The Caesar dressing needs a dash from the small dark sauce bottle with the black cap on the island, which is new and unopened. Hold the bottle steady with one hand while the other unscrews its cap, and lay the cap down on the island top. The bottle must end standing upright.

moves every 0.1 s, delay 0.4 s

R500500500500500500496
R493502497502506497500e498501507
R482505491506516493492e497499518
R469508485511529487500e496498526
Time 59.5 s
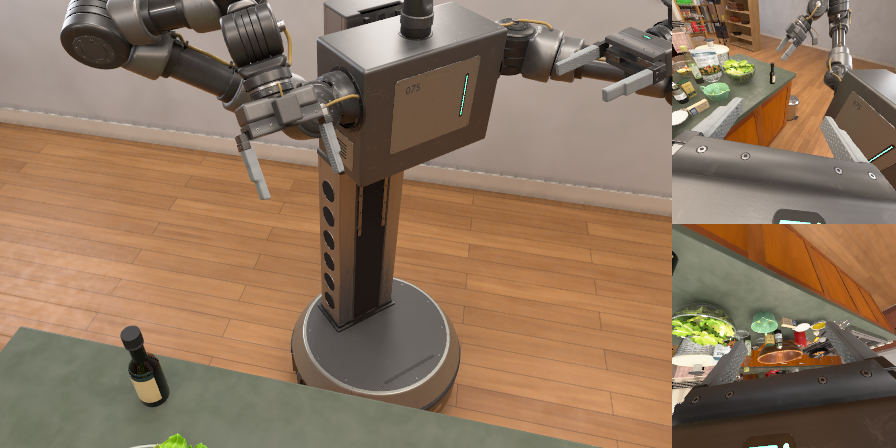C543 R488633410532579448585500553110e408596462 L595613452409529470473514595110e680642509

R459510480514540482495e496500523
R455512478514546480500e498498520
R455514477514549479496e499498513
R458513479512549480500e499500504
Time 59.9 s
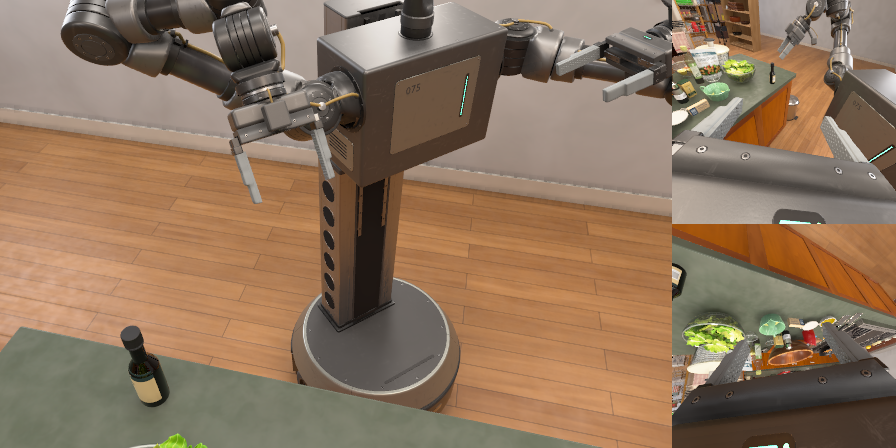C543 R481635406529581449594487532102e407596468 L595613452409529470473514595110e680642509

R461513481511549480496e503494505
R463513481509550480500e505491504
R465512483508550480496
R467512484507551480500
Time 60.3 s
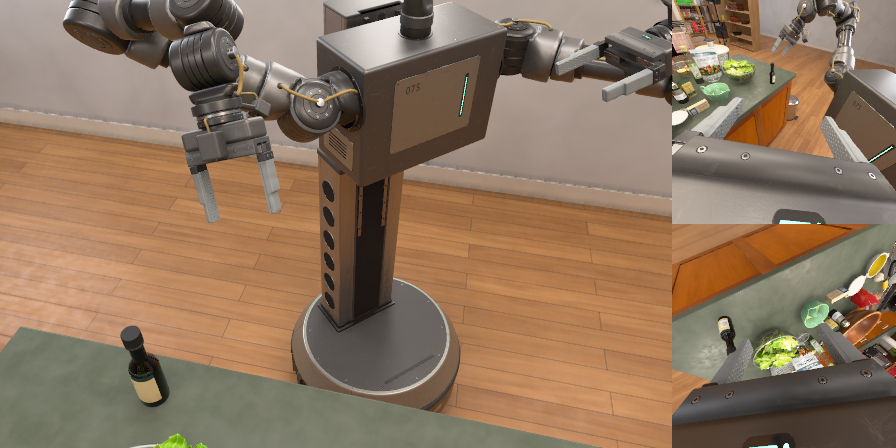C543 R463640397519584450583459463093e406596473 L595613452409529470473514595110e680642509

R470513484505551481496
R473513485503551482500e505494491
R475513487502551482496e506494491
R478511489500550482500e510488493
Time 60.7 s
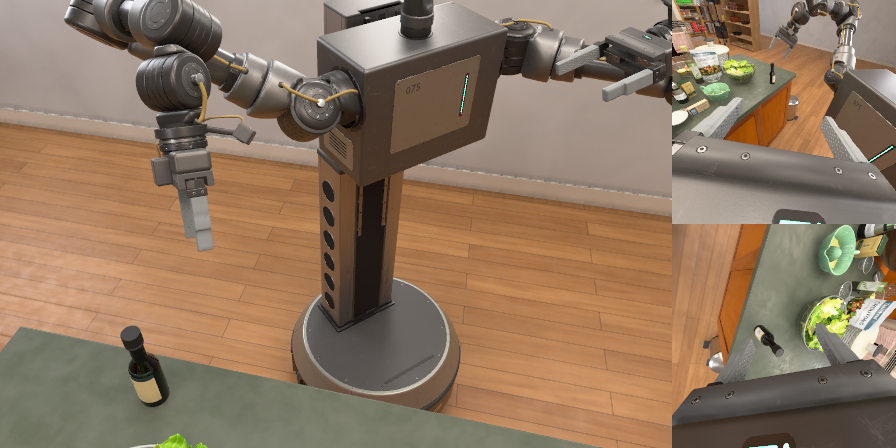C543 R448645390508587451523451416085e407594473 L595613452409529470473514595110e680642509

R481512490499550482495e509489492
R483511491497552482500e507493488
R485512492496552482496
R488511492495549484500e506496486
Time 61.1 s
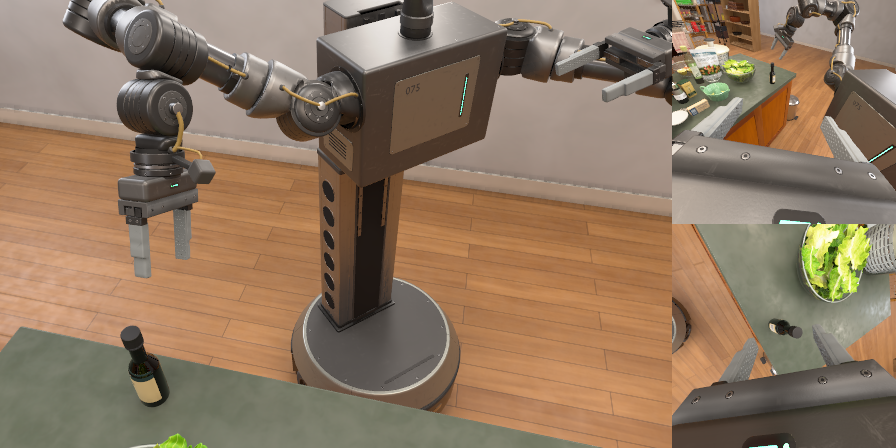C543 R438651384496588454449458425077e409592469 L595613452409529470473514595110e680642509

R491511494494545485496e511489489
R494508496494538488500e510490492
R496506498495529491496
R498504499496520494500
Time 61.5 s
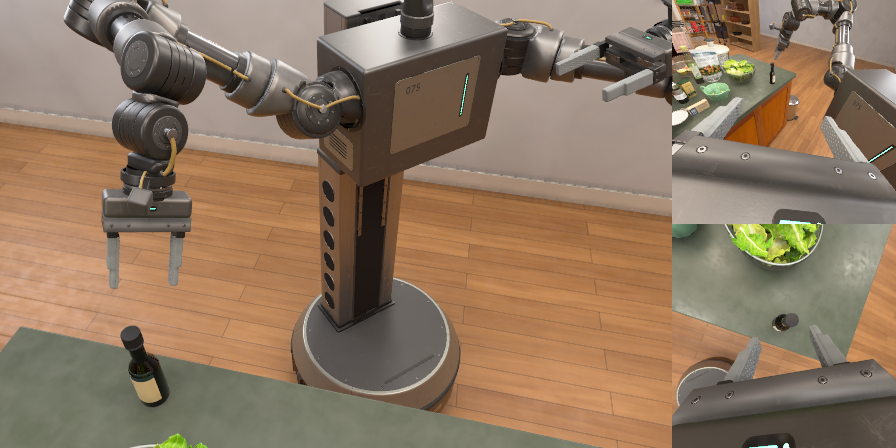C543 R431656380485589457404476483068e412590463 L595613452409529470473514595110e680642509

R498503499497513496500
R499502500498507498500
hold
hold
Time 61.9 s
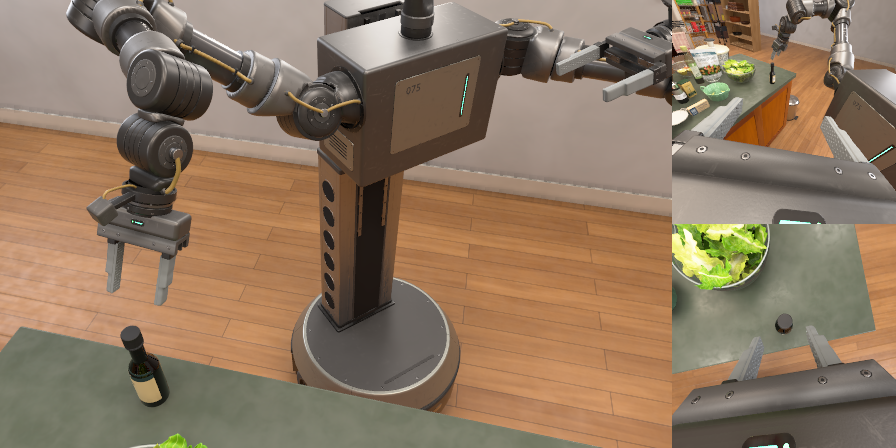C543 R429659379478588459405490528060e415587460 L595613452409529470473514595110e680642509

hold
R500500499501500499500
R498501496506500496500
R496504492511500494500
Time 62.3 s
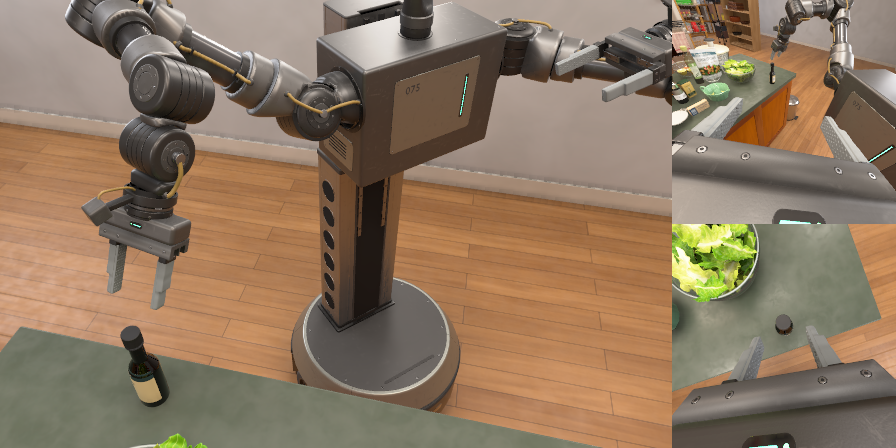C543 R429659379477588458406492534060e415588459 L595613452409529470473514595110e680642509

R495507490516500491500
R495511490518500490500
R496514492519500489500e523494464
R497517494519500490500e527495462
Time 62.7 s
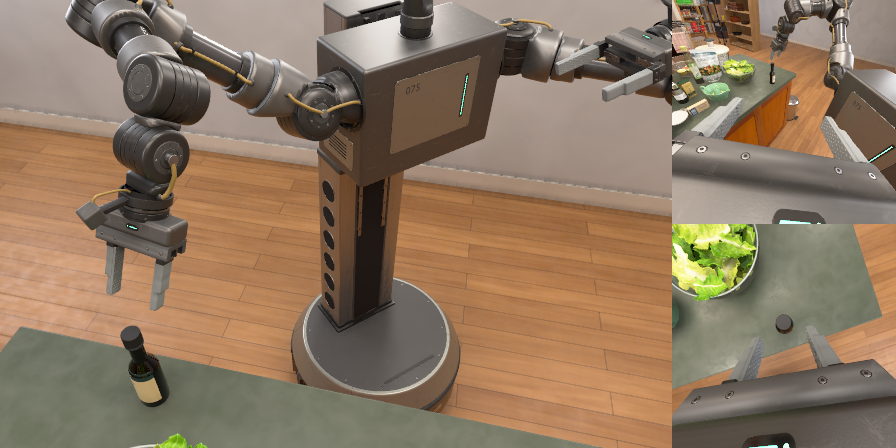C543 R428660377481592466406494534060e416588456 L595613452409529470473514595110e680642509

R498519495514500492500e518503467
R499522496508500495493
R498520498504500498500
R498515500501500499460
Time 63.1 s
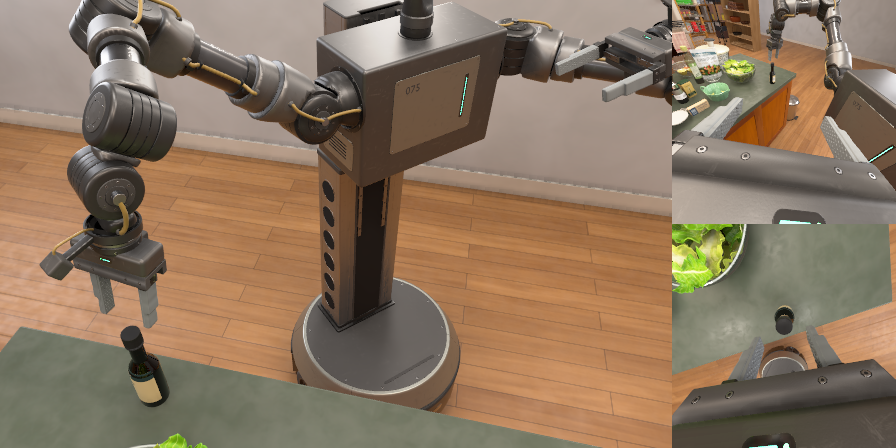C543 R427665374496600492406498533060e425586441 L595613452409529469472514595110e680642509

R500508500500500500460
R501503501500500500460
R501500500500500501470
R500500500
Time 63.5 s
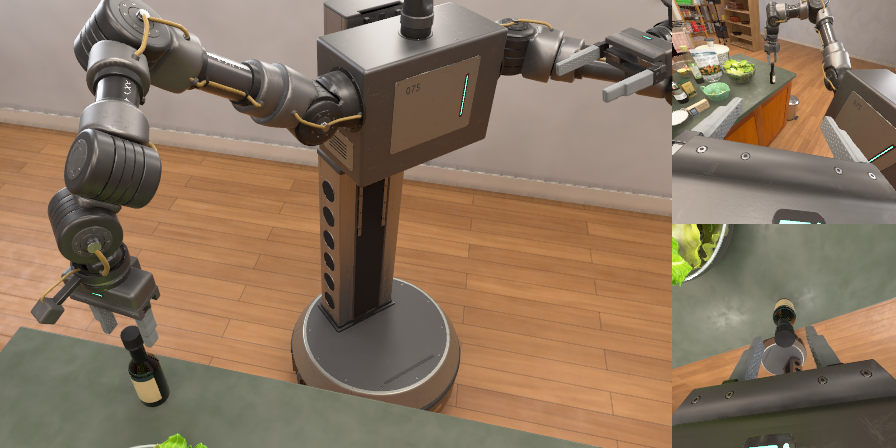C543 R426673372501600501406500533044e426590435 L595613452409529470473514595110e680642509

R500500500500500500500
hold
L498501499
R502497501500497500500 L493507495500499500500
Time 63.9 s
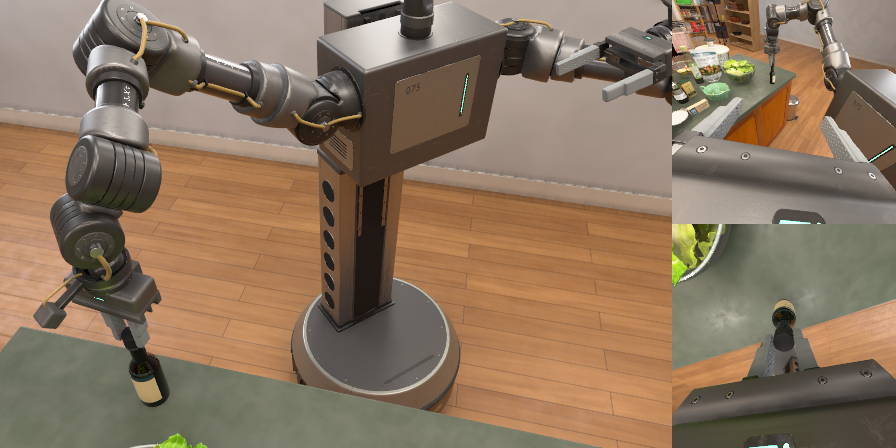C543 R426674373500600501406500533026e425591434 L595613452409529470473514595110e680642509

R506493501500495500500 L485515489501498501500
R517489502500492500500 L476523482501496501500
R530487504500489500500 L470529477501495501500
R541486505500488500500 L467532475501495501500
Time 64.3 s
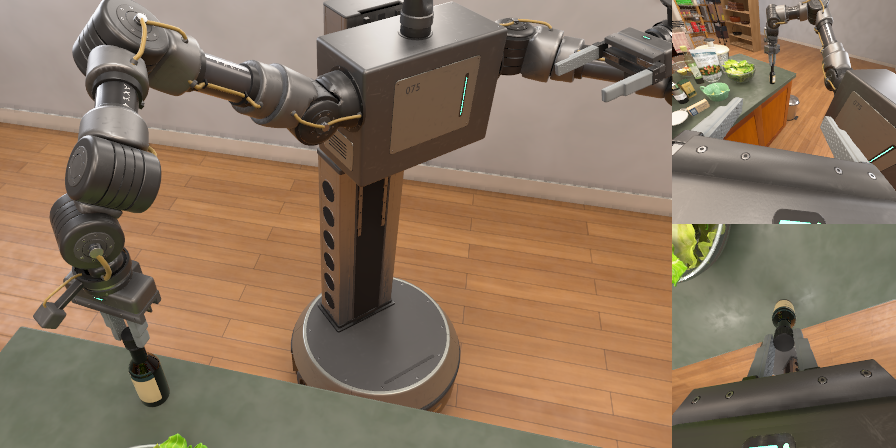C543 R426674373500600501405500531026e426591434 L594614451409529469472514595110e680643508

R547488506500489500500 L467533475501494501500
R550491507500490500500 L467533475501494501500
R549494507500492499500 L468533475501494501500
R550495507500492499500e515491496 L467534475501494501500
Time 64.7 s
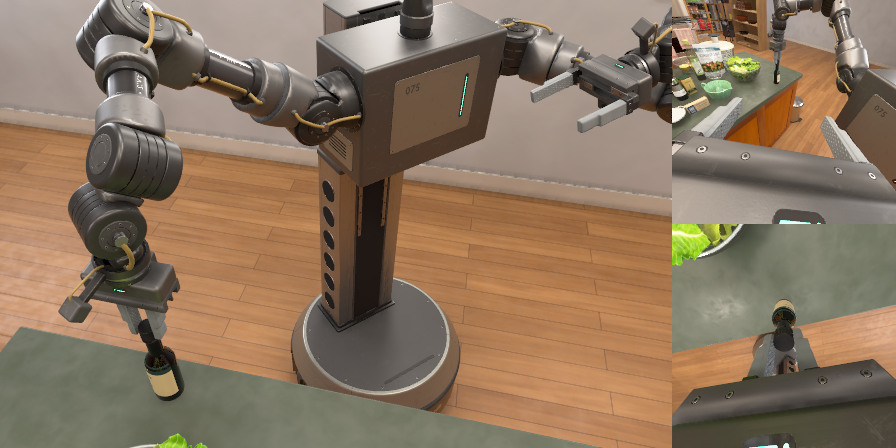C543 R437670374500600501402500518026e429586435 L582626442411528464466512593110e675650500

R550496506500492499500 L468534475501494501500
R552496506500492499500e514498488 L469535475501493502500
R551497506500493499500e514500486 L470535475501493502500
R550498506500493499500e516501484 L470535475501493501500
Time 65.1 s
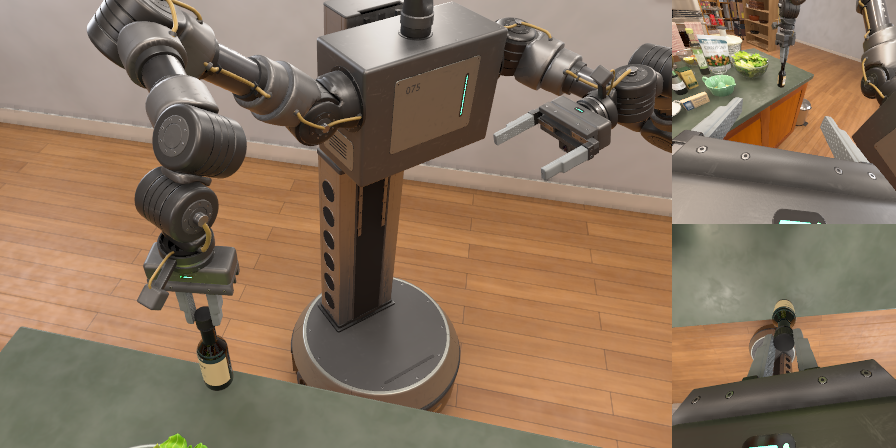C543 R458667377500600501400500505026e434583434 L568640431414527457458510590110e666660490

R550498507500492500500e519501483 L469535475501492501500
R551498507500492500500e523500483 L470537475502492501500
R550499507500492499500e524501482 L473537475502492502500
R551499507500491499500e525504480 L474537475501492502500
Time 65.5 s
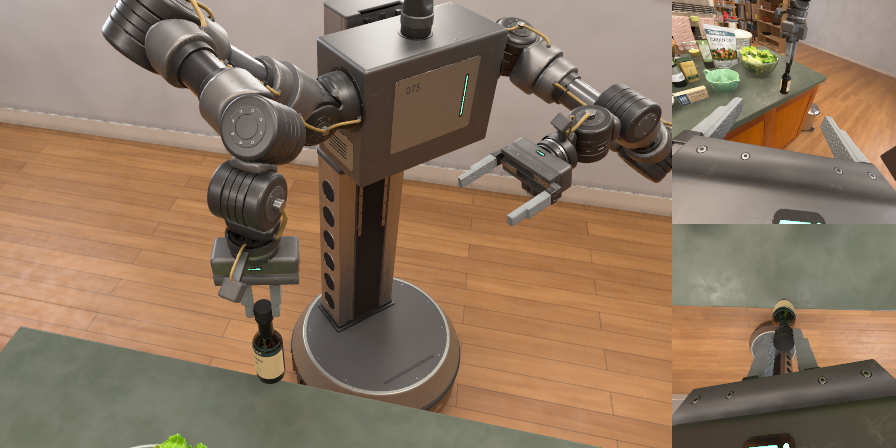C543 R479666380500600500400500494026e441582429 L555654421418526450450508586110e655671483

R549500506500491499500e527504481 L474537476501491502500
R546500506500490499500e529503484 L476536477502491501500
R541500505500489499500e527504485 L480534480502491501500
R529500504500490500500e520503489 L485528484501493501500
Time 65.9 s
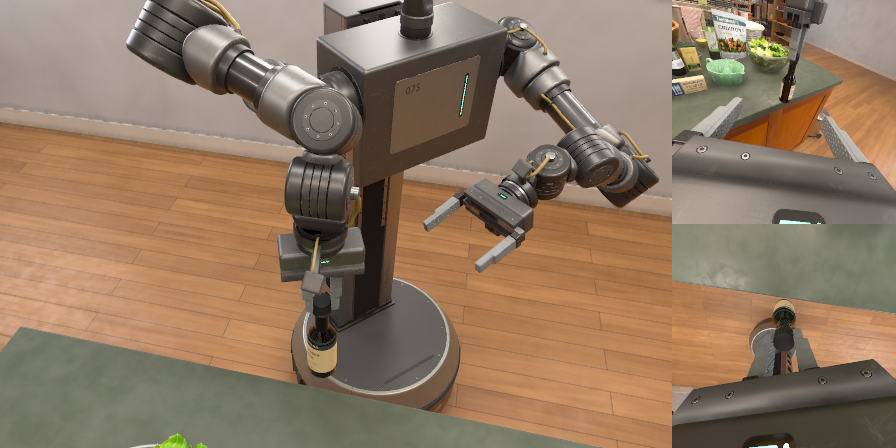C543 R500666383499600500402499481026e452582421 L543669410423526442441504580110e642684479

R517500503500492500500 L490521488501494501500
R508499502500494499500 L493513492501496501500
L496508496
R500499500500499500500 L498504498500499500500
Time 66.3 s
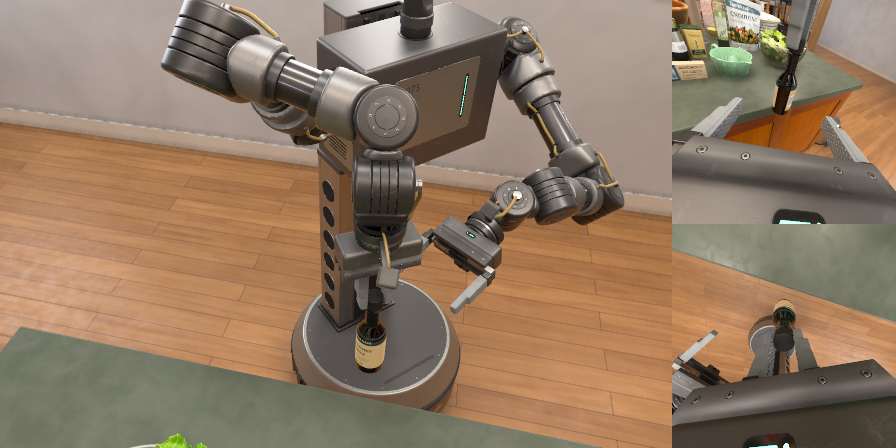C543 R517667385499600500406499466026e463583415 L534684401430526433431501573110e630695479

hold
hold
hold
L500499501
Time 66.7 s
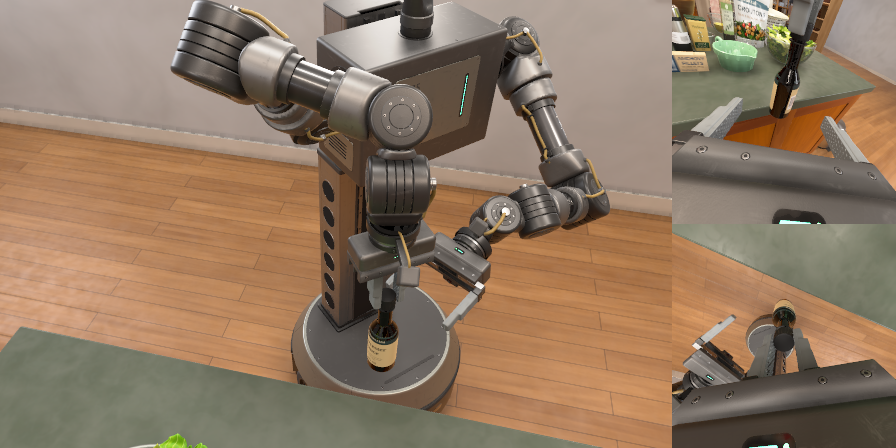C543 R518667385500600500408500462026e464583415 L532688399432526432429500570110e627698479

hold
R500498501 L500499501
L500499501
hold
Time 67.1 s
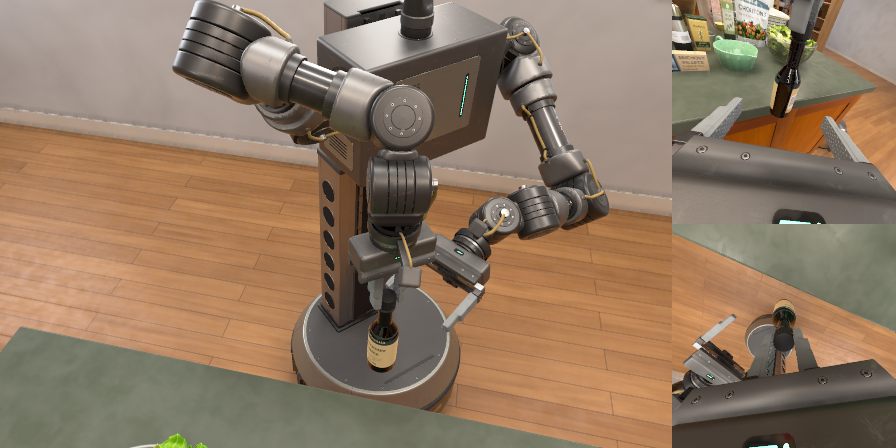C543 R519667385500600500408500462026e464583415 L532688399432526431429500570110e627698479

R500499501
hold
hold
hold
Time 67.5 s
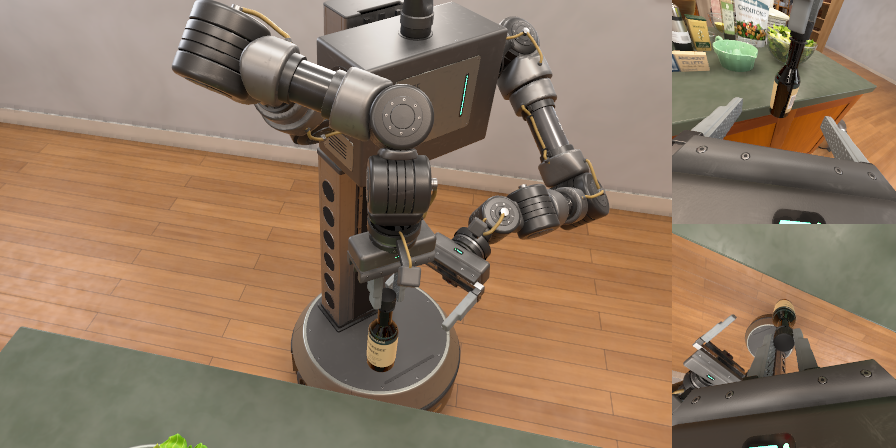C543 R519667385500600500408500462026e464583415 L532687399432526431429500570110e627698479

L493505493
L485510485500500501497
L477514479
L474515475500500500477
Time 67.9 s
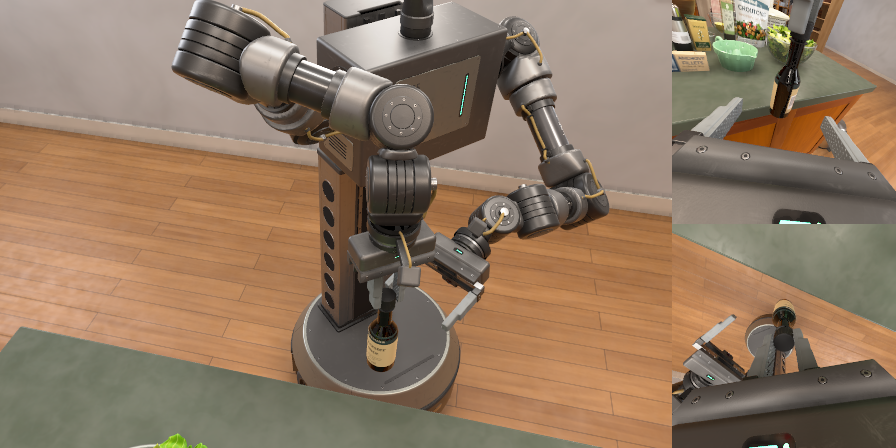C543 R518667385500600500408500462026e464583415 L532687399432526431429500570110e627697479

L473513473
L474510474499499500489
L478507479
L484504484500500500460
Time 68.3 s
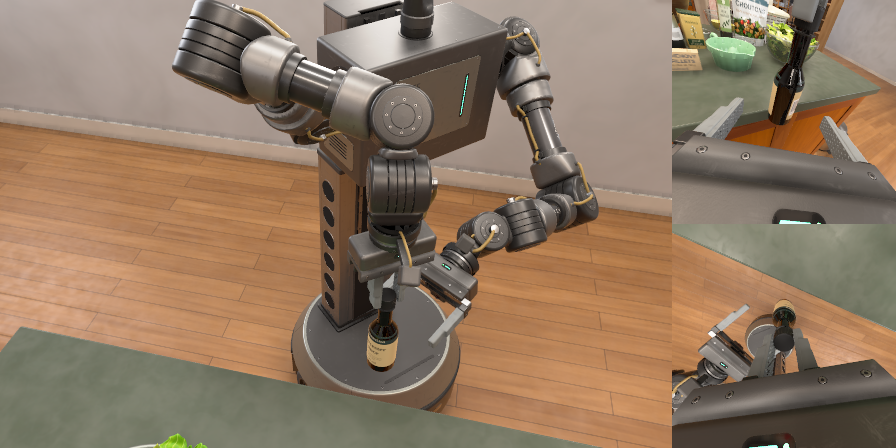C543 R518667385500600500408500462026e464583415 L524693391432526432429499571093e618698476

L490501490500500500460e485497496
L495500496500500500460
L499500499500500500460
L500499500500500500490
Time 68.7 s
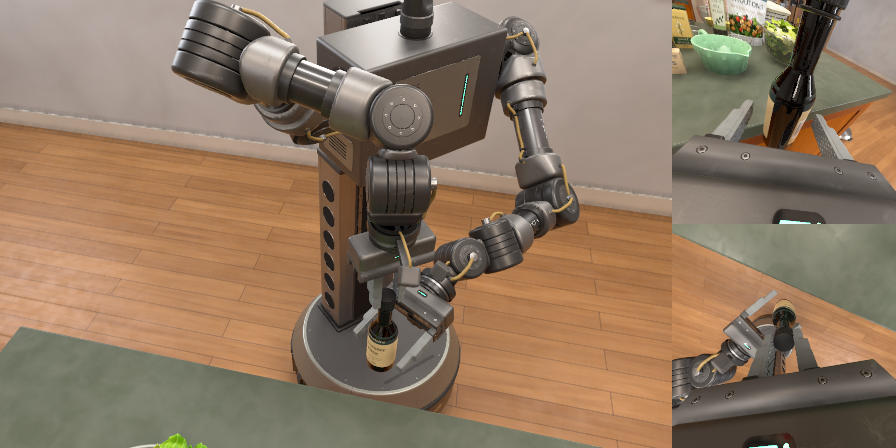C543 R518667385500600500408500462026e464583415 L514696380432526431429500570060e607694471

L500500500500500500490
L500500500500500500490
hold
hold
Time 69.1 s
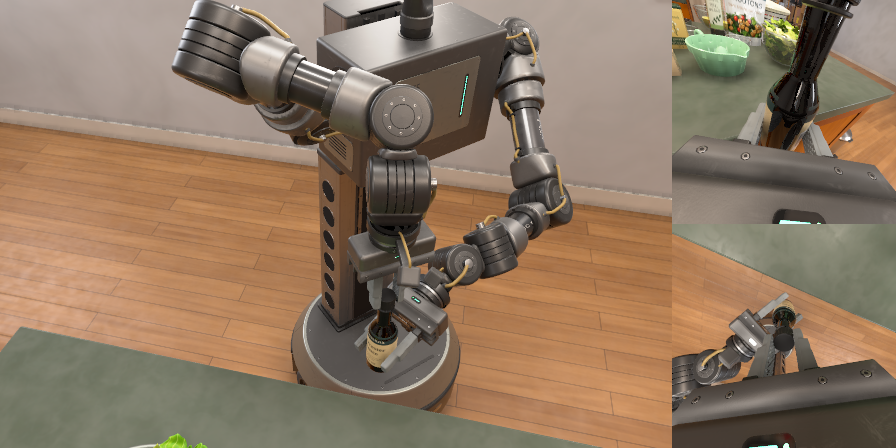C543 R518667385500600500408500462026e464583415 L513696380432525431429500570046e604694471

hold
R500499501500488500500
R500499501501475500500
R500498502501463500500e500499500
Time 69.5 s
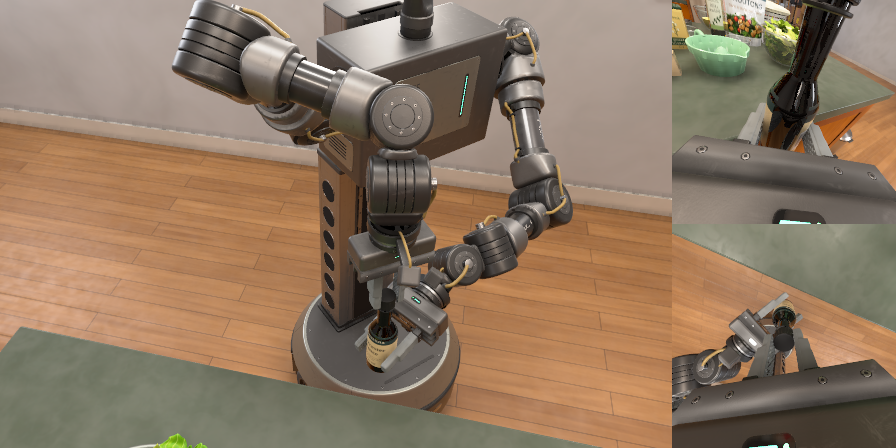C543 R518667385500600500408500462026e464583415 L513696380432525431429500570046e604694471

R500498501500454500500e498503497
R500499501500448500500
R500499501501445500500
R501498501501444500500e502497502
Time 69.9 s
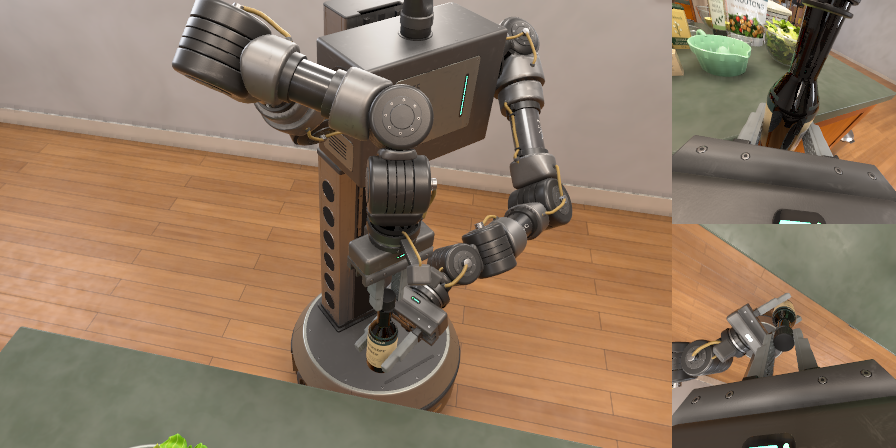C543 R518666385500600500429500430026e464583415 L513696380433525431428500570046e604694471

R501498501501444500500e499503498
R500498501501444500500
R500499501501443499500
R500498501501444499500e500498502
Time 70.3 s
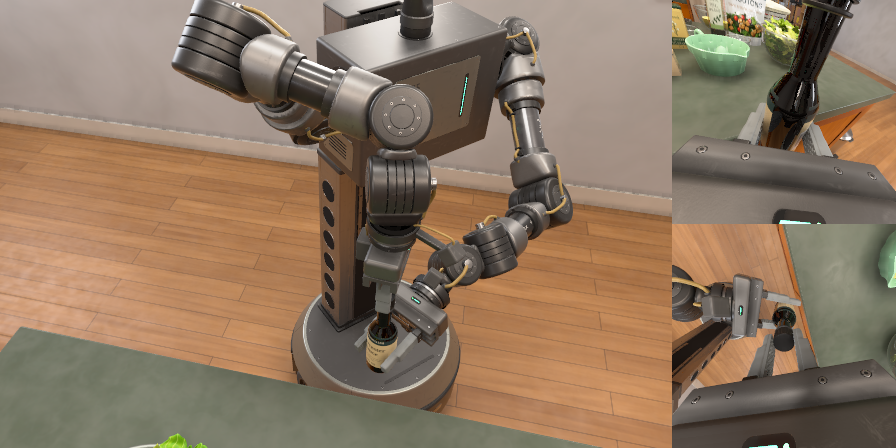C543 R518666385500600500499500400026e465582415 L513696380432526431429500570046e604694471

R500498502501444500500e498504496
R501498501501443500500
R500499501501444500500
R500499501501444500500e499501500
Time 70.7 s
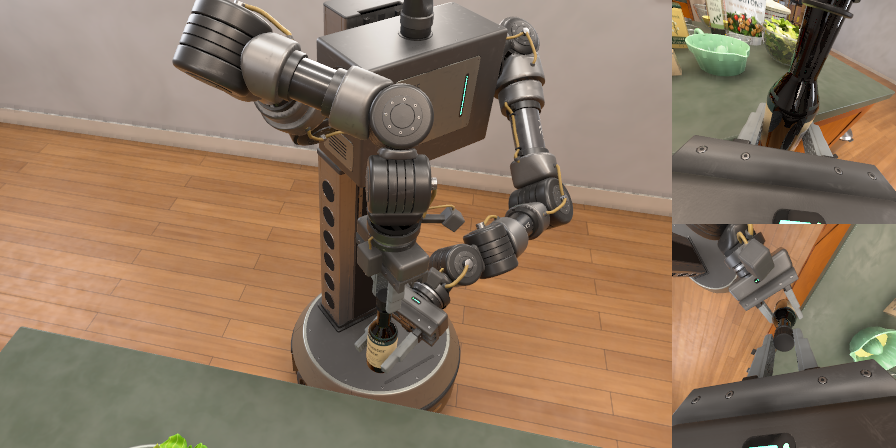C543 R518666385500600500572500430026e465582416 L513696380432526431429500570046e604694471

R500498502501443500500e497505497
R500498501501444500500
R500498500501444500500
R501498501501444500500e500499500
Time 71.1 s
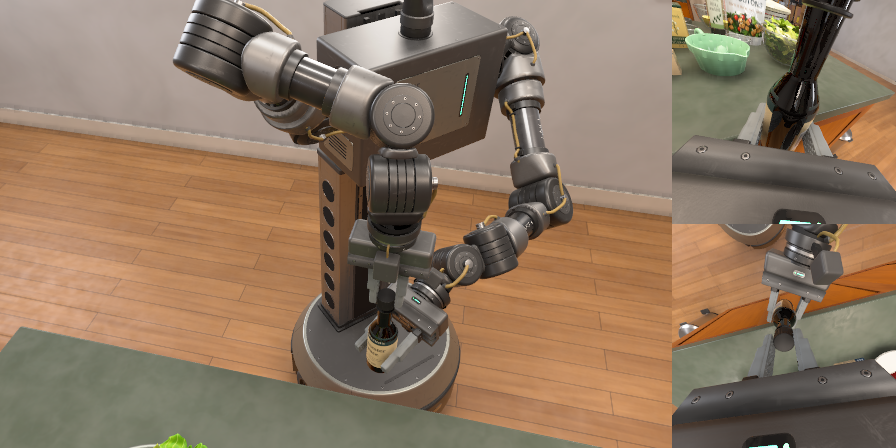C543 R518666385499600499600501494026e465582415 L513696380432526431429500570046e604694471

R501498502501444500500e499504497
R500499501501443500500
R500499501501444500500
R500498501501444500500e500501498
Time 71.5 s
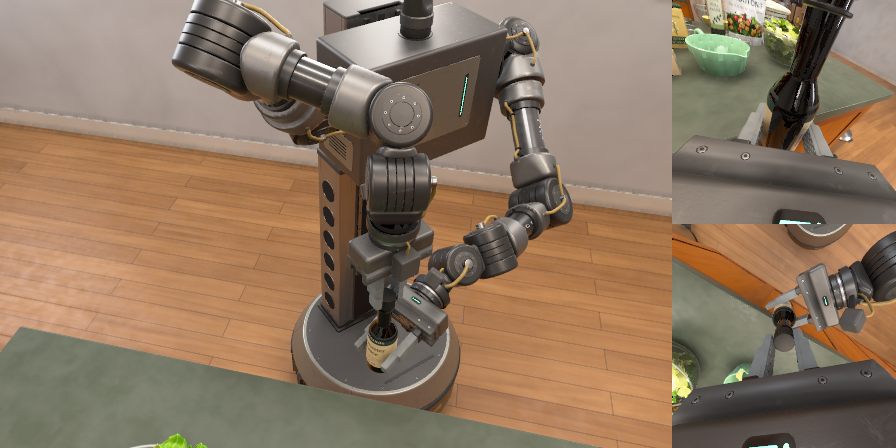C543 R518666385500600499565501576026e464582416 L513696380432525431429500570046e604694471

R501498502501444500500
R500498501501443500500e501500499
R500498501501444500500
R500498501501445500500e500502498
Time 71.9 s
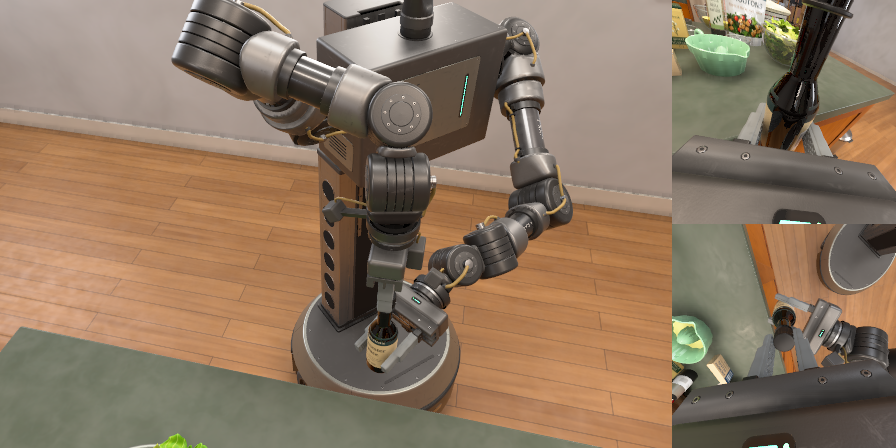C543 R518666385500600499490501600026e464582416 L513696380432525431429500570046e604694471

R500499501500445500500
R500500501500450500500e501501500
R500499501500460500500
R501497501500477500500
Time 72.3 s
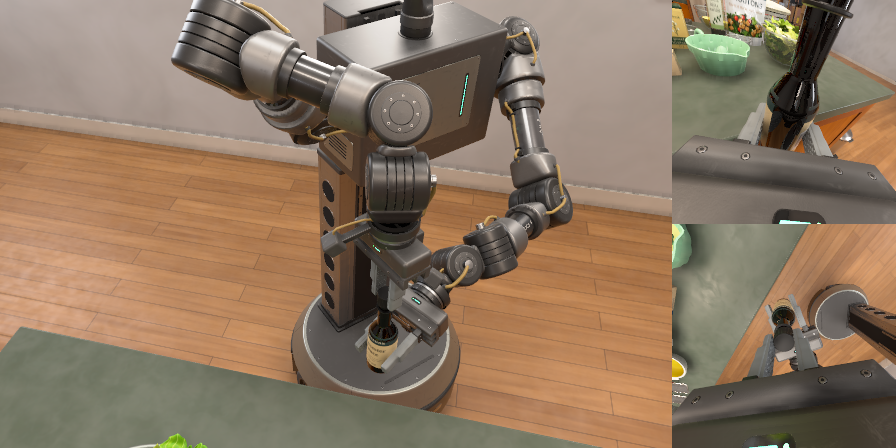C543 R518665385500600500428500569026e464582416 L513697380432525431429500570046e604694471

R501496501500491500500
R500497500
hold
R500499500
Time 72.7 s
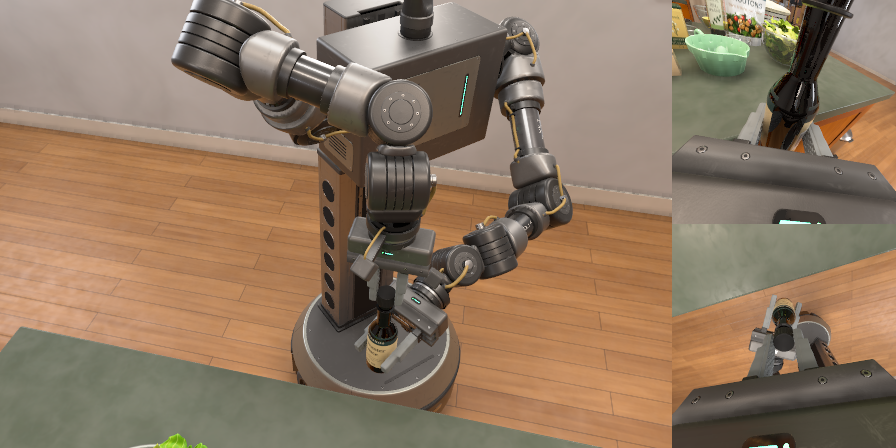C543 R518665385500600500402500520026e464581416 L513696380432525431429500570046e604694471

hold
R501498501
R500493501
R500488501500501500500
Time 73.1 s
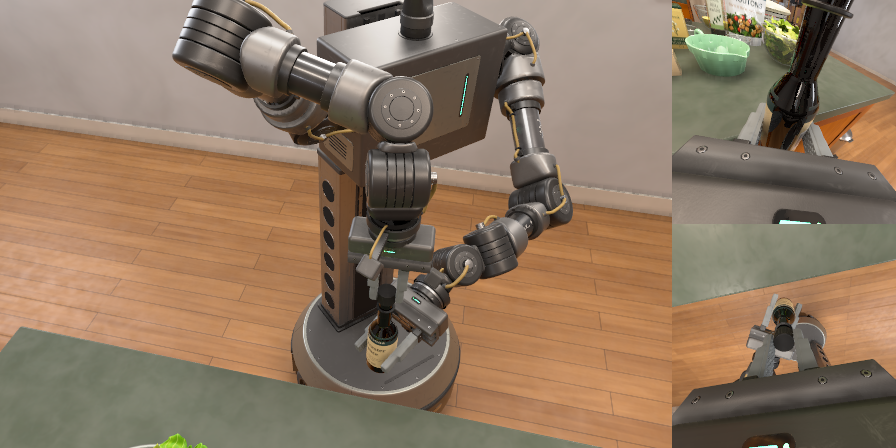C543 R518664385500600500402500518026e465581417 L513697380432526431429500570046e604694471

R499487499500505500500
R496488496500510501500
R490489488500515501500
R485491480500518500500
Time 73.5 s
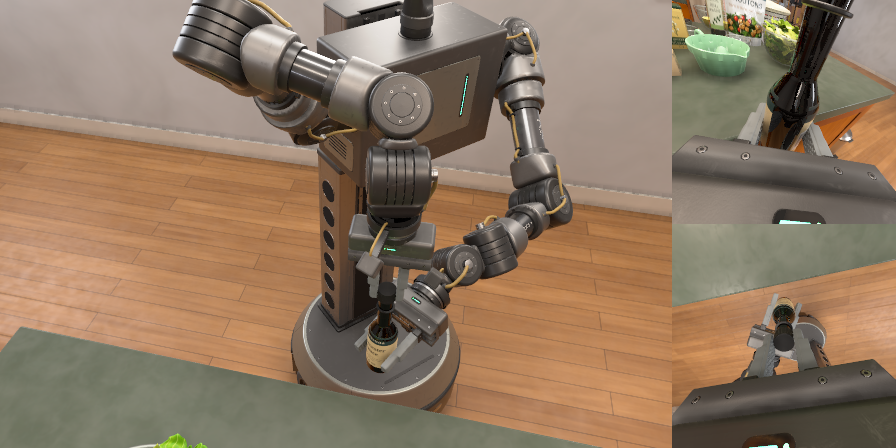C543 R518662385500600500402500518026e465580418 L513697380432526431429500570046e604694471

R479497474500519500500
R476505471499520500500e495511490
R476515470499520500500
R476525471499520500500
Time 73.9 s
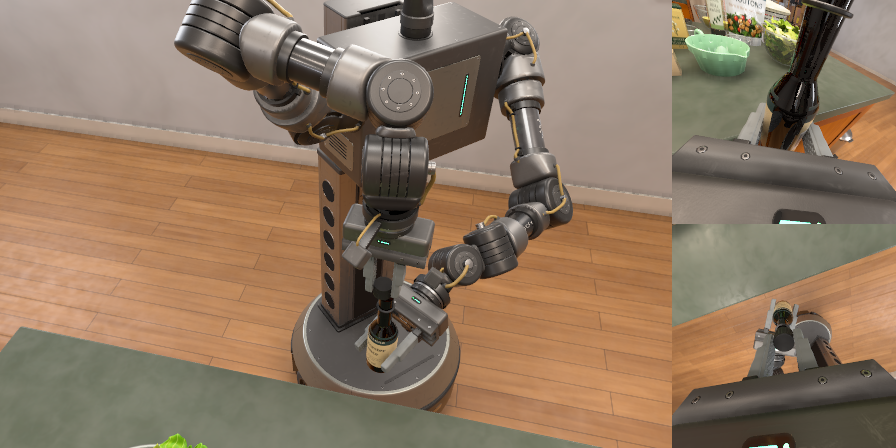C543 R515657380500600501407500537026e465579419 L513696380432525431429500570046e604694471

R478536473500519501500
R482544477500519501500
R486550482499519500500
R489553487499518500500e489533481
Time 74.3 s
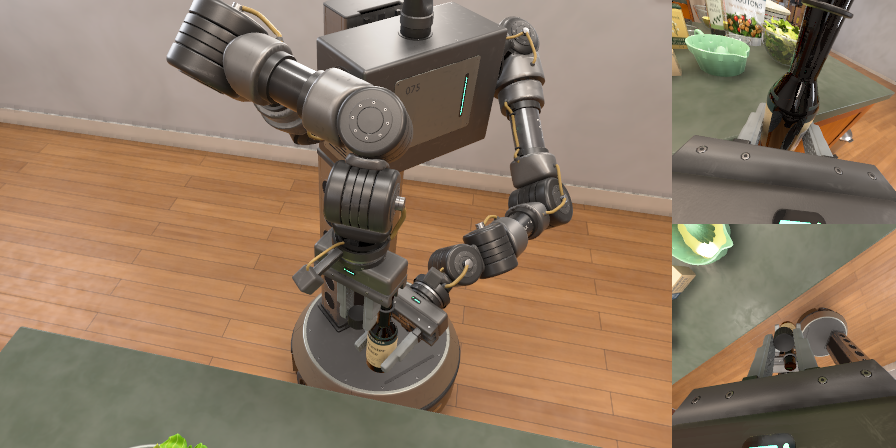C543 R505663368500600500422500562026e462585414 L513696380432526431429500570046e604694471

R492555491499516500500e491535481
R495555494499515500500
R498549497499514500500
R499541499499512500500
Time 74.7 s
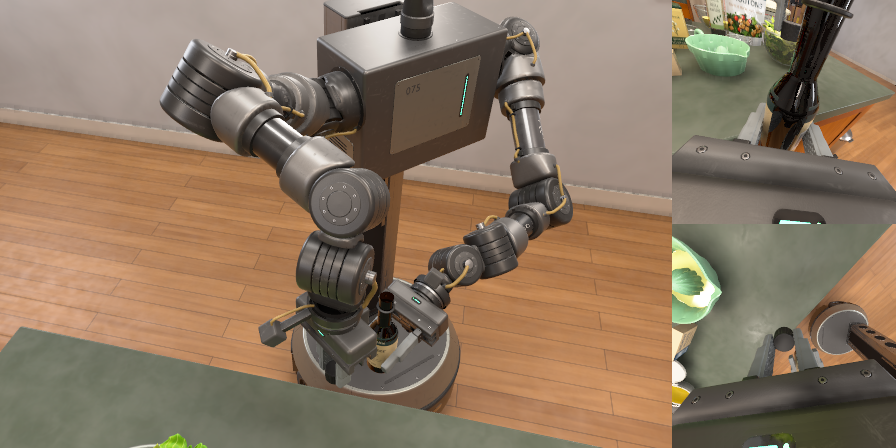C543 R499683360500600501441499581026e460597406 L513696380432526431429500570046e604694471

R500531500500509499500
R500521501500507499500
R500513501500505500500
R500508500
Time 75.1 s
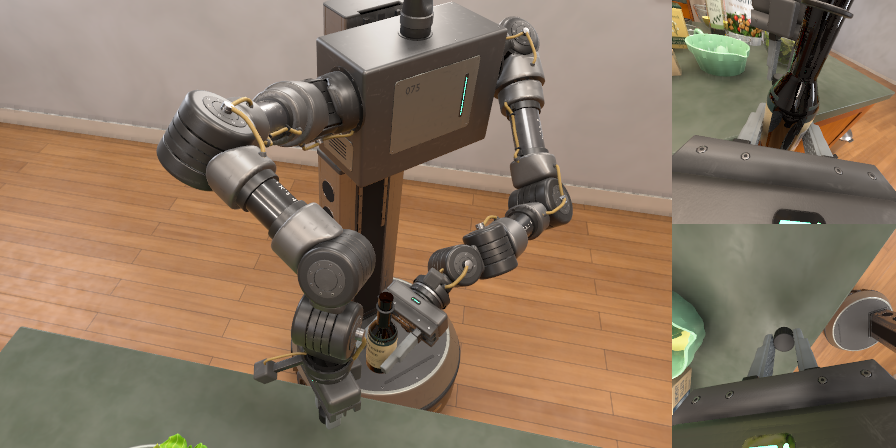C543 R497705358499600500459500591026e459609400 L513697380432526431429500570046e604694471

R501503500499501500500
hold
R500500501500500500500
hold
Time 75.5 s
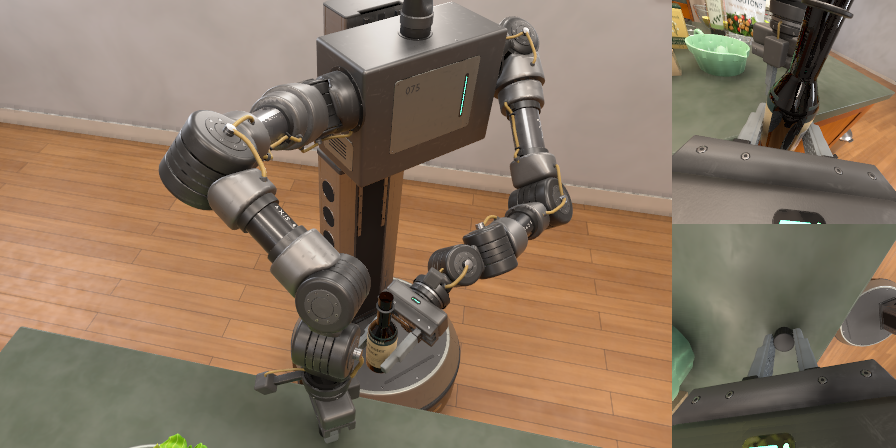C543 R497711358500600500466500594026e459613398 L513696380432526431429500570046e604694471

R500499500500500500500
hold
hold
hold
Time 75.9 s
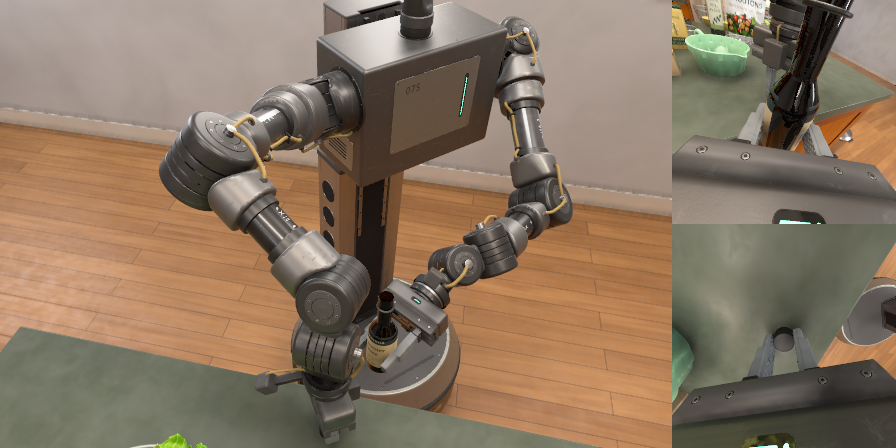C543 R497711358500600500466500594026e459613398 L513696380432526431429500570046e604694471

hold
hold
hold
hold
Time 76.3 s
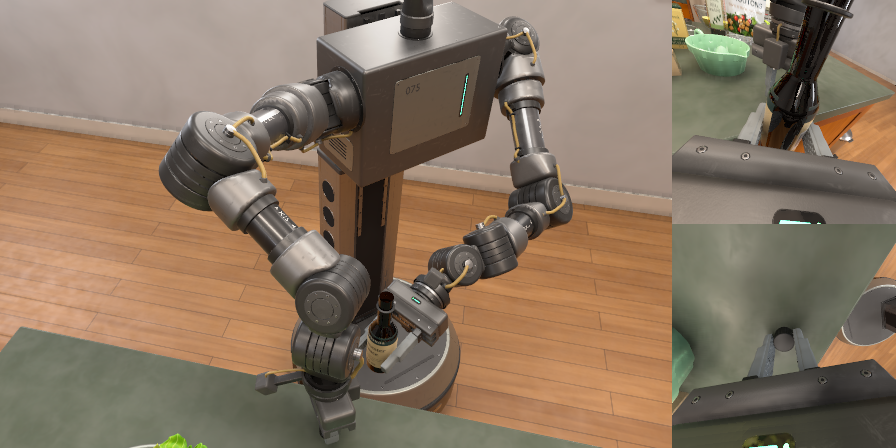C543 R497711358500600500467500594026e459613398 L513696380432526431429500570046e604694471

R500499501500500500512
R500500501
hold
R500500500
R500499500500500500518
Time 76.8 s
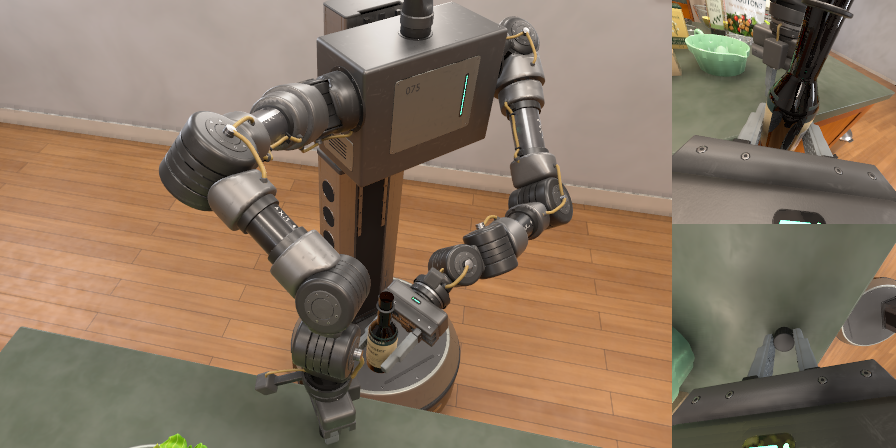C543 R497711358500600500467500594026e459613398 L513696380432526431429500570046e604694471

R500492501
R501482501
R503465503499502498500
R505447505498506496500
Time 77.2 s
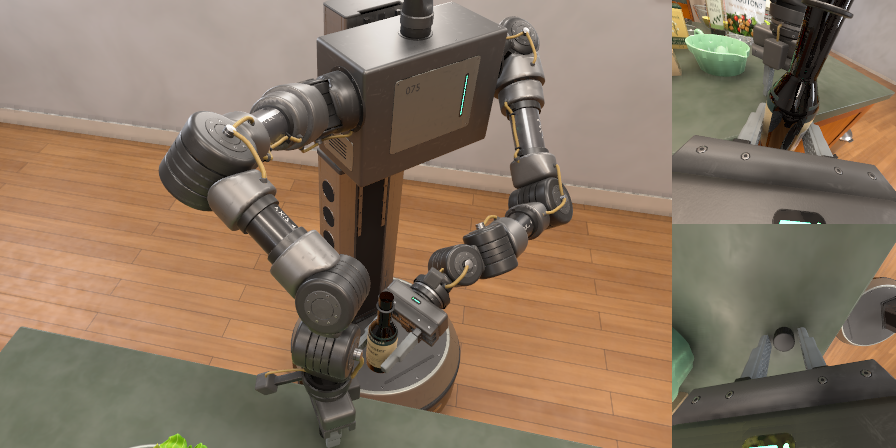C543 R497711358500600500467500594045e459613398 L513696380432526431429500570046e604694471

R507437509497511493500e478476521
R509435511496514490500e474480523
R512436514497516488500e473483524
R514438516497517487500e475483524
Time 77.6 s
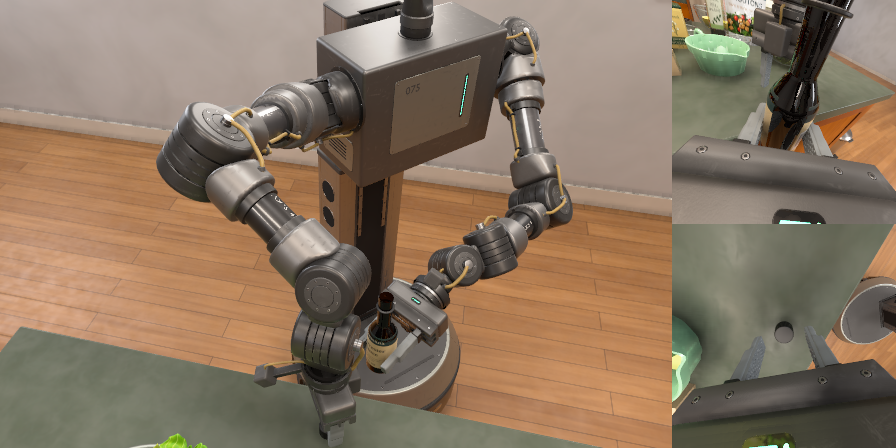C543 R498701358502600499469502595056e456606402 L513697379432526431429500570046e604694471

R518441521498519486500e475483527
R521443527498521483500
R524456532499523479500
R526475534501525476500
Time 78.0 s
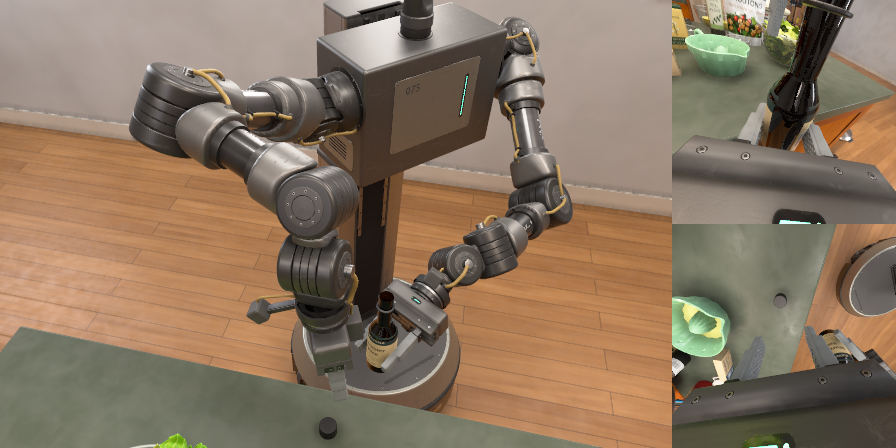C543 R502674363516598492490510599056e444598412 L513696380432526431429500570046e604694471

R524505530502522478500
R522532524503516483500
R519546516502509489500
R513547508501504495494
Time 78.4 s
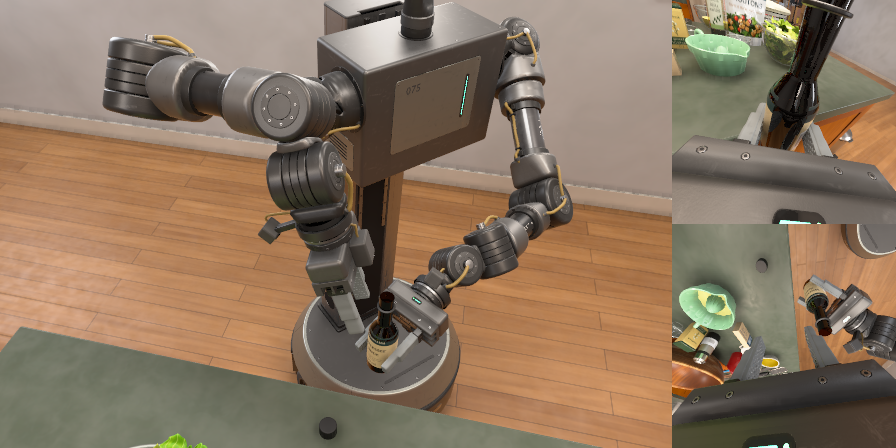C543 R512653377540589480529509595056e431599421 L513696380432525431429500570046e604694471

R508538503
R504525501501500500460
R502513501500500500460
R500506500500500500464
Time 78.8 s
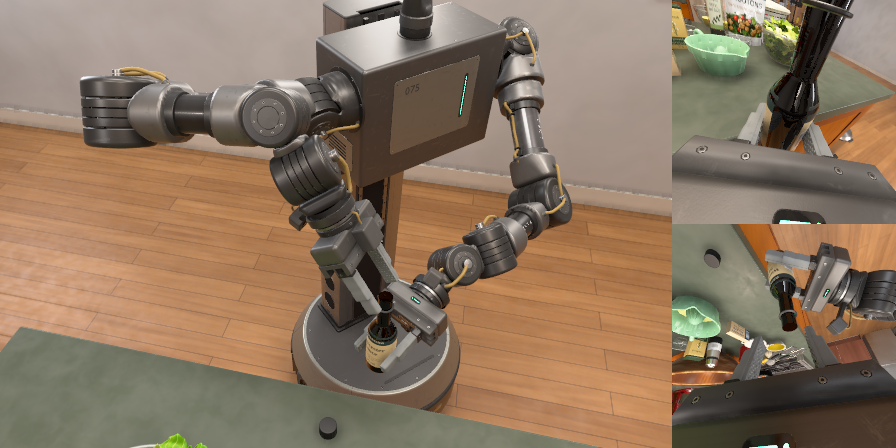C543 R519666383551582474544500590056e425612419 L513697380432526431429500570046e604694471

R500502500
hold
hold
L500498501499500500520
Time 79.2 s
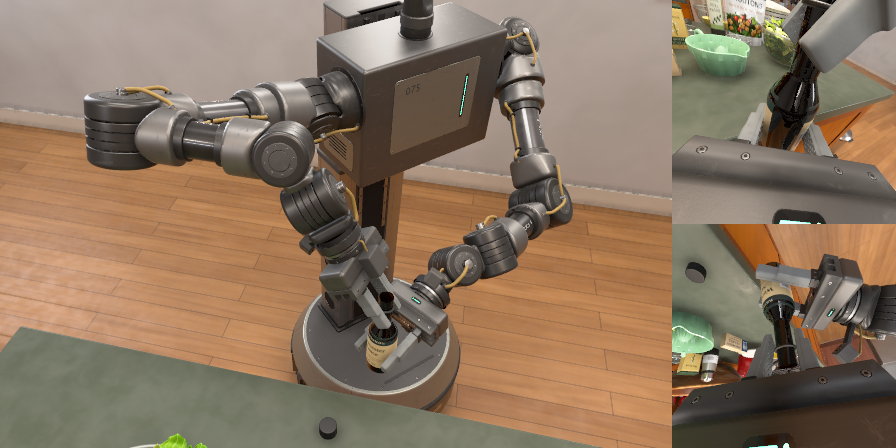C543 R521675384551582474545500589022e425614417 L513697380432526431429500570046e604694471

hold
hold
L501500501500500500500
L501501500
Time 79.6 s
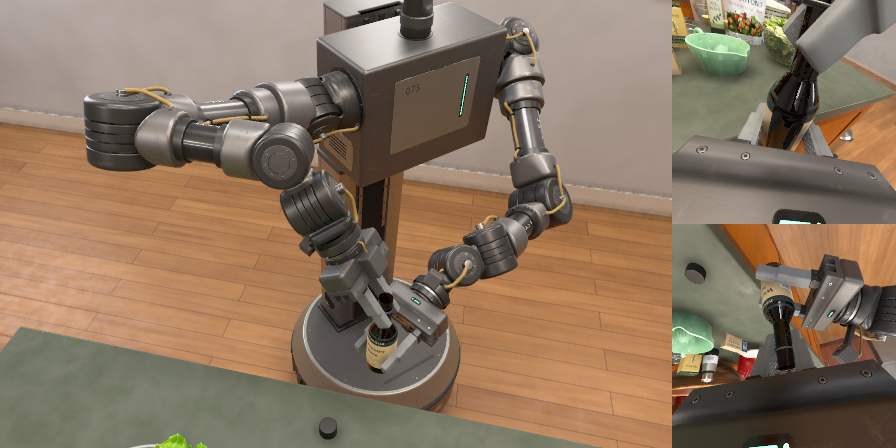C543 R520675384551582474545500589022e425614417 L513697380432526431429500570046e604694471

hold
hold
Re501494502
Re502487505
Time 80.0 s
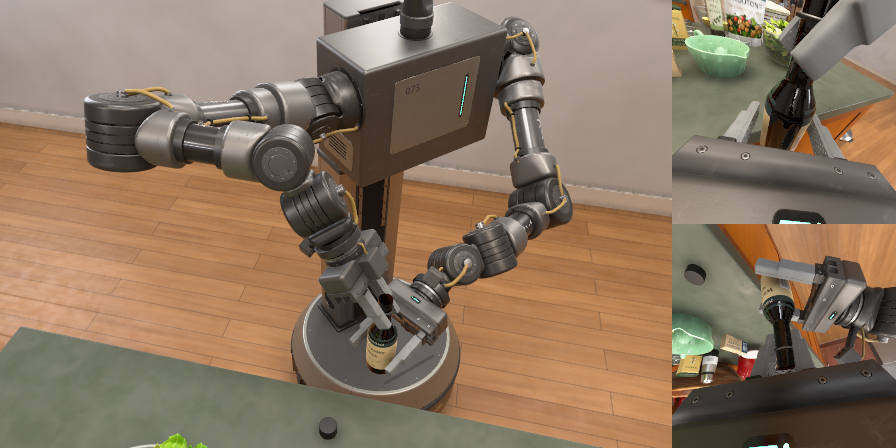C543 R520676384551582475545499589022e426614417 L513696380432526431429500570066e604694471

Re503482507
Re505479508
R500499501e507478508
Re507477509 L501499501500500500540
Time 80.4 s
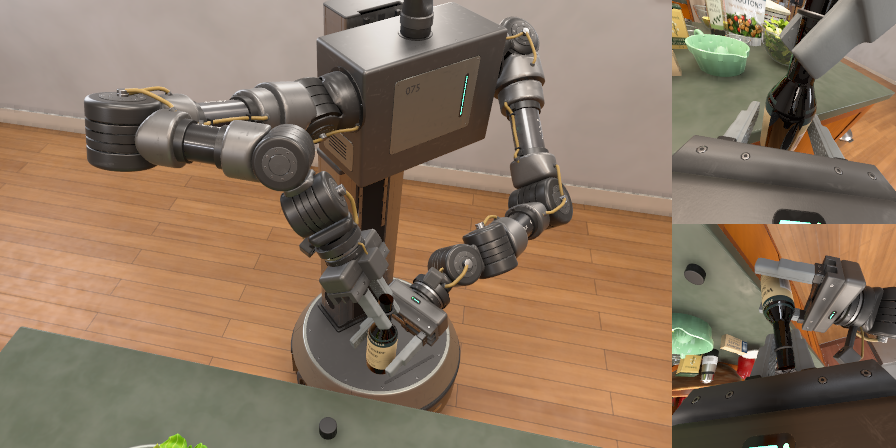C543 R520676384551582475545500589022e426611418 L513696380432526431429500570066e604694471

R495499497500502500500 L506499506500500500540
R489499493500505500500 L512497513500500500540
R477498489500509500500 L520495521501500499534
R464498486500512500500 L527491527502500498500
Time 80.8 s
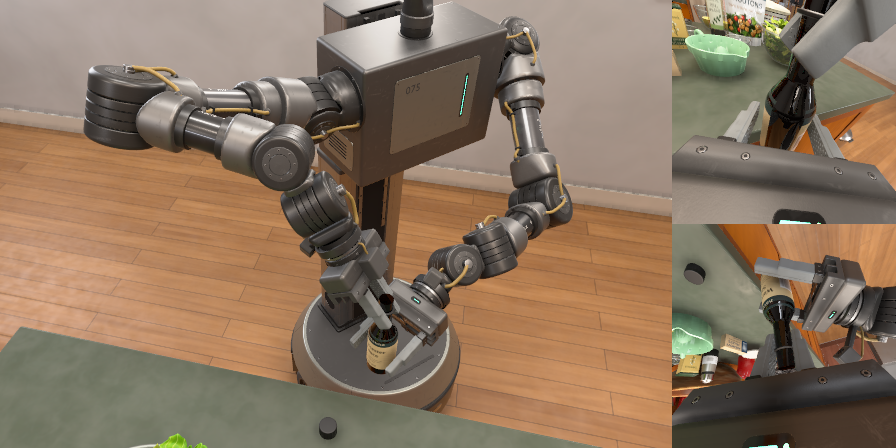C543 R521676384551582475545499589022e428603421 L513696380432526431429500570066e604694471

R452497485499513500500e469524520 L530486530504500496500
R445498487499514500500e465533523 L529481529506500494500
R445498490500513500500e468535523 L523480524506500494500
R450500493500511500500e476521525 L517481518505500495500
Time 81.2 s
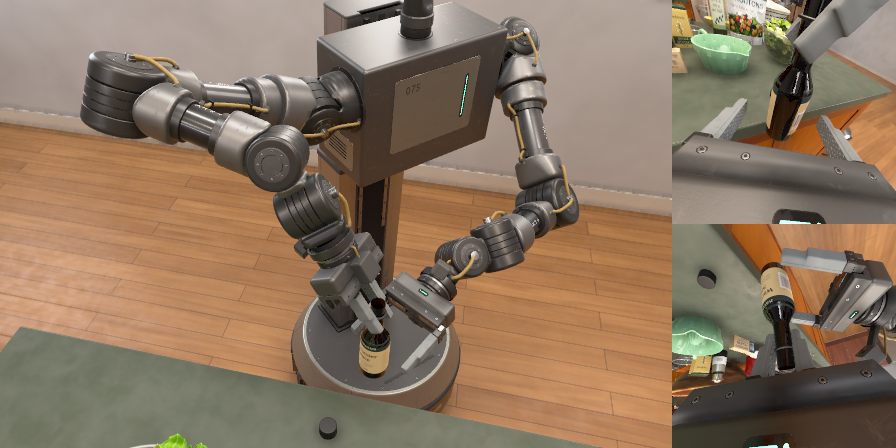C543 R511676379548582469555499584022e422606425 L521694388433527431429500570110e614697474

R452500494500509501500e482495533 L513484513504500496500
R447499495500510501500e485484540 L511486510503500497500
R443498497500511501500e486485541 L507491507502500498500
R440499497500512500500 L503494503
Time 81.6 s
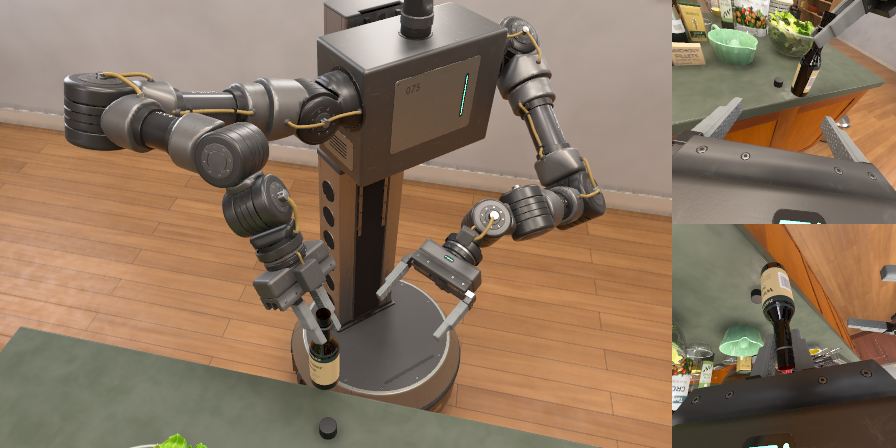C543 R492675375543582462567499574022e409618435 L530688397435536433428500570110e624690473

R440501497500512500500
R441503497500512501500 L500500500
R441503498500513501500
R442504499500514500500
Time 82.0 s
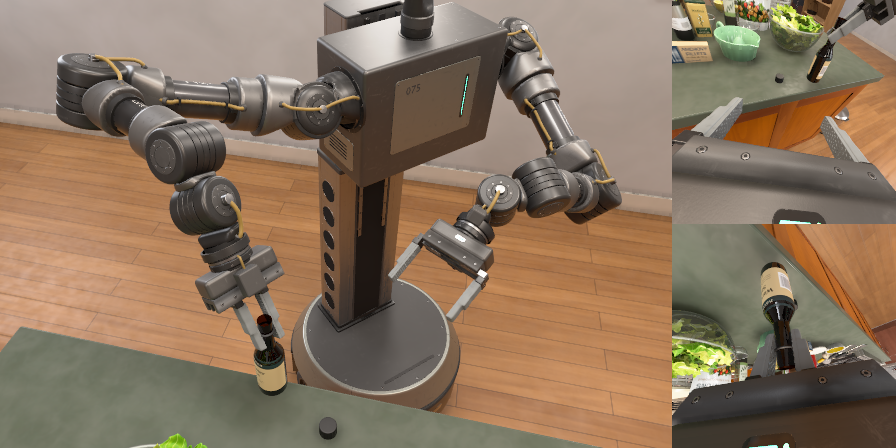C543 R470675372536582456577500563022e403613451 L534683401436541435428500570110e627685472

R446506500500515500500
R454509500500515501500
R467510500500513501500
R482508500500511500500
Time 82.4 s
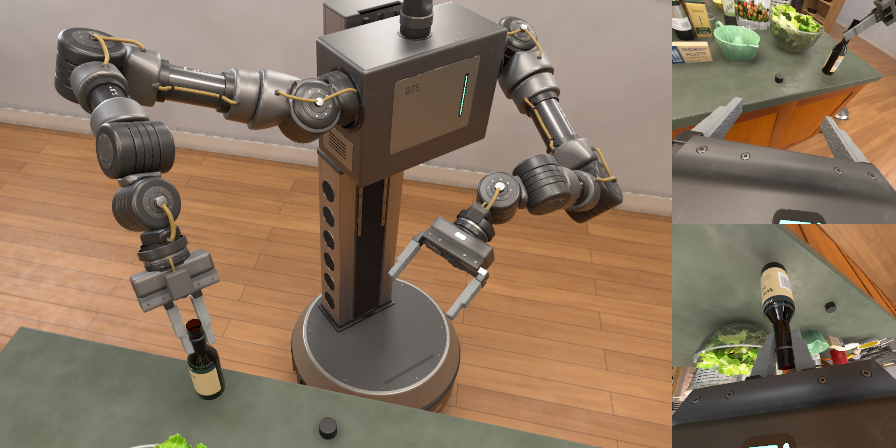C543 R445677370528582450588499548022e400611463 L534683401436541435428500570110e627685472

R492506500500508500500
R498503501
R500501501500502500500
hold
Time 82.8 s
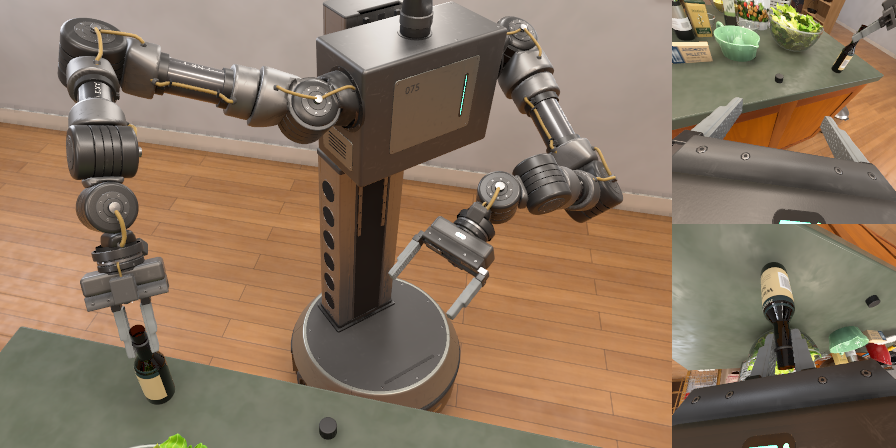C543 R427681370517582446595500530022e399611467 L534683401436541435428500570110e627685472

hold
hold
L500500500
R501501500
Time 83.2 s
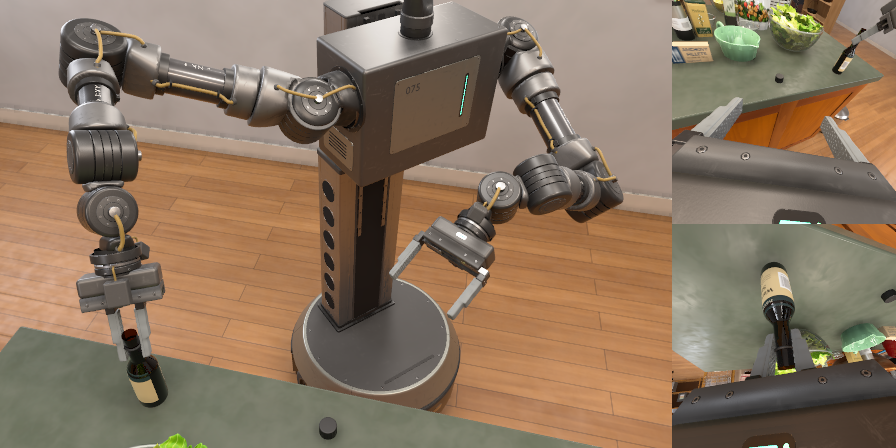C543 R426682370514582445597500524022e399612467 L534683401436541435428500570110e627685472

R502501500 L500500499
hold
hold
L500500500
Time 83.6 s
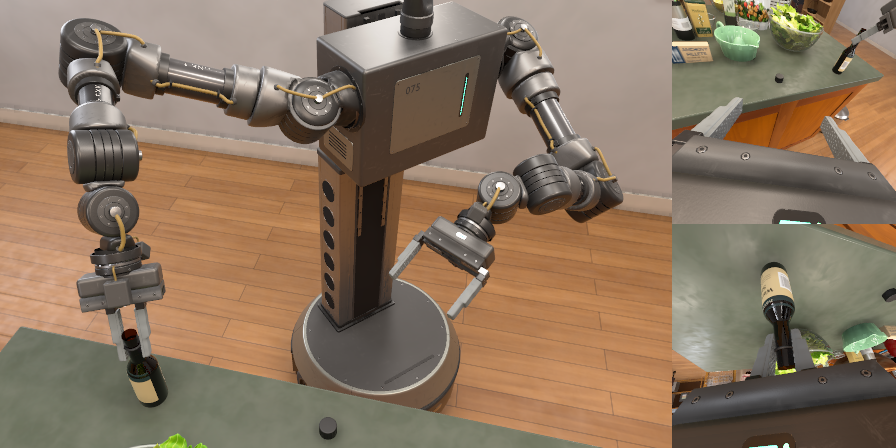C543 R426682370514582445597500524022e399611467 L534683401436541435428500570110e627685472

hold
R501501500500500500516
hold
hold
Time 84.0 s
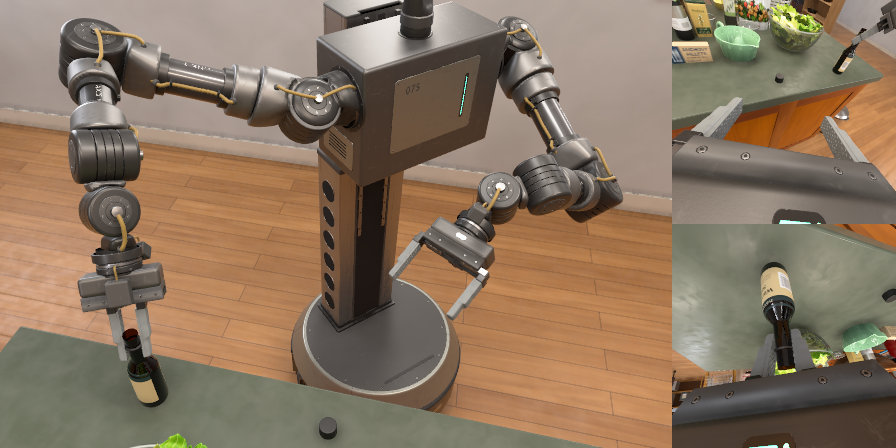C543 R426682370513582445597500524022e399611467 L534683400436541435428500570110e627685472

hold
R499497501500500500518
R499489506
R498479511
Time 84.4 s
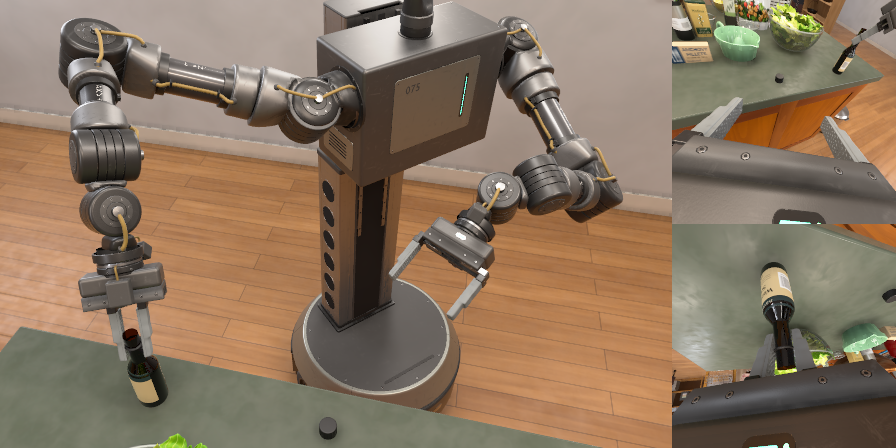C543 R427683370513582445597500524037e399611467 L534683400436541435428500570110e627685472

R497469516
R496462518
R496457518
R497456516
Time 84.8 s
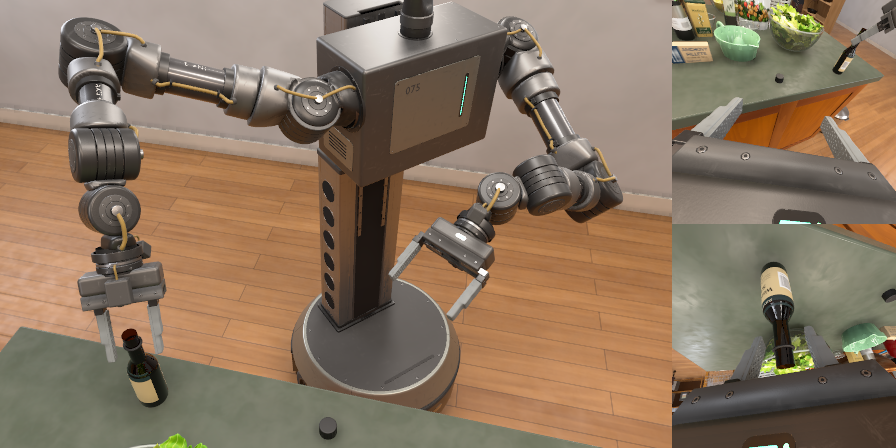C543 R426680371513582445597500524056e399609469 L534683400436541435428500570110e626685472

R498459513
R498467510
R498476507e503495508
R499485504e499502504
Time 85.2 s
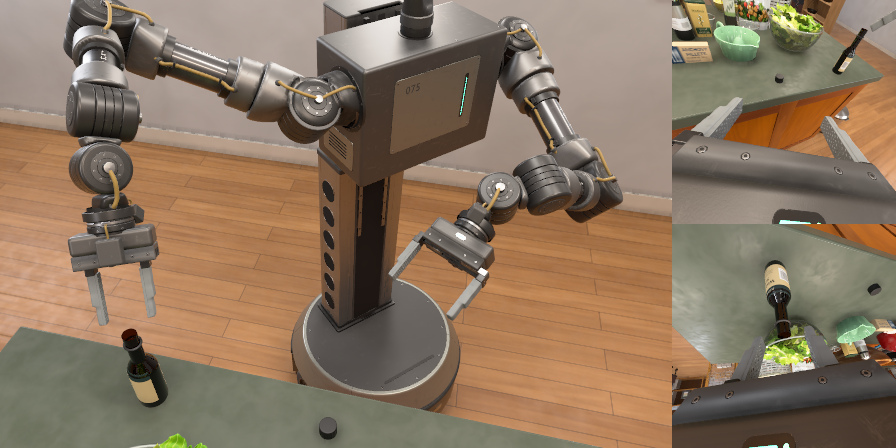C543 R424662379513582445597501524056e402601479 L534683400436541435428500570110e626685472

Re499502501
hold
hold
hold
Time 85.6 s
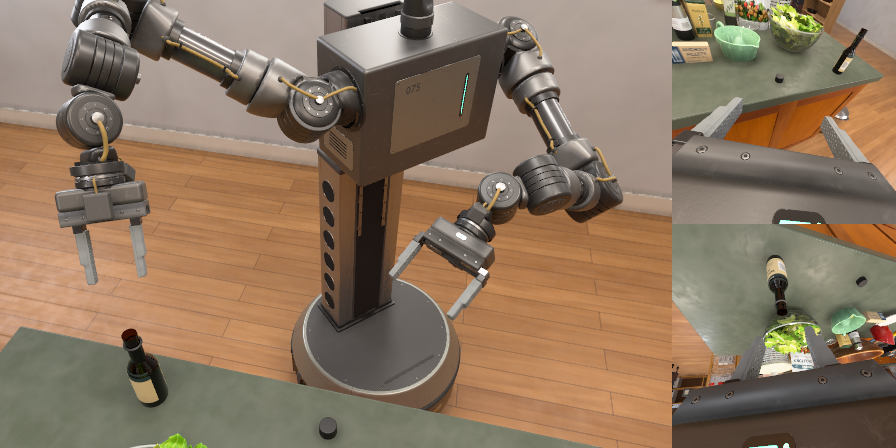C543 R424651383513582445597500524056e404597483 L534683401436541435428500570110e627685472

hold
hold
hold
hold
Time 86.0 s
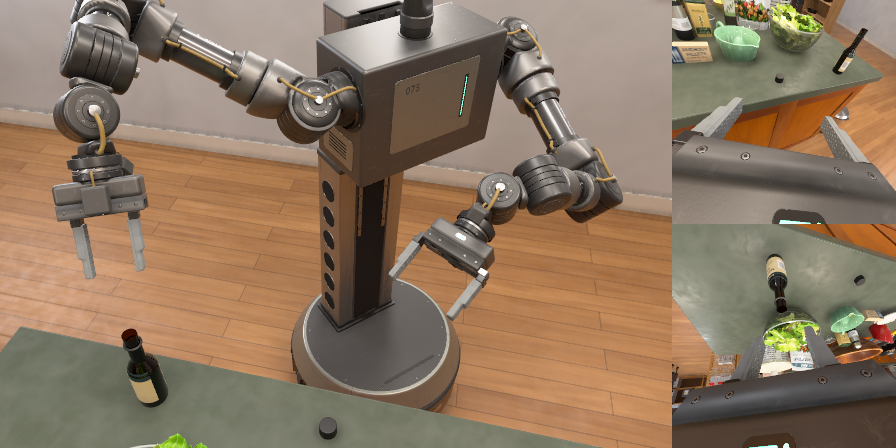C543 R424651383513582445597500524056e404597483 L534683400436541435428500570110e627685472

hold
hold
hold
hold
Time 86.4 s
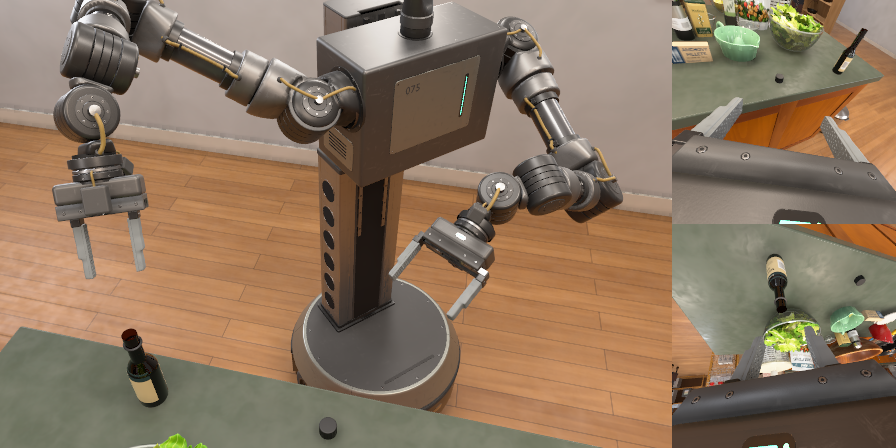C543 R424651383513582445597500524056e404597483 L534683400436541435428500570110e627685472

hold
hold
hold
hold
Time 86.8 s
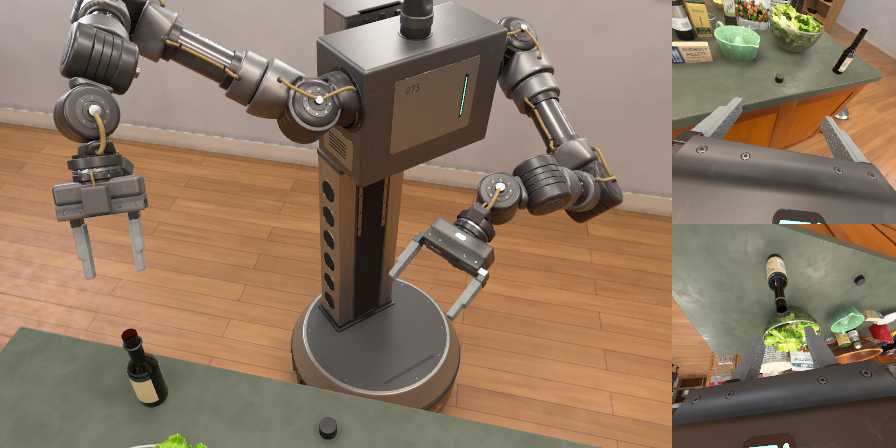C543 R424651383513582445597500524056e404597483 L534683400436541435428500570110e627685472

done
